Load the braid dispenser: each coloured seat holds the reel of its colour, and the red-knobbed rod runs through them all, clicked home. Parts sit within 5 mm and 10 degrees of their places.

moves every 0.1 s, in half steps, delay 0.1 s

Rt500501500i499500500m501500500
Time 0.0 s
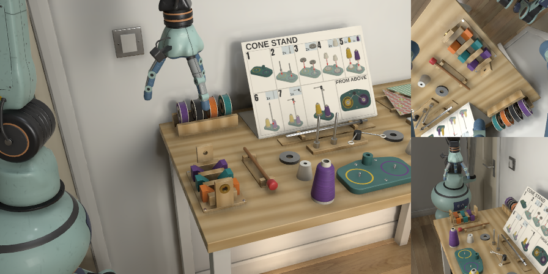C530 R477593460499600500445500584142t500418647i571541647m429541647e391514464

R500502506t500512500i490494500m510494500
R498504514
R494508527500494500500t500511500i491495500m509495500
R494512540499488499500t500507499i491495499m509495499
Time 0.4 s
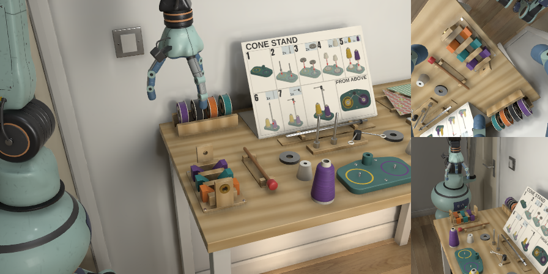C530 R477594463499600500445500583126t500429647i562535647m438535647e391514464

R491516551500482497500t500506500i491495500m509495500
R491518561500476497500t500505500i491495500m509495500
R491520564500474497500t500506500i490494500m510494500
R491522564501474499500t500507500i490494500m510494500
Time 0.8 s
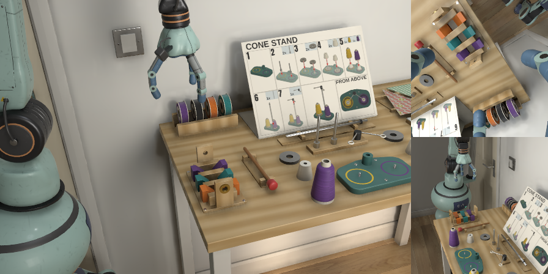C530 R475597474501600499433502574107t500436647i552530647m448530647e390514463

R491520564503472497500t500508500i490494500m510494500
R489520566501472496500t500508500i490494500m510494500
R488520564501472496500t500508500i490494500m510494500
R489520566501472499500t500508500i490494500m510494500
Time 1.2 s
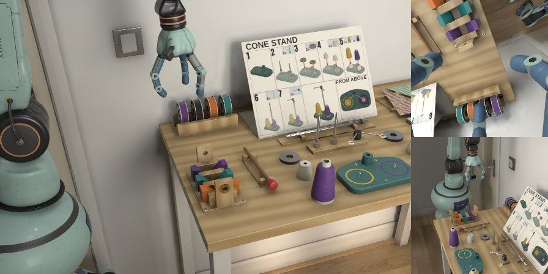C530 R473602489504600499419504559082t500446647i540523647m460523647e391514462

R491520564501472499500t500508500i489494500m511494500
R491520564503472497500t500511500i490494500m510494500
R489520566503472497500t500512500i495497500m505497500
R489520566503472497500t500512500i496498500m504498500
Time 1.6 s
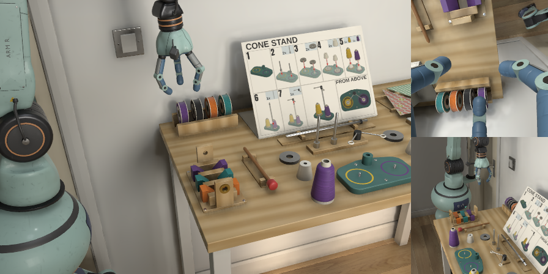C530 R471606503506600501409505540057t500457647i528516647m472516647e394514463

R489520566503472497500t500509500i499499500m501499500
R491520564503474497500t500507498i489494496m511494496
R491520564503474497500t500505500i499500500m501500500
R491520564503472497500t500507498i491495497m509495497
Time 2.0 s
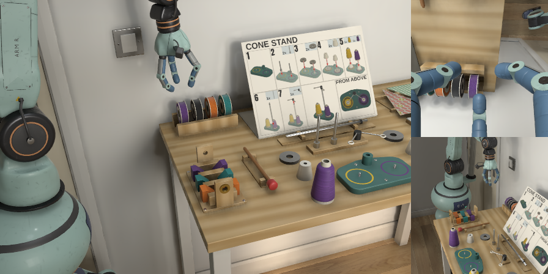C530 R469611517507600503402507521041t500468646i523513646m477513646e399515466

R489520566503472497500t500501501i504502502m496502502
R489520566503472497500i504502501m496502501
R489524563504472498500
R492526563504472498500
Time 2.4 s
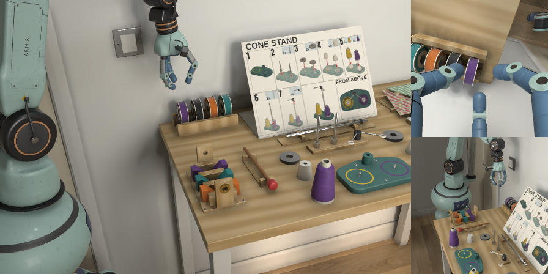C530 R467615532509599505400509499041t500470647i524514646m476514646e404517471

R493530558504472498500
R492538554503472497500
R492546544501478499500
R496550531503486500500
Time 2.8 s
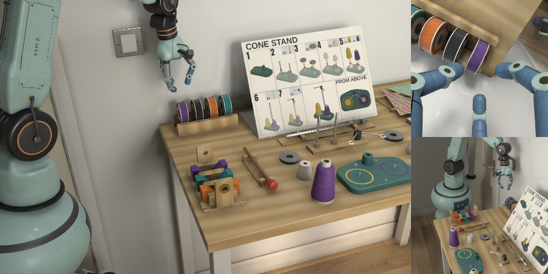C530 R465623544508599509403510479044t500470647i526515647m474515647e409520478

R497542519503492500500
R499530507
R500518500
hold
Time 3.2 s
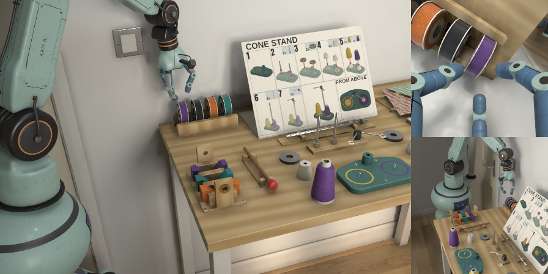C530 R465631548508599510404510474044t500470647i526515647m474515647e412522483

R500500500
hold
hold
R500508500
R501520501
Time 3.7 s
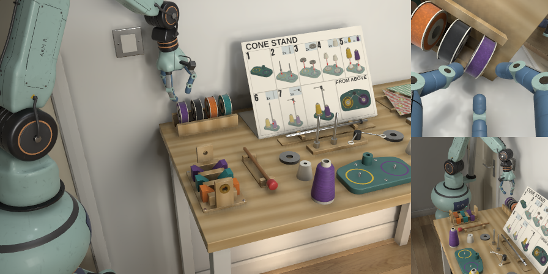C530 R465632548508599510404510474044t500470647i526515647m474515647e413523484

R500534503
R499546504
R499544504
R500532503
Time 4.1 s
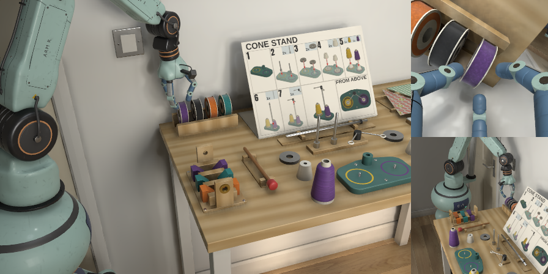C530 R464640548508599510404510474044t500470647i526515647m474515647e415525487

R501518501
hold
hold
R499500499t500508500i494496500m506496500
Rt500512500i490494500m510494500
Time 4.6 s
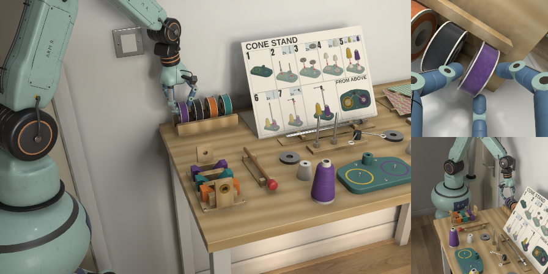C530 R465643549508599510404510474044t500470647i526515647m474515647e417526489

Rt500513500i489494500m511494500
Rt500502500i489494500m511494500
R500502500t500505497i496497497m504496497
Rt500510495i491493494m509493494
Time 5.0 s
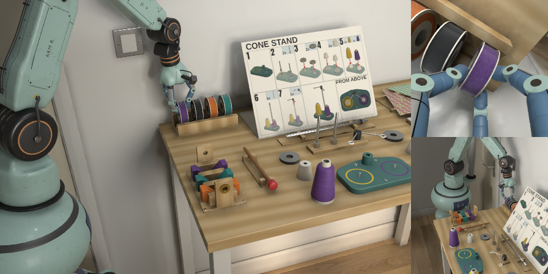C530 R465643548508599510404511474029t500476649i518512648m482512648e417526488

Rt500517492i488491490m512491490
hold
Rt500517493i489490493m511490493
hold
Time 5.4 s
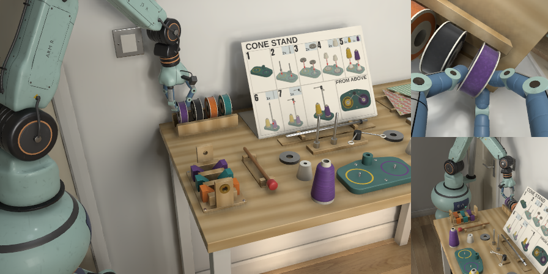C530 R465643548508599510404510474022t500477647i511512643m488512644e417526489

hold
hold
Ri494490496
R500496500
R500484500
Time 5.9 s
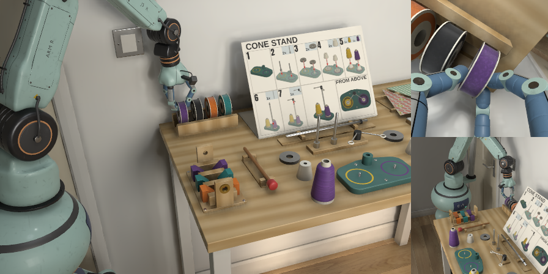C530 R465643548508599510404510474021t500477647i510512643m489512644e417526489

R500468500
R500444500
R500426497500504500500m506489495
R504422487500516500500
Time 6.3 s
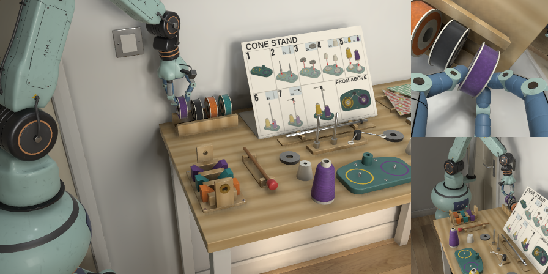C530 R465636548508599510404510474020t500477647i510511643m490512643e414524486

R507434474497528500500
R513452461497534500500
R517472451497536500500
R520488445497536500500i495489495m506488495
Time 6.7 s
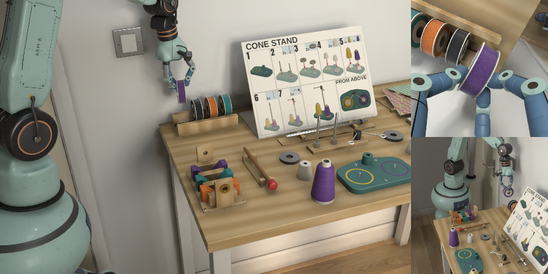C530 R466622543510599508401511492020t500477647i510511643m490512643e409520479

R520498442497534500500
R521500441499536501500
R520500442499534501500
R520500442497536500500
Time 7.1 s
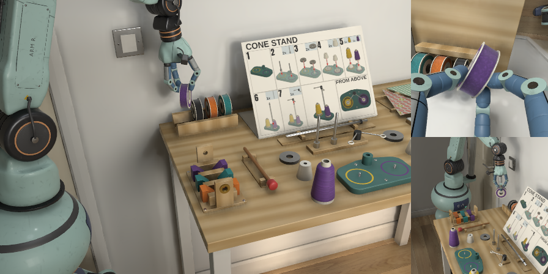C530 R470621531511599504402510518020t500477647i510511643m490511644e407518474

R520500442497536500500
R521500444497536500500
R520500442497534500500
R520500442497534500500i496488496m505488495
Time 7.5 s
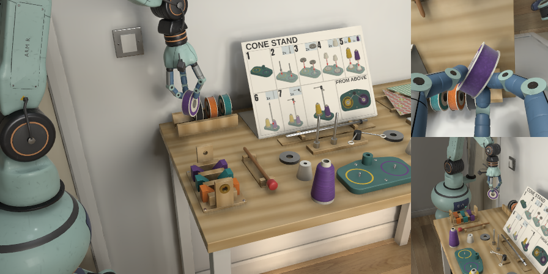C530 R475621518511599500411510544020t500477647i510511643m490511644e406517471

R520500442497536500500
R521500441499536501500
R521500444499534501500
R521500441497536500500
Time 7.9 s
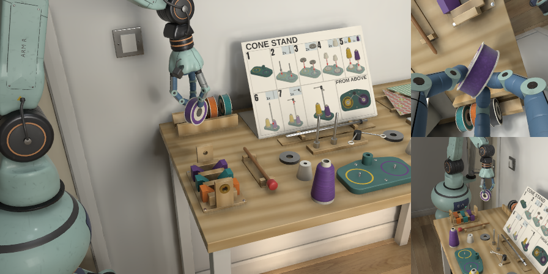C530 R479621505510599496425510565020t500476647i510511644m490511644e405517469

R521500441496536502500
R520502442499534501500
R521508444499536501500
R518518447499536501500m504487495
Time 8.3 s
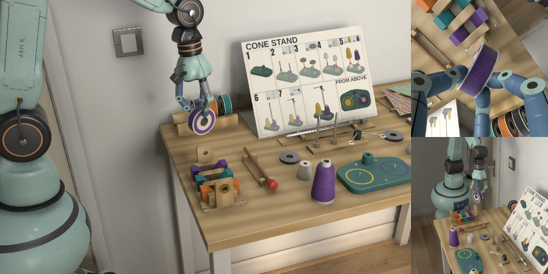C530 R483621492507599493445510583020t500476647i510511644m490511644e407517468

R516530455499534501500
R511548470499530501500
R508556483499524501500i493491495m507491495
R504548493
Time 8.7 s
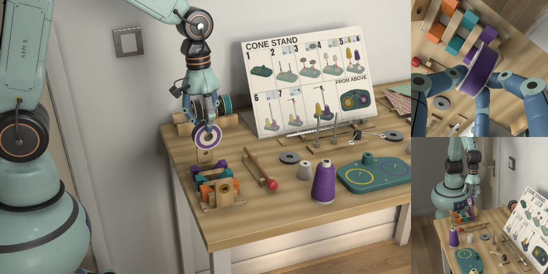C530 R486627482504600491467510594020t500476647i509511644m490511644e412519468

R501534499499504499500
R499518501
hold
hold
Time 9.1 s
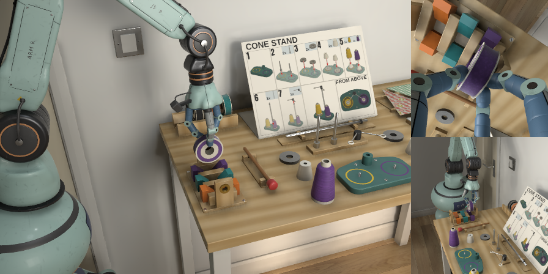C530 R487635482503599490473511596020t500477647i509511643m490511644e417521470

R500500500
R500512497500498500500
R500524497500496500500
R500530497
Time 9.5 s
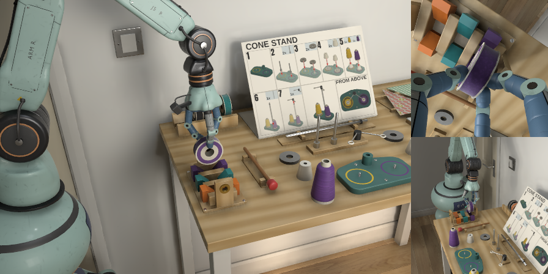C530 R486637481503599490472511595020t500477647i509511643m490511644e417521470

R500528500500498500500
R500520500
R500514500
hold
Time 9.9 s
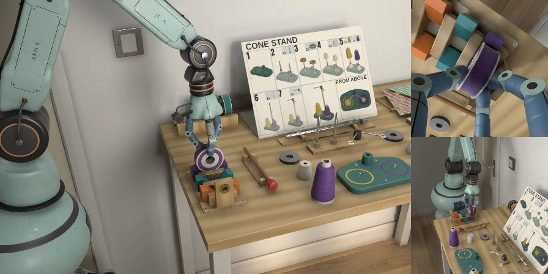C530 R487642481503599490471511595020t500477647i509511643m490511644e420522471

R500502500
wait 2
R500500500t500513495i495493496m506493496
Rt500504499i498497499m502497499
Rt500499500i501500500m499500500
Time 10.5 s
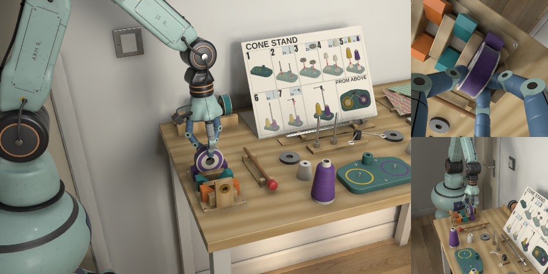C530 R486643481503599490471511595020t500477647i509512643m490511644e421523471

Rt500497500i503501500m497501500
Rt500495499i505503500m495503500
Rt500493499i514504502m487504502
Ri514503502m487503502
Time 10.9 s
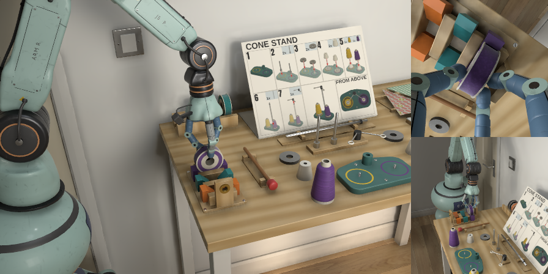C530 R486643481503599490471511595025t500473647i511513643m488513644e421523471

Rt500499499i511501502m490501502
Rt500501500i506500502m494500502
Rt500502500m497500501
hold
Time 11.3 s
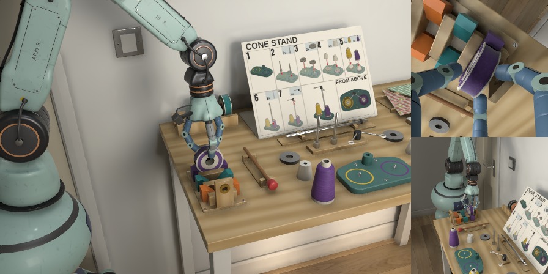C530 R486643481503599490471511595043t500469646i524515646m476515646e421523471

hold
R500486500
R499470501
R500448506500494500500
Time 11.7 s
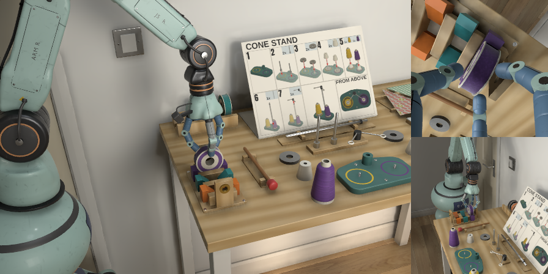C530 R487641481503599490471511595044t500470647i526515647m474515646e420522471

R501436514500488500500
R502446531500478500500
R503468548500468500500
R505486561500464500500
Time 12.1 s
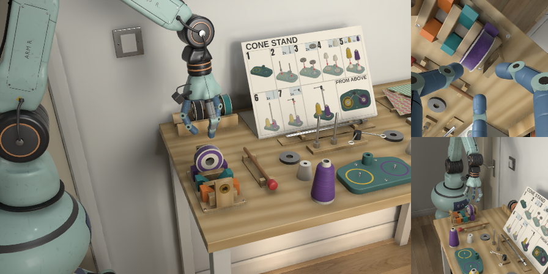C530 R487630486505599491459511591044t500470647i526515647m474515646e414520469

R505496563500462500500
R505500563501464499500
R505500563501464499500
R505500563501464499500
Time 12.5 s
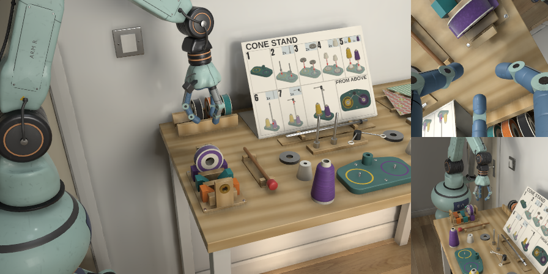C530 R488628500508599492436511576044t500470647i526515647m474515646e415521472

R505500563503464500500
R505500563503464500500
R505500561501464499500
R503500562501464499500
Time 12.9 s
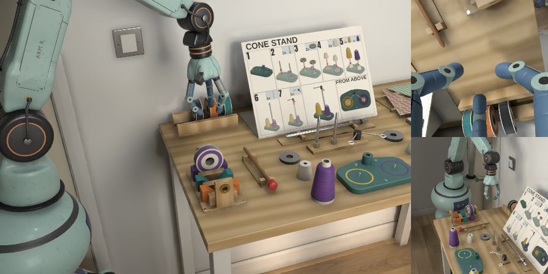C530 R489629514509599495418511556044t500470647i526515647m474515646e418522477

R505500563501464499500
R505500563501464501500
R505500563501462501500
R505500561501464499500
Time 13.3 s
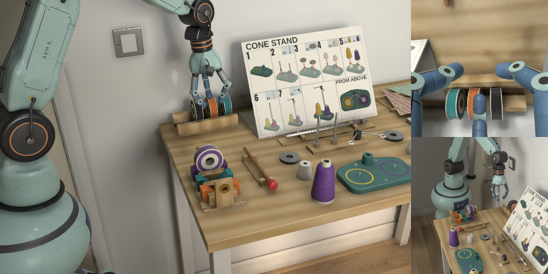C530 R490628528510599498406510531044t500470647i526515647m474515646e421525482

R505500563501464499500
R505500563503464500500
R506500565503464500500
R509500562501464499500
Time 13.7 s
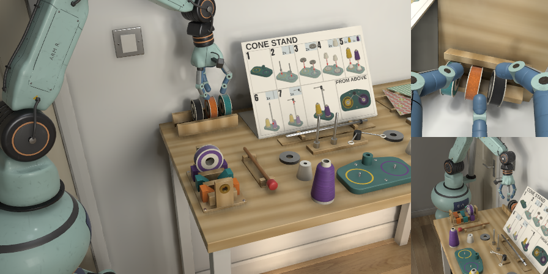C530 R492629541510599502401510504044t500470647i526515647m474515646e424529488

R513504560501464499500
R519510557501466501500
R524512551501470501500
R527514535501482499500
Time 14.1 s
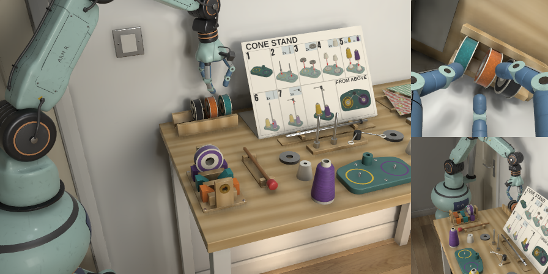C530 R495630554509599505403510478044t500470647i526515647m474515646e429535495

R525514520501494499500
R515508508
R506502503
hold
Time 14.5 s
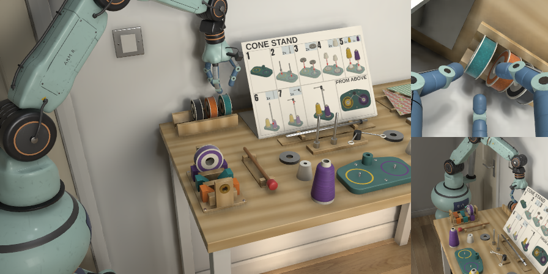C530 R499632558509599506404510473044t500470647i526515647m474515646e433540499

hold
R500512500
R500526500
R500540500
R499548499
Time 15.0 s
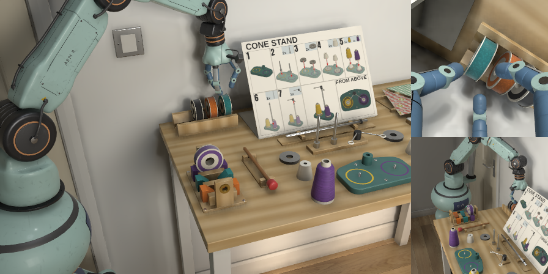C530 R499635558509599506404511473044t500470647i526515647m474515646e433541499

R499540499
R500526500
R500512500
hold
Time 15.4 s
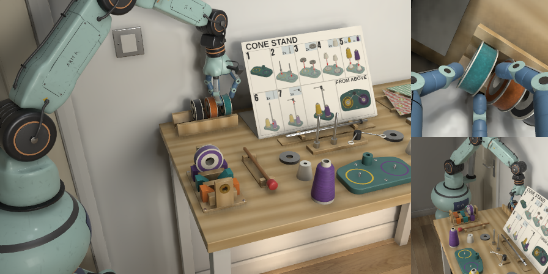C530 R499643558509599506404510474044t500470647i526515647m474515646e435543501

hold
R500500500t500512500i489494500m510494500
hold
Rt500512500i489493500m510494500
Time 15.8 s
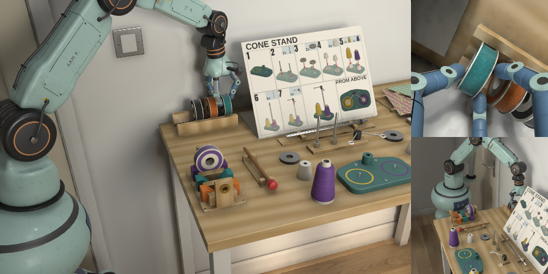C530 R499643558509599506404511474035t500475647i522513647m478513647e435543501

Rt500502499i498498499m503497499
Rt500507496i493494495m506495496
Rt500512494i488491492m512491493
Rt500516493i484489490m515490491
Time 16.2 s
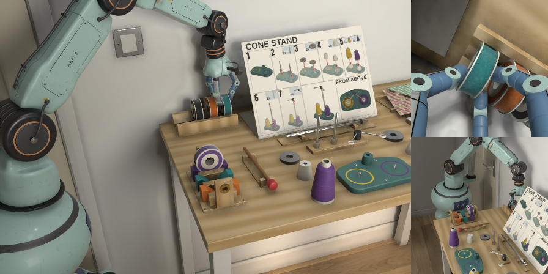C530 R499643558509599506404511474028t500476647i516512646m483512646e435543501

Ri487490492
Rt500516493i490489493m509491494
Ri493490495
hold
hold
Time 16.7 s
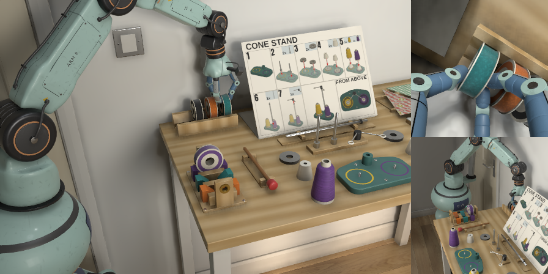C530 R499644558509599506404511474020t500477647i509511643m489511644e435544501

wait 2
R499492499
R496480499
R493460499
R490436496
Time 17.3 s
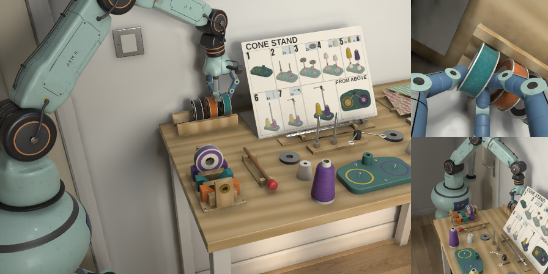C530 R499642558509599506404511474020t500477647i509511643m489511644e434543500

R487420488500508500500
R486422474500520500500
R486438458499530501500m507490494
R490460442499536501500
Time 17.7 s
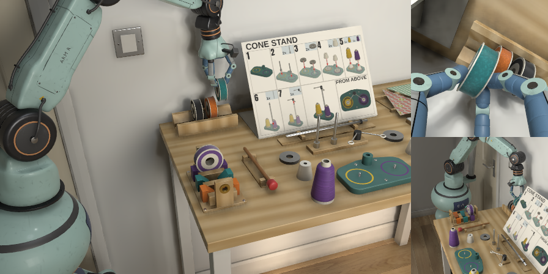C530 R496626555510599506403511480020t500477647i509511643m489511644e429536495

R494482432499536501500
R495494428499536501500
R496498424499536501500
R496500424497536500500
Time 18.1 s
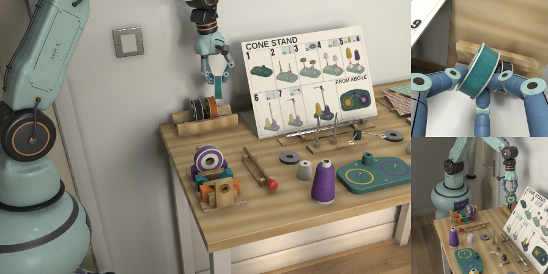C530 R494621541511599503401510507020t500476647i509511643m490511643e424529487

R496500427499534499500i494489495m506490495
R496500427499536501500
R496500427499536501500
R495502425497536500500
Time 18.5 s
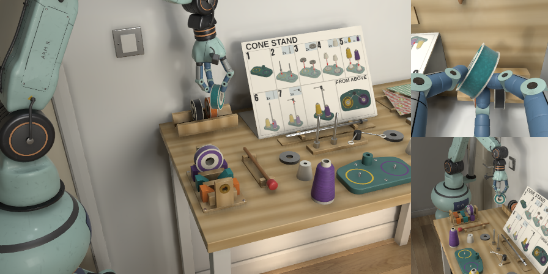C530 R493621525511599499406510533020t500476647i509511643m490511643e420524480

R495500425497534500500
R496500427499536501500
R496500427499536501500
R496500427499536501500i495488495
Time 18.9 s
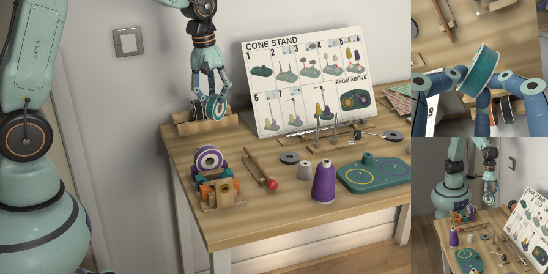C530 R492621509510599496419510557020t500476647i509511643m490511643e416521474

R496500424499536501500m505489496
R496500424497536500500
R496500427497536500500
R496500427499536501500
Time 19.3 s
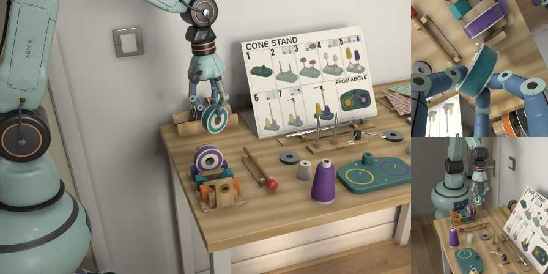C530 R491621492507599493437510577020t500476647i509511643m490511643e412519470

R496506427499536501500
R496516429499534501500
R498534442499532501500
R499554459499528501500
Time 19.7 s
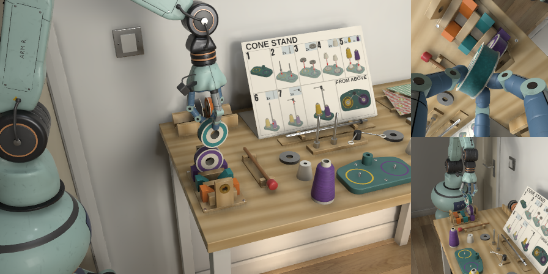C530 R490622476504600491459510591020t500476647i509511643m490511643e411518467

R499560477497518500500
R500546492499508499500
R500528500
hold
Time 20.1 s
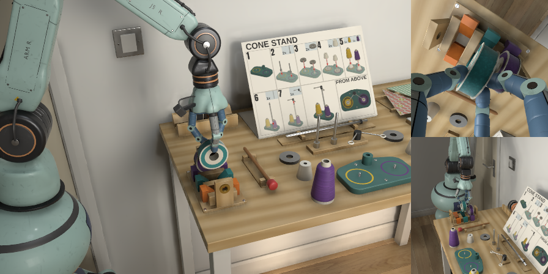C530 R489633470503599490473510596020t500476647i509511643m490511643e417520467

R500502500
hold
hold
R500508500
R500516500i496487496m504488496
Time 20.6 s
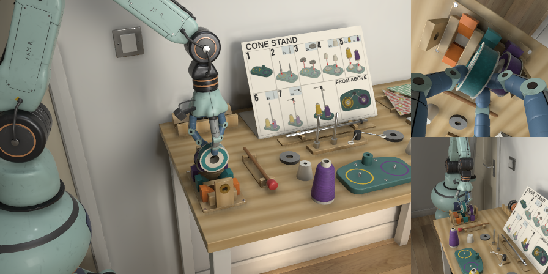C530 R489635470503599490473511596020t500476647i509511643m490511643e417521467

R500526500501502501500
R500530500
R500526500
R500520500
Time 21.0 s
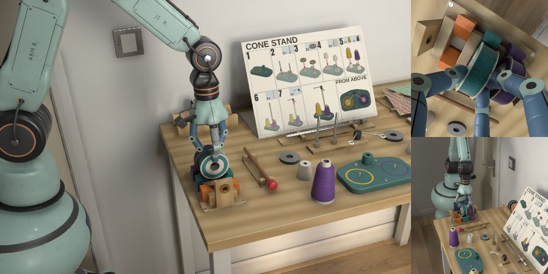C530 R489641470502600490474510596019t500476647i509510644m490510644e420522468

R500514500
R500508500
hold
Ri493491494m507492495
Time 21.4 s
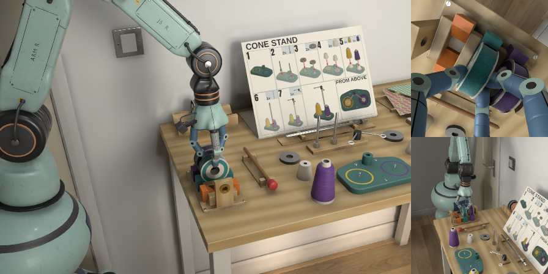C530 R489643470502600491474510596019t500476647i509510644m490510644e422523468

hold
hold
Rt500514494i494493496m505493496
Rt500506497i503498500m497498500
Rt500497499i513504502m488503502
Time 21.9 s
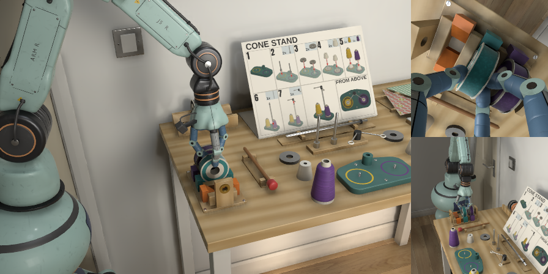C530 R489643470502600490474510596019t500476647i509511643m491511643e422523468

Rt500494500i516506503m485505503
Rt500494500i517505503m484505503
Ri511502502m489503502
Ri504500501m496500501
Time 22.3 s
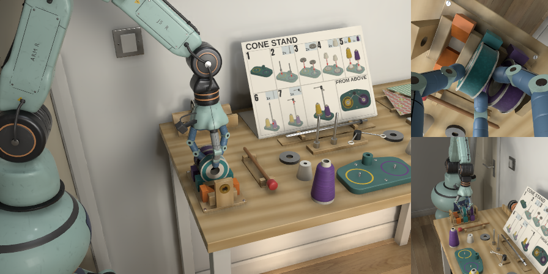C530 R489643470502600491474510596039t500471647i522516646m478515646e422523468

Ri501499500
Ri499499500
Rt500501500
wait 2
R500488500
R500470500
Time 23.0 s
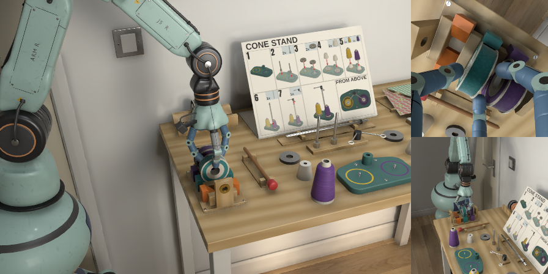C530 R489643470502600491474510596044t500470647i526515647m474515647e422523468

R499446507501494499500
R498434517501486499500
R498446536500476500500
R499468552500468500500
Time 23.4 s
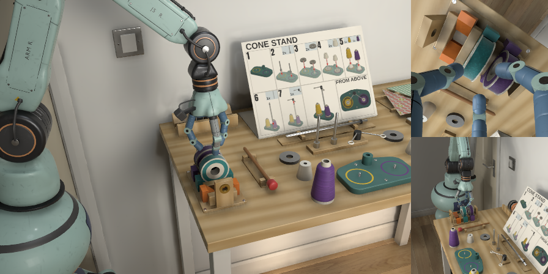C530 R489633472504600491469509595044t500470647i526515647m474515647e416520467

R499488564500464500500
R498498568500462500500
R497500567500462500500
R497500567501464499500
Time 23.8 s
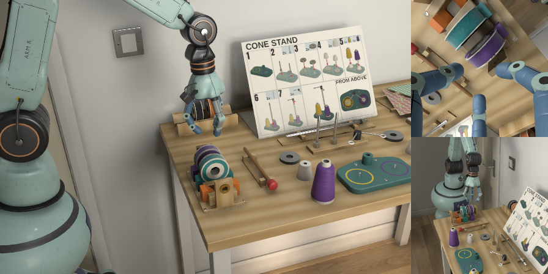C530 R489629485506599492446510583044t500470647i526515647m474515647e414520469

R498500568501464499500
R498500568500462500500
R499500567503462500500
R497500567503464500500
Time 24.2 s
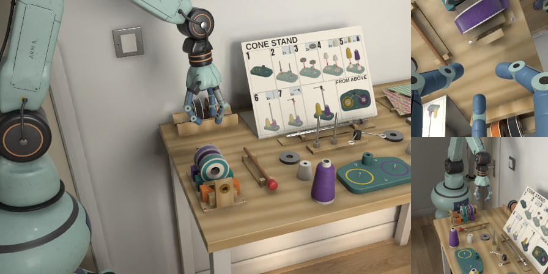C530 R489629500508599494425510565044t500470647i526515647m474515647e415521473

R498500565501464499500
R498500565501464499500
R498500568503464500500
R498500568501464501500
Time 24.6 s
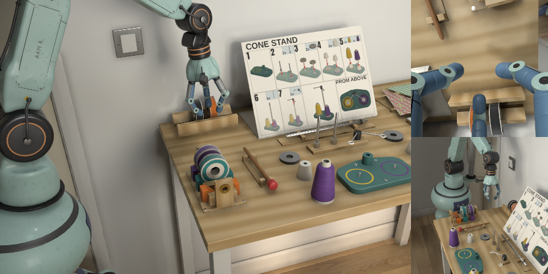C530 R489629514510599497410510542044t500470647i526515647m474515647e417522477

R498498568501462499500
R498500565501462499500
R498500565501464499500
R498500568503464500500
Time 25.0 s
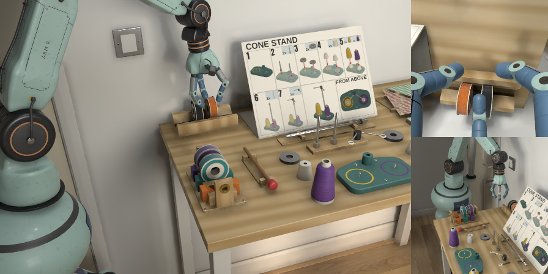C530 R488629529511599501402510515044t500470647i526515647m474515647e420525482

R498500568503462500500
R498502565500464500500
R498504565500466500500
R499508561503472500500
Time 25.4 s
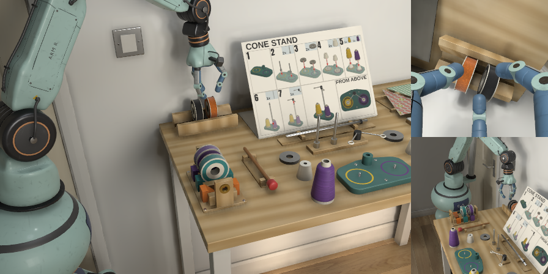C530 R488629544510599504401510488044t500470647i526515647m474515647e423529488

R500516545503482500500
R499518528
R501510514
R500504503
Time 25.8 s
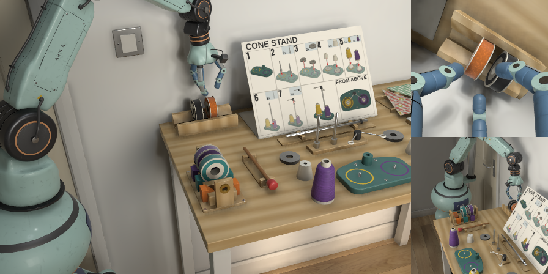C530 R488632554509599506404510474044t500470647i526515647m474515647e426533494

R500500500
hold
R500502500
R500512500
R500524500
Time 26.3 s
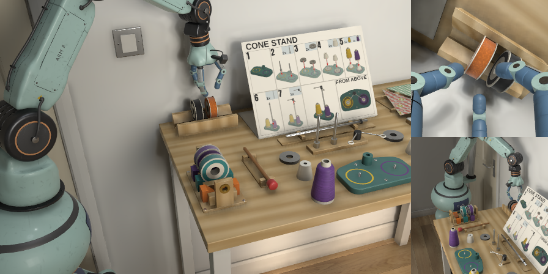C530 R488632555509599506404510474044t500470647i526515647m474515647e426533494

R499538501
R499546501
R500540503
R501526501
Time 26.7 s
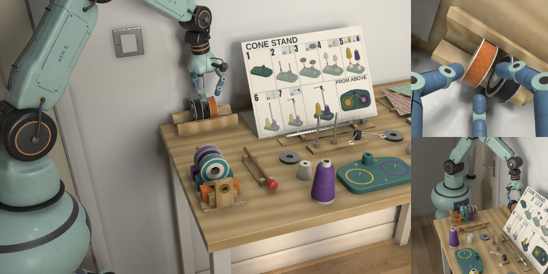C530 R488640555509599506404510474044t500470647i526515647m474515647e428536496

hold
R499504499
hold
R500500500t500512500i489494500m511494500
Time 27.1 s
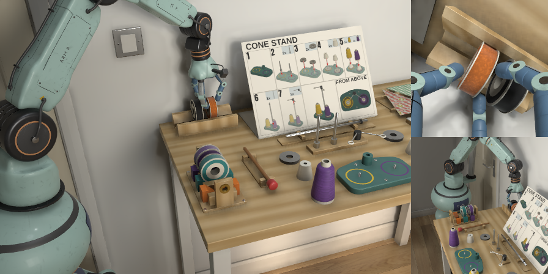C530 R488643555509599506404510474044t500470647i526515647m474515647e429537497

hold
Rt500512500i489494500m511494500
Rt500503498i497497498m503497498
Rt500508495i492494494m508494494
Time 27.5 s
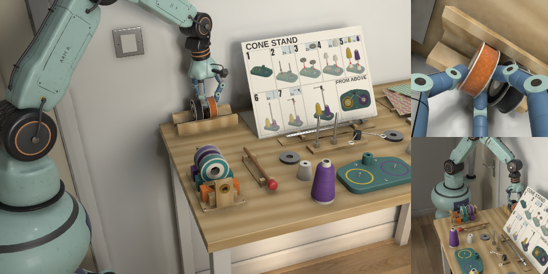C530 R488643555509599506404511474030t500477648i519513648m481513648e429537497

Rt500513493i487490491m514490491
Rt500515493i486490491m515490491
Rt500515494i488490493m512490493
hold
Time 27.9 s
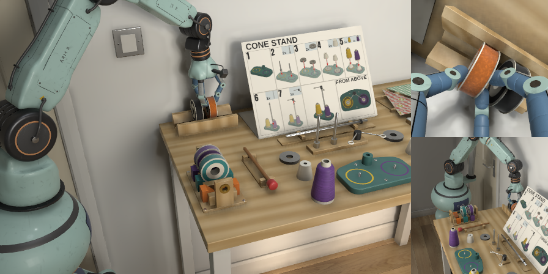C530 R488643555509599506404510474022t500477647i512511644m488512644e429537497

Ri493491496m507490495
hold
hold
hold
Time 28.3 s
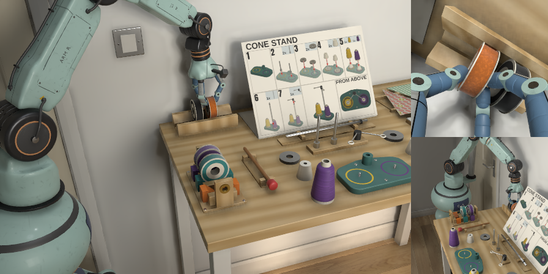C530 R488643555509599506404510474020t500477647i510511643m490511643e429537497

R500492500
R500480500
R500458500
R499434499
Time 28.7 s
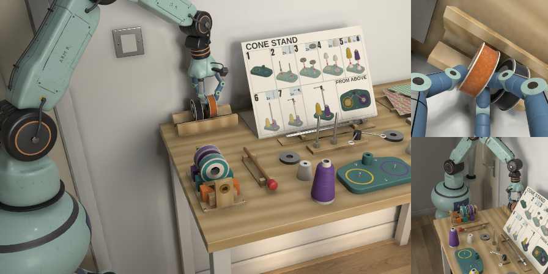C530 R488641555509599506404511474020t500476647i510511644m490511643e428536497

R499420489500506500500i495490495
R500418473500518500500
R503434452499530501500
R505464435499534501500
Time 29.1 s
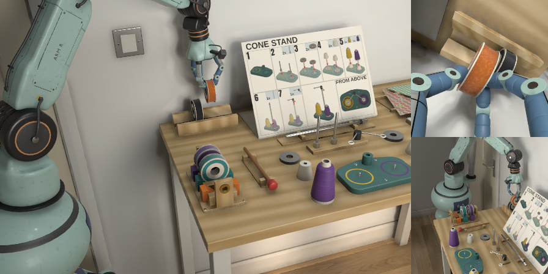C530 R488625553510599506403511480020t500476647i510511643m490511643e424531491

R504486423497536500500
R506496419497536500500
R506500419500536500500
R506500419500536500500
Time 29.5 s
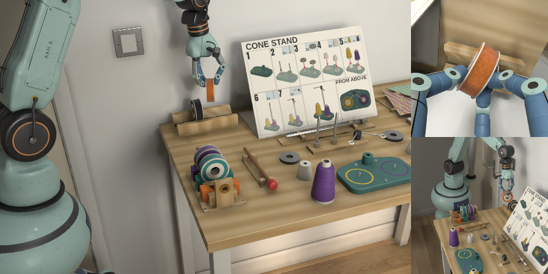C530 R489620537511599502401510506020t500476647i510511643m490511643e419525483

R504500418497536500500m505490496
R504500418497536500500
R506500419499536501500
R506500419499536501500
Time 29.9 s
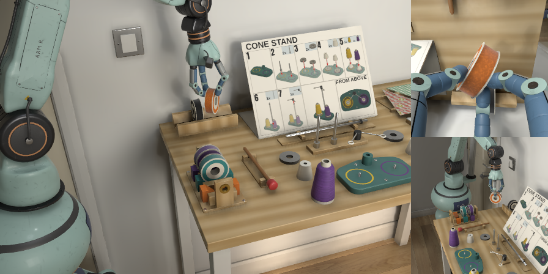C530 R489620519511599499406511533020t500476647i510511643m490511643e415522476

R504502420497536500500
R504500420497536500500i495489495
R506500419499536501500
R506500419499536501500
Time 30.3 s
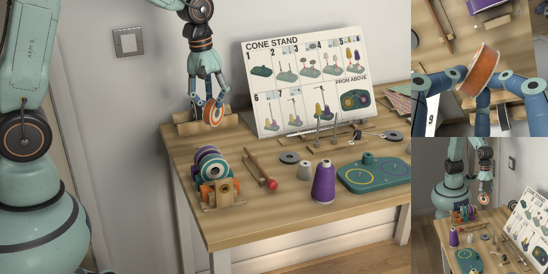C530 R490621501510599496419510557020t500476647i510511643m490511643e412519471

R506500419497536500500
R506500419497536500500
R506500422499536501500
R504500420499536501500
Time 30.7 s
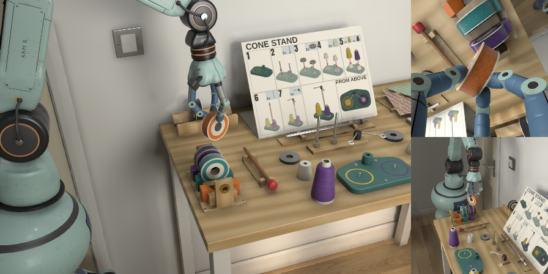C530 R491621483508599493437510577020t500476647i510511643m490511643e411518468

R506506419499536501500
R506514422497536500500
R506532436497532500500
R505554456499526501500i496488495m504489495
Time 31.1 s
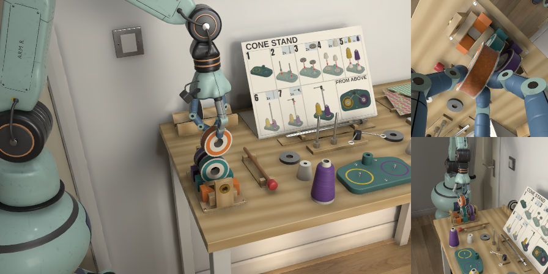C530 R492622466505599491460510591020t500476647i510511643m490511643e412518465

R503560476500518500500
R501548490
R499528499
hold
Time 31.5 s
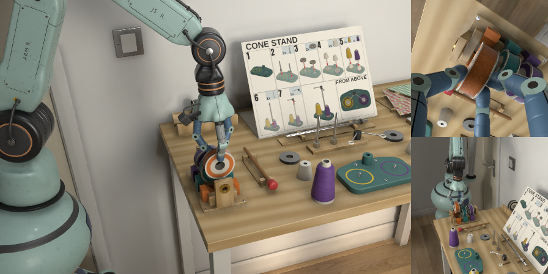C530 R493633459503600491473510596020t500476647i510511643m490511643e419521465

hold
hold
R501512501497500500500
R501528501
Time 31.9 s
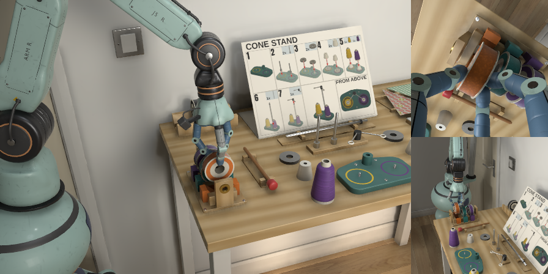C530 R492635459503599490473510596020t500476647i510511643m490511643e419521465

R501534501
R501532501499500499500t500516493m503489496
R500524500
R500516500
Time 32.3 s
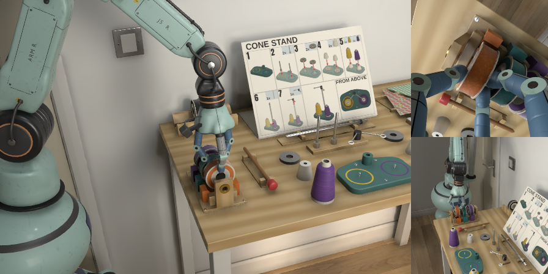C530 R493641459503599489473512596020t500476647i510511643m490511643e423523465

hold
hold
hold
Rt500513495i497491497m502492498
Rt500504498i499497499m501497499
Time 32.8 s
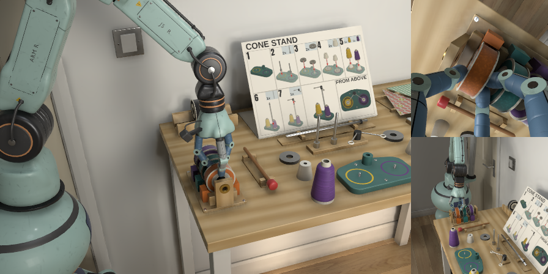C530 R493643459504599488473512596020t500476647i510510643m490511643e424523466

Rt500499500i501501500m499501500
Rt500497500i503502500m497502500
Rt500495500i505503500m495503500
Rt500493499i513504502m487504502
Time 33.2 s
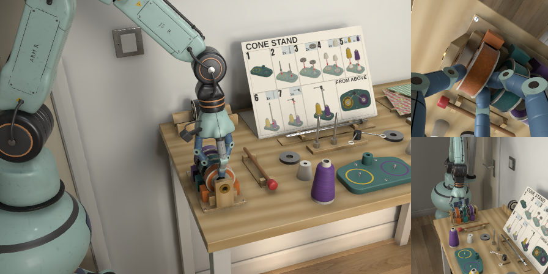C530 R493643459504599488473512596023t500474647i511512643m489512643e424523466

Rt500496500i513503503
Rt500500499m490502503
Rt500502500
Rm497500501
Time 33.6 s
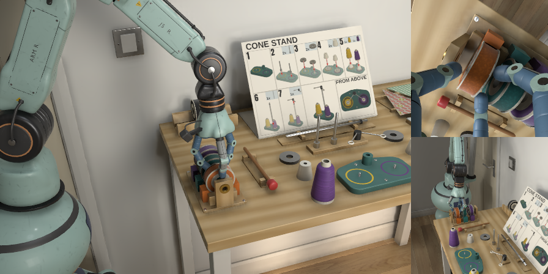C530 R493643459504599488473512596042t500468647i523515646m478515645e424523466

Ri501500500
hold
Ri501500500m499500500
R500498500
R499488499
R500474500500502500500
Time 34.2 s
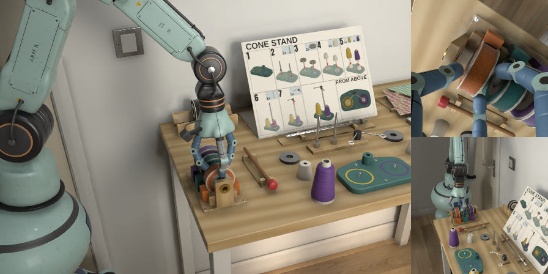C530 R493642459503599488473512596044t500470647i525515646m474515646e424523466

R501454501500508500500
R504444504501514501500
R512452508501524501500
R521466513503532500500
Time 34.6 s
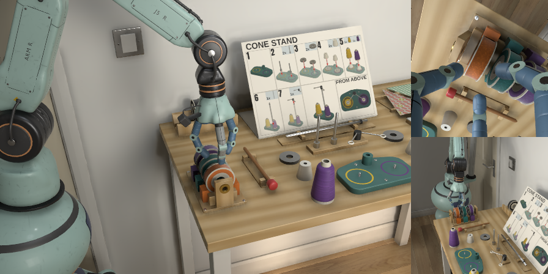C530 R493632460503599489481511597044t500470647i526515646m474515646e420521465

R529480518504534501500
R532490521504534501500t500505500i497498500m504497500
R535496521503536500500
R534498519503536500500t500505500
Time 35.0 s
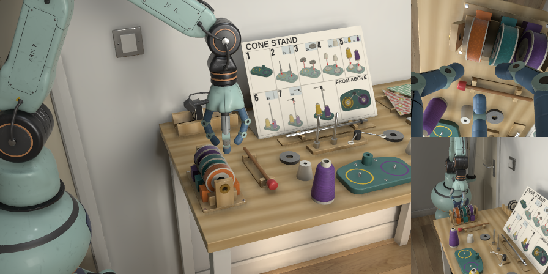C530 R500629464499600491507509599041t500472647i525514646m476514647e423523466

R532500521503536500500t500504500i497498500m504498500
R534500522503536500500i497498500
R535500524504536498500t500502499i499499499m502499499
R534502522504534498500t500506498i494496498m507496497
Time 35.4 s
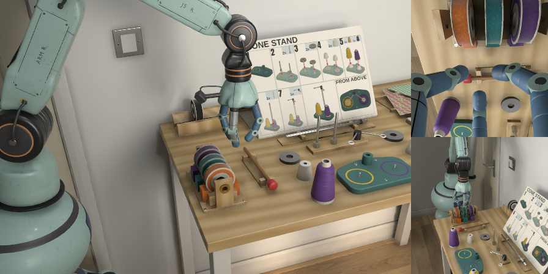C530 R507628468497600493533508594032t500477647i521512646m480512647e430526467

R534502522503536497500t500502499i499499499m502499499
R534502522503536497500t500505498i495497498m506497498
R532508521503534500500t500497501i501501502m497502502
R531512520503534500500
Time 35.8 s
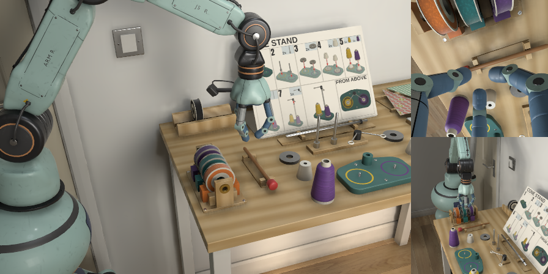C530 R514629473497600496557505582023t500481645i518510644m484509645e436530468

R529518518503536497500m496502502
R526522518503536497500
R522528514503534497500
R518534510503536497500
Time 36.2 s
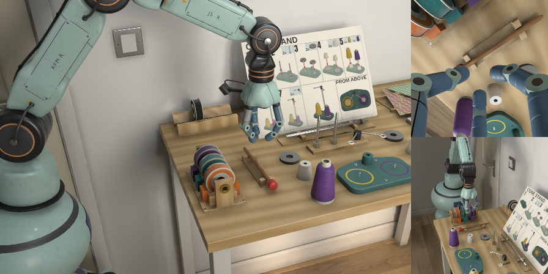C530 R520633477497600498577504564029t500478646i520511647m481511647e442535469

R512536508503536497500
R509536505503534497500
R504538501500532497500
R500538500500528497500
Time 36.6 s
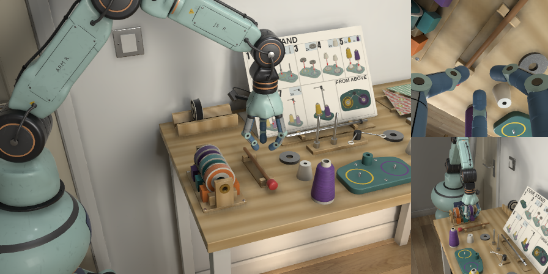C530 R523641479499600500591501541029t500478646i520511647m481511647e446539470

R500534500501518499500
R500528500501510499500
R500518500
hold
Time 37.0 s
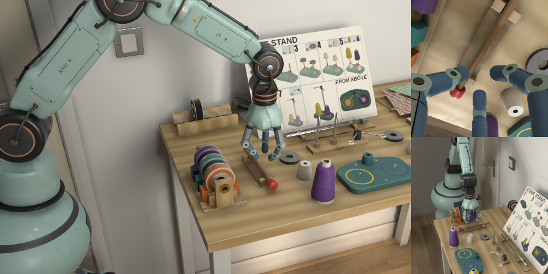C530 R523648479500600500595500530029t500478646i520511647m481511647e448541470

hold
hold
R503512497t500502500i497498499m503498499
R504528493t500505498i492495497m507496497
R505546491500502500500t500501500i497498499m502498499
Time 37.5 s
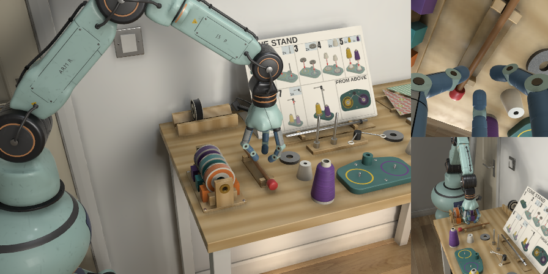C530 R523649479500600500595500530029t500478646i519511647m481511647e448541470

R504556490t500504499i494497498m505497498
R503546494t500499502i503502502m497502502
R501530499t500499501
R500514500
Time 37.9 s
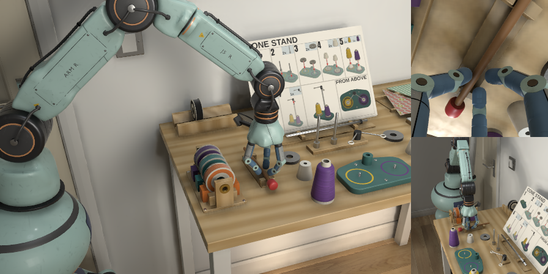C530 R524660477500600500596500529018t500482646i514508645m486508645e453546470

Ri502501500m496502502
Rm496501501
R500500500t500505500i495497500m503498501
Ri496498500
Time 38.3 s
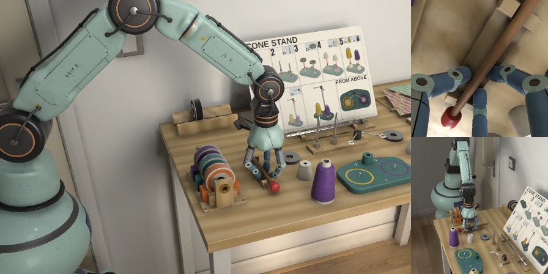C530 R524661477500600500596500529025t500480647i517510646m483510646e453547470

Rt500505500i496497500m504497500
Rt500505500i495497500m506496500
Rt500505500m506497499
Rt500503500i495497500m505497500
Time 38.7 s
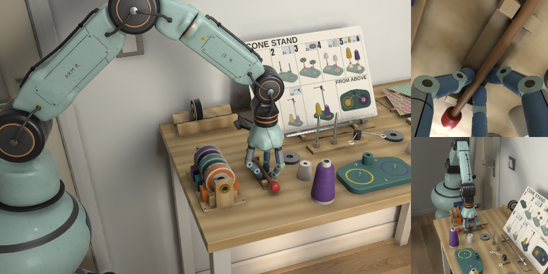C530 R524661477500600500596500529015t500485647i513507647m487508647e453547470

Rt500500499i495497499m505497499
Ri495497500m505497500
Ri495497500m505497500
Ri497498500m503498500
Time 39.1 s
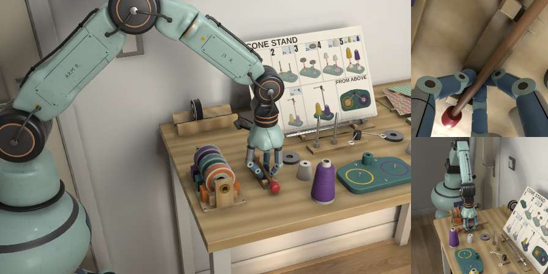C530 R524661477500600500596500529005t500487646i508505647m492505647e453547470

Rt500505499i495497497m505497497
Rt500508497i491495494m509495494
Rt500510496i488494492m512494492
Ri489495493
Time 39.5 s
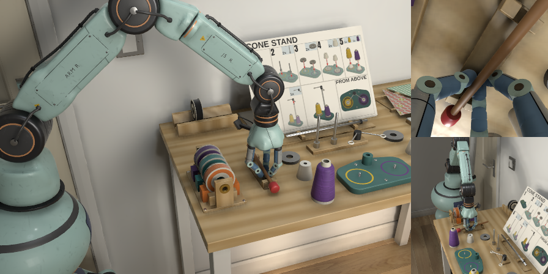C530 R524661477500600500596500529000t500489646i506502647m494502647e453547470

Rt500507497m511495493
hold
hold
R500488500
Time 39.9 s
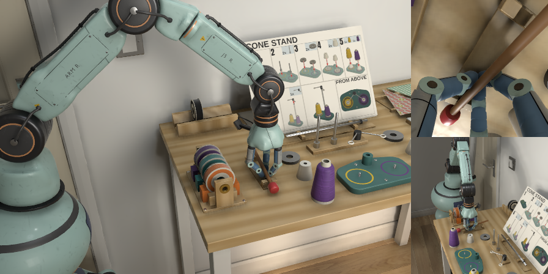C530 R524661477500600500596500529000t500491645i506502646m494502646e453547470

R500474497
R499456483
R498446463
R498456434501500501500
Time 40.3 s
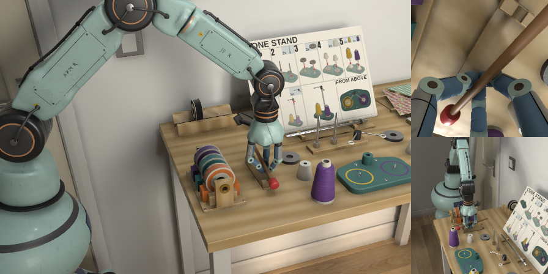C530 R524656475500600500596500529000t500491645i506502646m494502646e451544469

R496476408
R496490397501502501500
R497492395
R497494398
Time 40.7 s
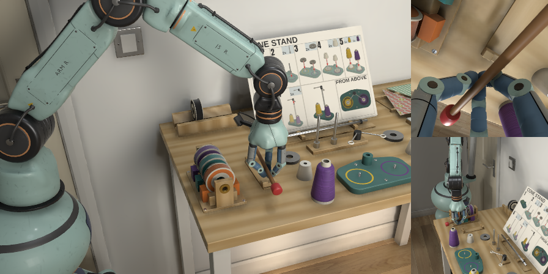C530 R523650458500600501596500528000t500491645i506502646m494502646e449540462

R497494398501500501500
R497494398
R495494398
R483496402500500500500
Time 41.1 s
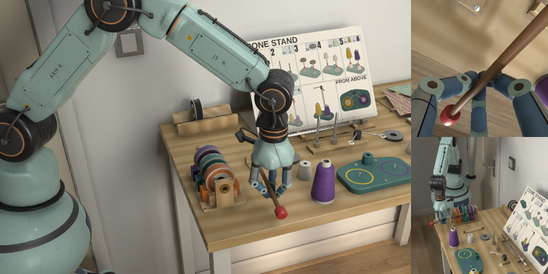C530 R522648435499600503596500528000t500491645i506502646m494502646e449541452

R470498408
R451502429500502500500
R439504454
R448504474
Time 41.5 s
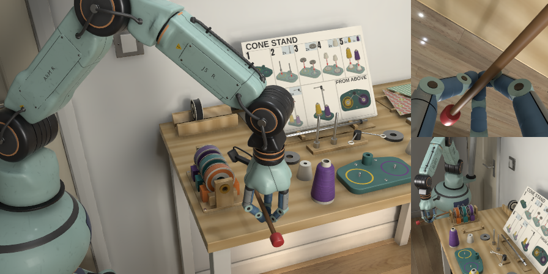C530 R515648416499600504596500528000t500491645i506502646m494502646e447539444

R465502488
R483502495
hold
hold
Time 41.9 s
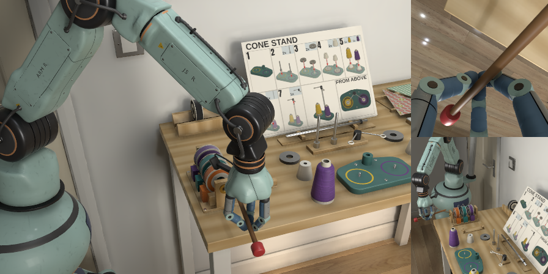C530 R507648413499600504596500527000t500491645i506502646m494502646e443536443

hold
R503500511
R507500522
R513500539
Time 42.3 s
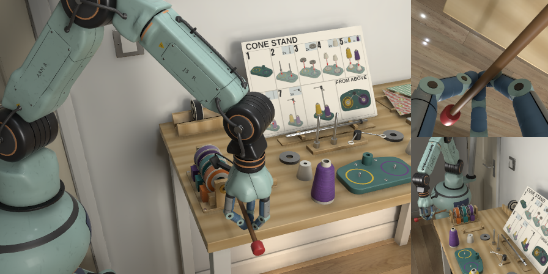C530 R507648414499600504596500527000t500491645i506502646m494502646e443536443

R520500556
R525500574
R527500584
R527500589499500499500
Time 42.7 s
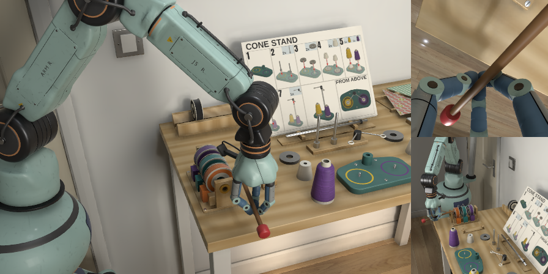C530 R512648428499600503596500527000t500491645i506502646m494502646e444536448

R526500588
R523502588
R522504589500500500500
R519504590
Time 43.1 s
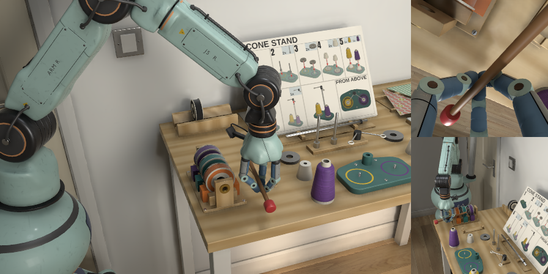C530 R518649447499600502596500527000t500491645i506502646m494502646e446537456

R518504591499500499500
R518504591
R516506587
R513510579500500500500
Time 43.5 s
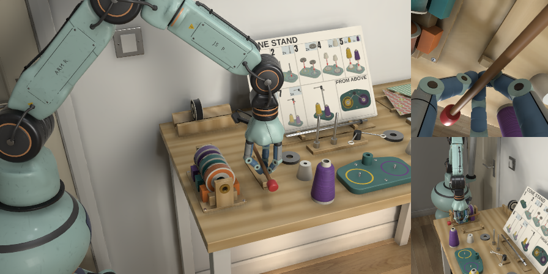C530 R522650467500600500596500527000t500491645i506502646m494502646e448540464

R506514562
R502516542
R500516521
R499510507
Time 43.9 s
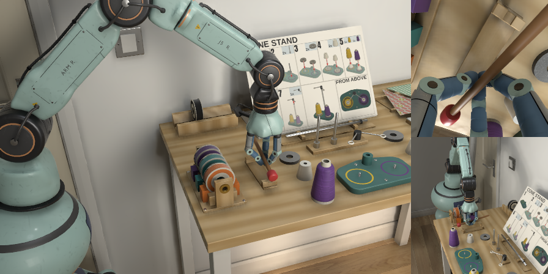C530 R523653478500600500596500527000t500491645i506502646m494502646e450543470

hold
hold
R500506500
R501514499
R501522499
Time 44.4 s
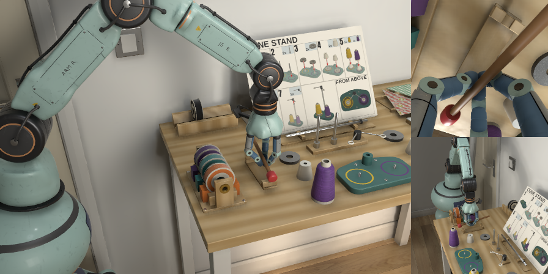C530 R523654479500600500596500527000t500491645i506502646m494502646e450543471

R500524500
R500520500
R500512500
R500506500t500502498i494498496m506498496
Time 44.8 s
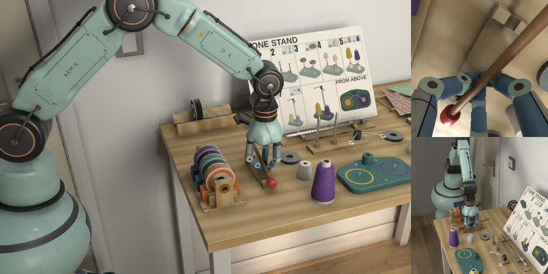C530 R523659479500600500596500527000t500491645i506502646m494502646e452546471

Rt500495500i504504499m496504499
Rt500490501i511508500m489508500
Rt500490502i511508501m489508501
Rt500493501
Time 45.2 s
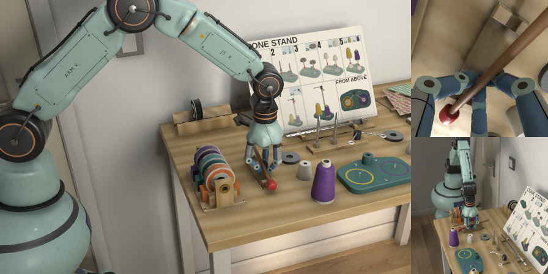C530 R523660479500600500596500527006t500486645i509504645m492505645e453546471

hold
Rm498501500
hold
hold
R503498494499500499500
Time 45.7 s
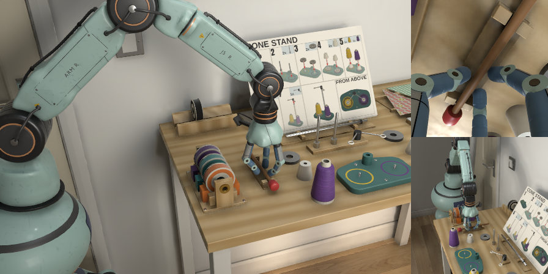C530 R523660479500600500596500527025t500480646i517510647m483510647e453546471

R504498490
R502498491
hold
hold
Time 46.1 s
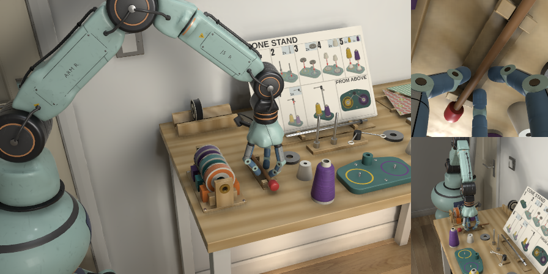C530 R524659477500600500596500527025t500480646i517510647m482511646e453546470

Rt500505500i495497500m504497500
hold
hold
Rt500505500i495497500m504497500
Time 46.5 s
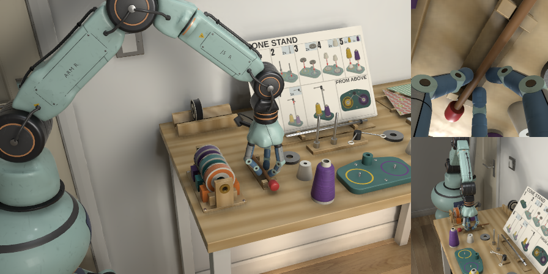C530 R524659477500600500596500527017t500483647i514508647m485508647e453546470

Rt500499500i495497500m504498500
Rt500499500i495497500m505497500
Ri499499499m505497499
Ri501500499m505497500
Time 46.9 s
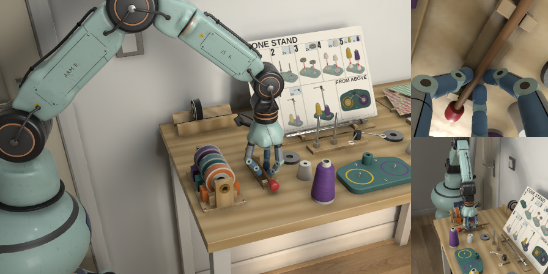C530 R524659477500600500596500527012t500482647i510506648m489507647e453546470

Rm505497499
Rm505497500
Rt500502499i499499499m502498498
Rt500506497i494496497m505496496
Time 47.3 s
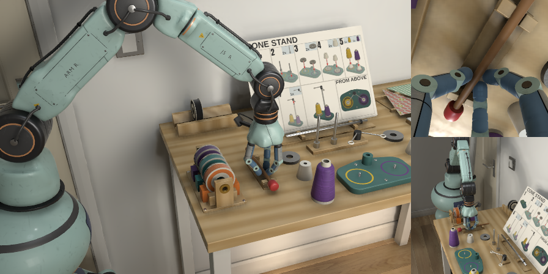C530 R524659477500600500596500527011t500482647i511507647m493505648e453546470

Rt500509496i490494495m509494493
Rt500510495i489494494m510493493
hold
Rt500509496
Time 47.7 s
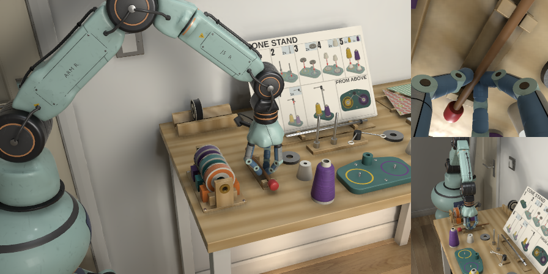C530 R524659477500600500596500527006t500484646i507505645m495505645e453546470

hold
hold
R500488500
R500472497
R500454482
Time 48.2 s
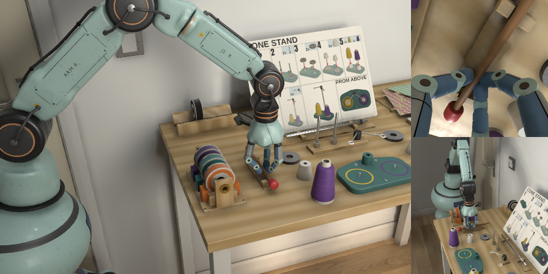C530 R524658477500600500596500527006t500484646i507505645m495505645e452545470

R498448460
R498462434
R497482411
R496494400
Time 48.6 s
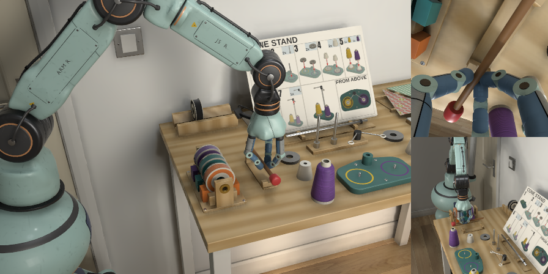C530 R523649466501600500596500527006t500484646i507505645m495505645e448541466

R496496397
R497498398
R497498398
R496498397
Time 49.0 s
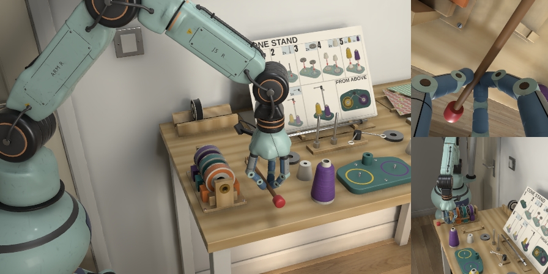C530 R522648444500600500596500527006t500484646i507505645m495505645e448539457

R495496398
R483498402
R468502410
R450504430497500500500
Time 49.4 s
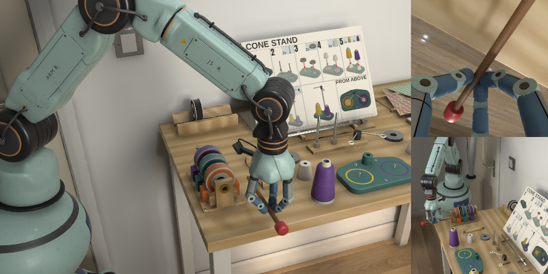C530 R519647422500600500596500527006t500484646i507505645m495505645e448540448

R441506455
R448504474
R464504489
R484502497
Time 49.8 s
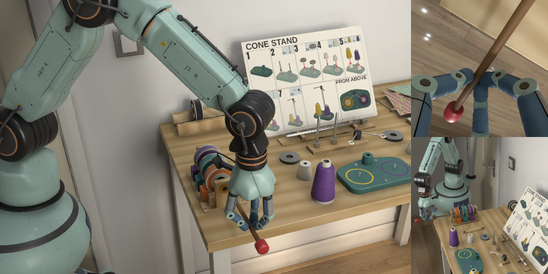C530 R508648413501600500596499527006t500484646i507505645m495505645e443536444

hold
R500500500
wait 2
R499500504
R499500507501500501500
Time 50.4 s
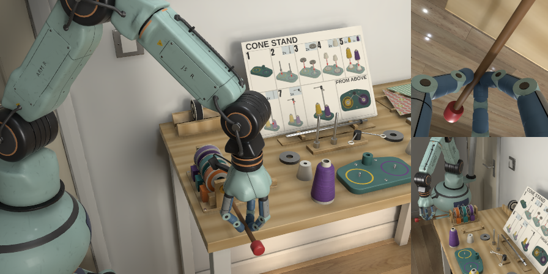C530 R507649413500600499596500527006t500484646i507505645m495505645e442535444

R498500509
R496500510
R498500511
R498500511
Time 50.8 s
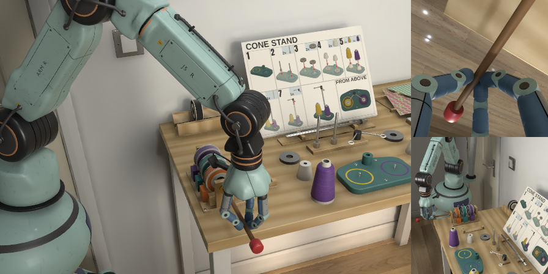C530 R506649415500600500596500527006t500484646i507505645m495505645e442535445

R496500510
R498500509
R499500504
hold
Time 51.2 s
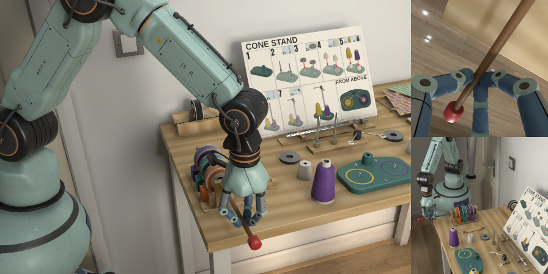C530 R506649417500600500596500527006t500484646i507505645m495505645e441534446

hold
R498500509
R494500519
R490500532
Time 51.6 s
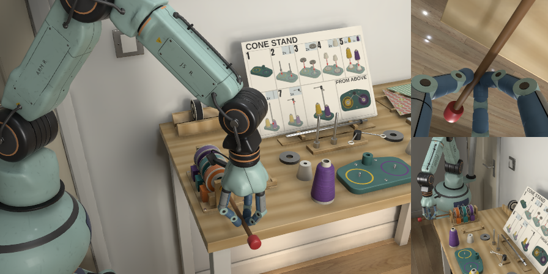C530 R506649418500600500596500527006t500484646i507505645m495505645e441534447

R488500540
R486500549
R483500552
R486500552
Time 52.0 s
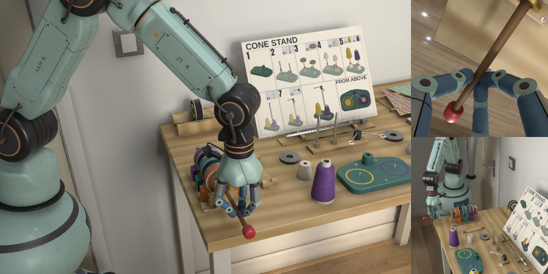C530 R503649426500600500596500527006t500484646i507505645m495505645e439532451

R487500547504500501500
R489500536517500505500
R493498523530500508500
R498500511537500509500
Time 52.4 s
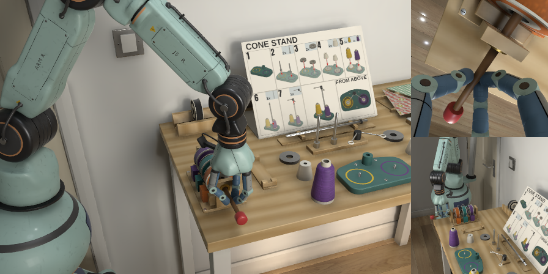C530 R500649436498600505596500527006t500484646i507505645m495505645e437530454

R499502507536500511500
R500502503523500507500
R500504503t500507497i494496497m507495496
R499504501503500500500t500502499i498499499m502498499
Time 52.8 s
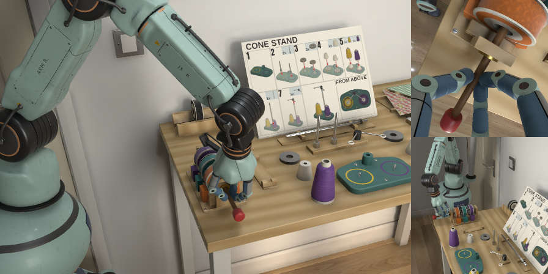C530 R500649439492596527596500527005t500484646i507505645m495505645e441534448

Rt500499500i501501500m499501500
R500494497t500497500i503502500m497502500
R501484496t500495500i504503500m496502500
R502476491499506501500t500486500i514508501m484508501
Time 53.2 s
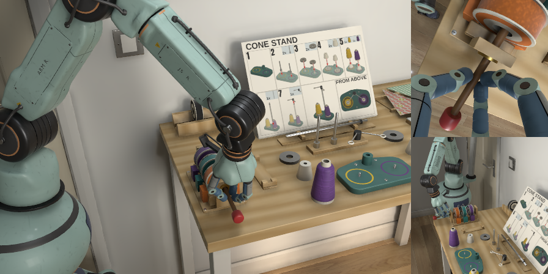C530 R500649439492596528596500527009t500482647i508506645m493506646e441534448

R503474484499512504500t500490500i514507501m484508501
R506478476499520507500t500495500i512506501
R507484468499526510500m493503500
R506492463499528510500
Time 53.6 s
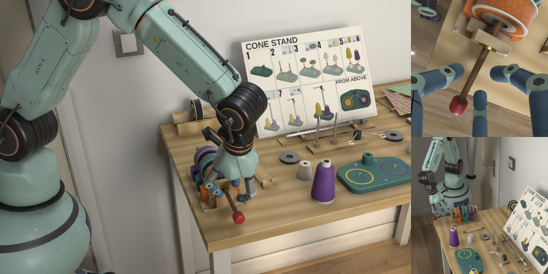C530 R500644436492596528598503519037t500471647i521512646m479513647e440533447

R508498461499528510500
R509500460501530511500
R508502461502528510500
R507506466500526508500
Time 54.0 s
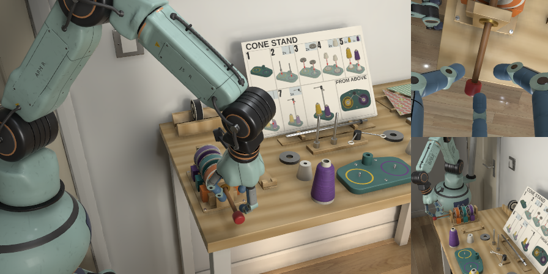C530 R502643427491595530599511497040t500472647i524514646m476514646e442535442

R508506470500524508500
R506508476500518506500
R503510484500510503500
R501506493
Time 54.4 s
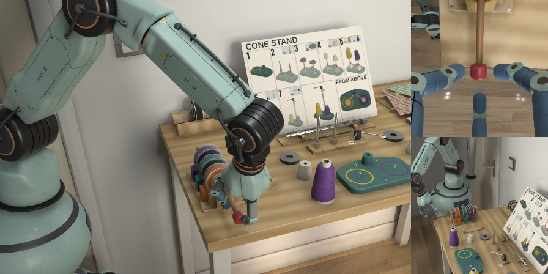C530 R503644421491594533597517480040t500472647i524514646m476514646e445538438

hold
hold
R500508500504500501500
R500516500507500501500
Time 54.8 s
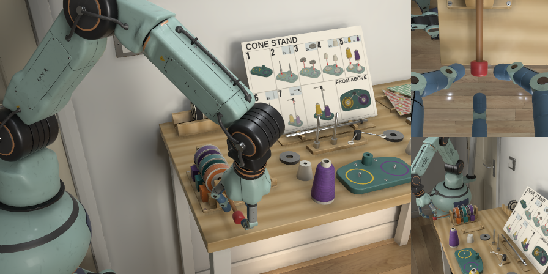C530 R503645420490594533596517478040t500472647i524514646m476514646e445539437

R501526499511500502500
R500532500513502504500
R500530500509502502500
R499520501
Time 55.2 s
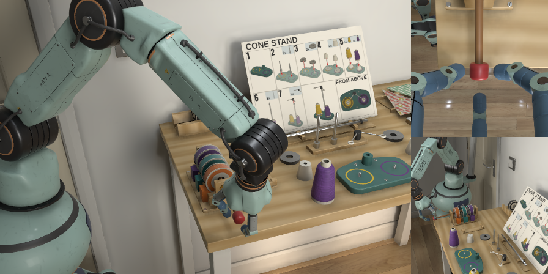C530 R503650420489591540596521479040t500472647i524514646m476514646e449543433

R499510501
hold
hold
Rt500506500i496497500m505497500
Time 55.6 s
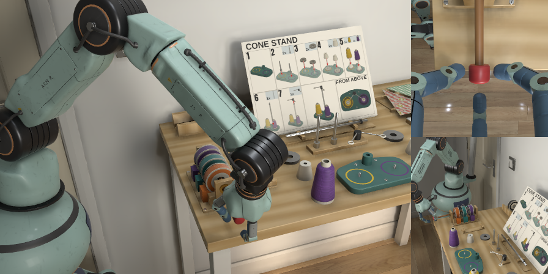C530 R503652420489590541595521479040t500472647i524514646m476514646e450545433

Rt500502500i499499500m502499500
Rt500506498i493496498m507496497
Rt500505500i496498500m504497500
hold
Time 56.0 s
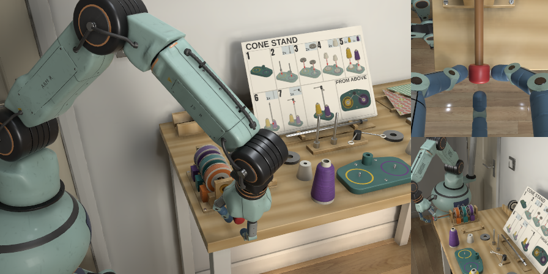C530 R503652420489591541595521479030t500477646i520511646m481512645e450545433

Rt500498501i501500501
Rt500501500i500499500
Rt500506498i493496497m506497497
Rt500512496i487492494m512493494
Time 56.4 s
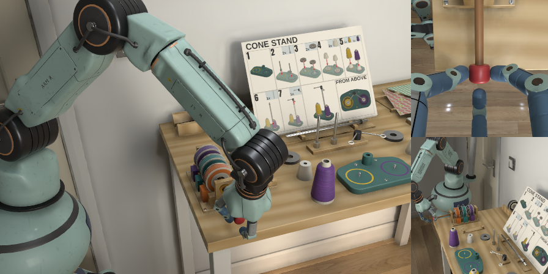C530 R503652420489591541595521479027t500478647i519511646m482510646e450545433

Rt500514494i484490492m515492492
Rt500512495m511494494
R499496504499498499500t500512495i485487492
R498490511494498497500i485487491m504498498
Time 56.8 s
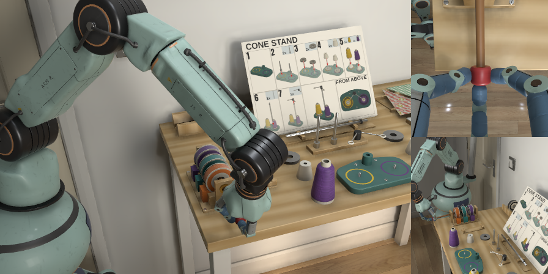C530 R503652420489591541596521479015t500482646i516512646m493504641e450545433

R496486523489500498500i485486491
R492486533487500496500t500511495i487487492m503499499
R488492543490500496500
R485498546t500510496i488487493m502500500
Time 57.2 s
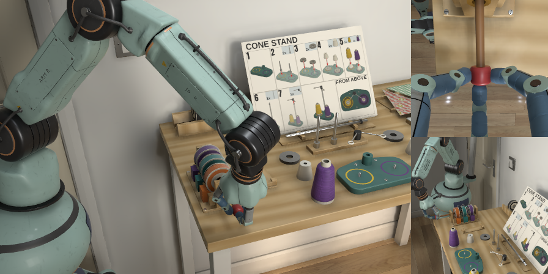C530 R502650426491594534596517479015t500482646i516512646m493504641e447540438

R487500542i489487493
R491500534t500509496
R493500526501500501500i490487494m501501500
R495498517t500508496i491488494m500502500
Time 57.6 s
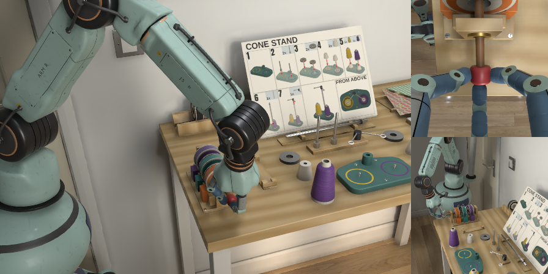C530 R500650434491594533596517478015t500482646i517512646m493504642e444536443

Rt500507497i492488495
Rm499502501
R500502500
Rt500509496i490489494m501498499
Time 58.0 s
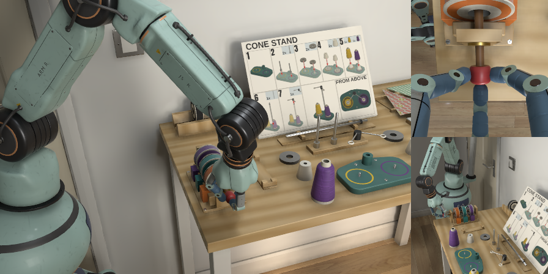C530 R499650435491594533596517478017t500481646i517511646m493506642e443536444

Rt500508496i491489494m501498499
R497500503501502501500
R496500507503504500500m499500500
R496502507503504500500t500510496i490488493m501500499
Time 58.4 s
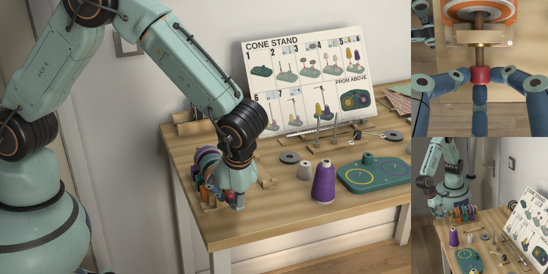C530 R499650436491594534596517478016t500481646i517511646m493505642e443536444

R498500509t500511495i489487492m503499498
Ri488486492m504498498
R500500503t500512495m504498498
Ri487485491
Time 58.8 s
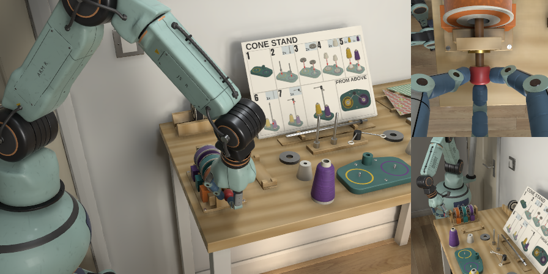C530 R498650437491593535596517477015t500481646i517511646m494504641e443535445

hold
hold
Ri488486492m502500499
R500500503500498500500
R499500507
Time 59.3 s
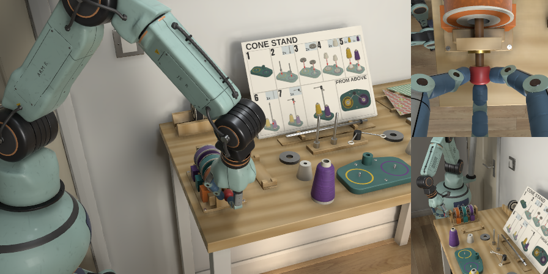C530 R498650437491593535596518477015t500481646i517511646m494504641e443535445

R496500510
R496500510t500511495i489486492m501500500
R496500510
hold
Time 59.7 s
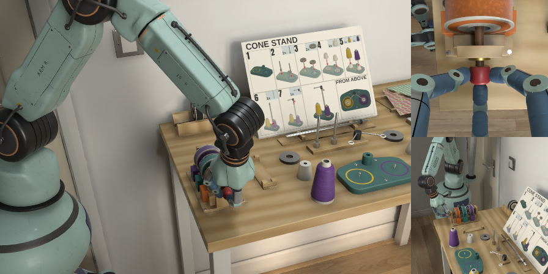C530 R498650439491593535596517477015t500481646i517511646m494505641e442535446

hold
hold
R499500504t500517492i483481487m508496495
R498500509t500521489i478479483m512494492
R498500511i478478482m512494492
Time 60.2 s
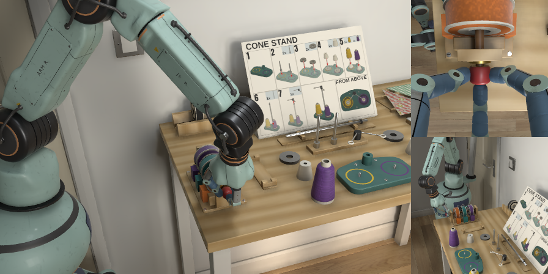C530 R498650440491593535596518477015t500481646i517510646m494504641e442535446

R496500513i478478482m511495493
R497502516
R495502517
hold
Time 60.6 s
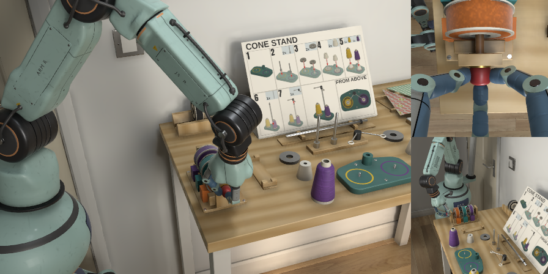C530 R497650441491594534596517477014t500482646i516511646m495505641e441534447

Ri476484484m513491491
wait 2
R499502510t500510495i488490493m507495495
R502502504t500499500i500499500m500499500
R503504500t500497500i502500500m498501500
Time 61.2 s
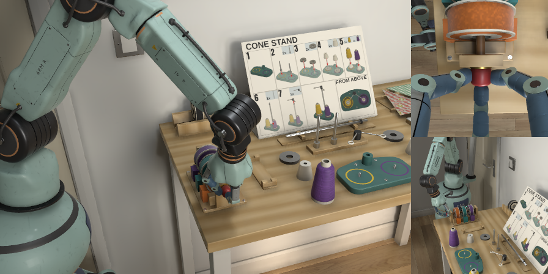C530 R497649441491594534596517478014t500483646i515513646m494506641e441534447

R503502497t500496500i504501500m496502501
R503502497t500493500i507503500m489506503
R503502494t500498500i503500500m491504503
R504498490t500487501i512505501m482509504
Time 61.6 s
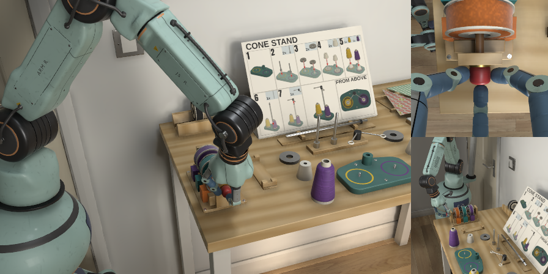C530 R497650441491593535596517478023t500478646i519514646m490507642e442534447

R505494486i510503500m485508503
R506486478m487507502
R507476471i504501500
R508452470m496502501
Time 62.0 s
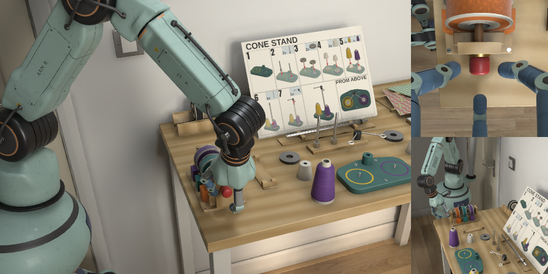C530 R498648438491593535596518477050t500466647i529517646m474516646e442535445

R508432473
R507428477
R506438481
R505454486
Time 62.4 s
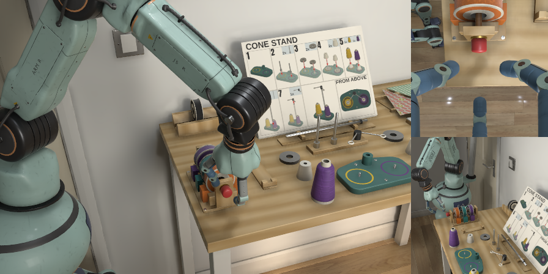C530 R500636432491593535596517477055t500465647i531518646m470518647e439532444

R501474493
R500488497
hold
hold
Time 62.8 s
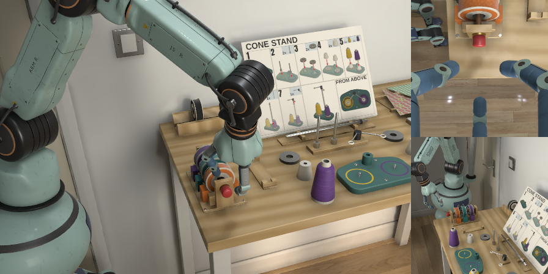C530 R501629429491593535596517477055t500465647i531518646m470518647e437531444

R500500500
hold
hold
hold
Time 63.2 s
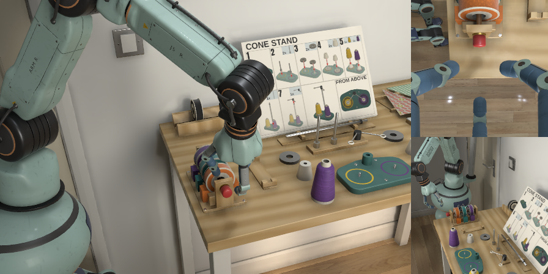C530 R501629429491593535596518477055t500465647i531518646m470518647e437531444

hold
hold
hold
hold
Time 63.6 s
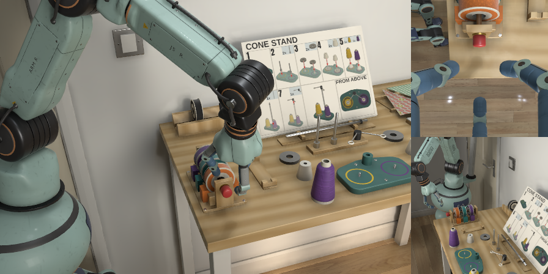C530 R501629429491593535596517477055t500465647i531518646m470518647e437531444

done
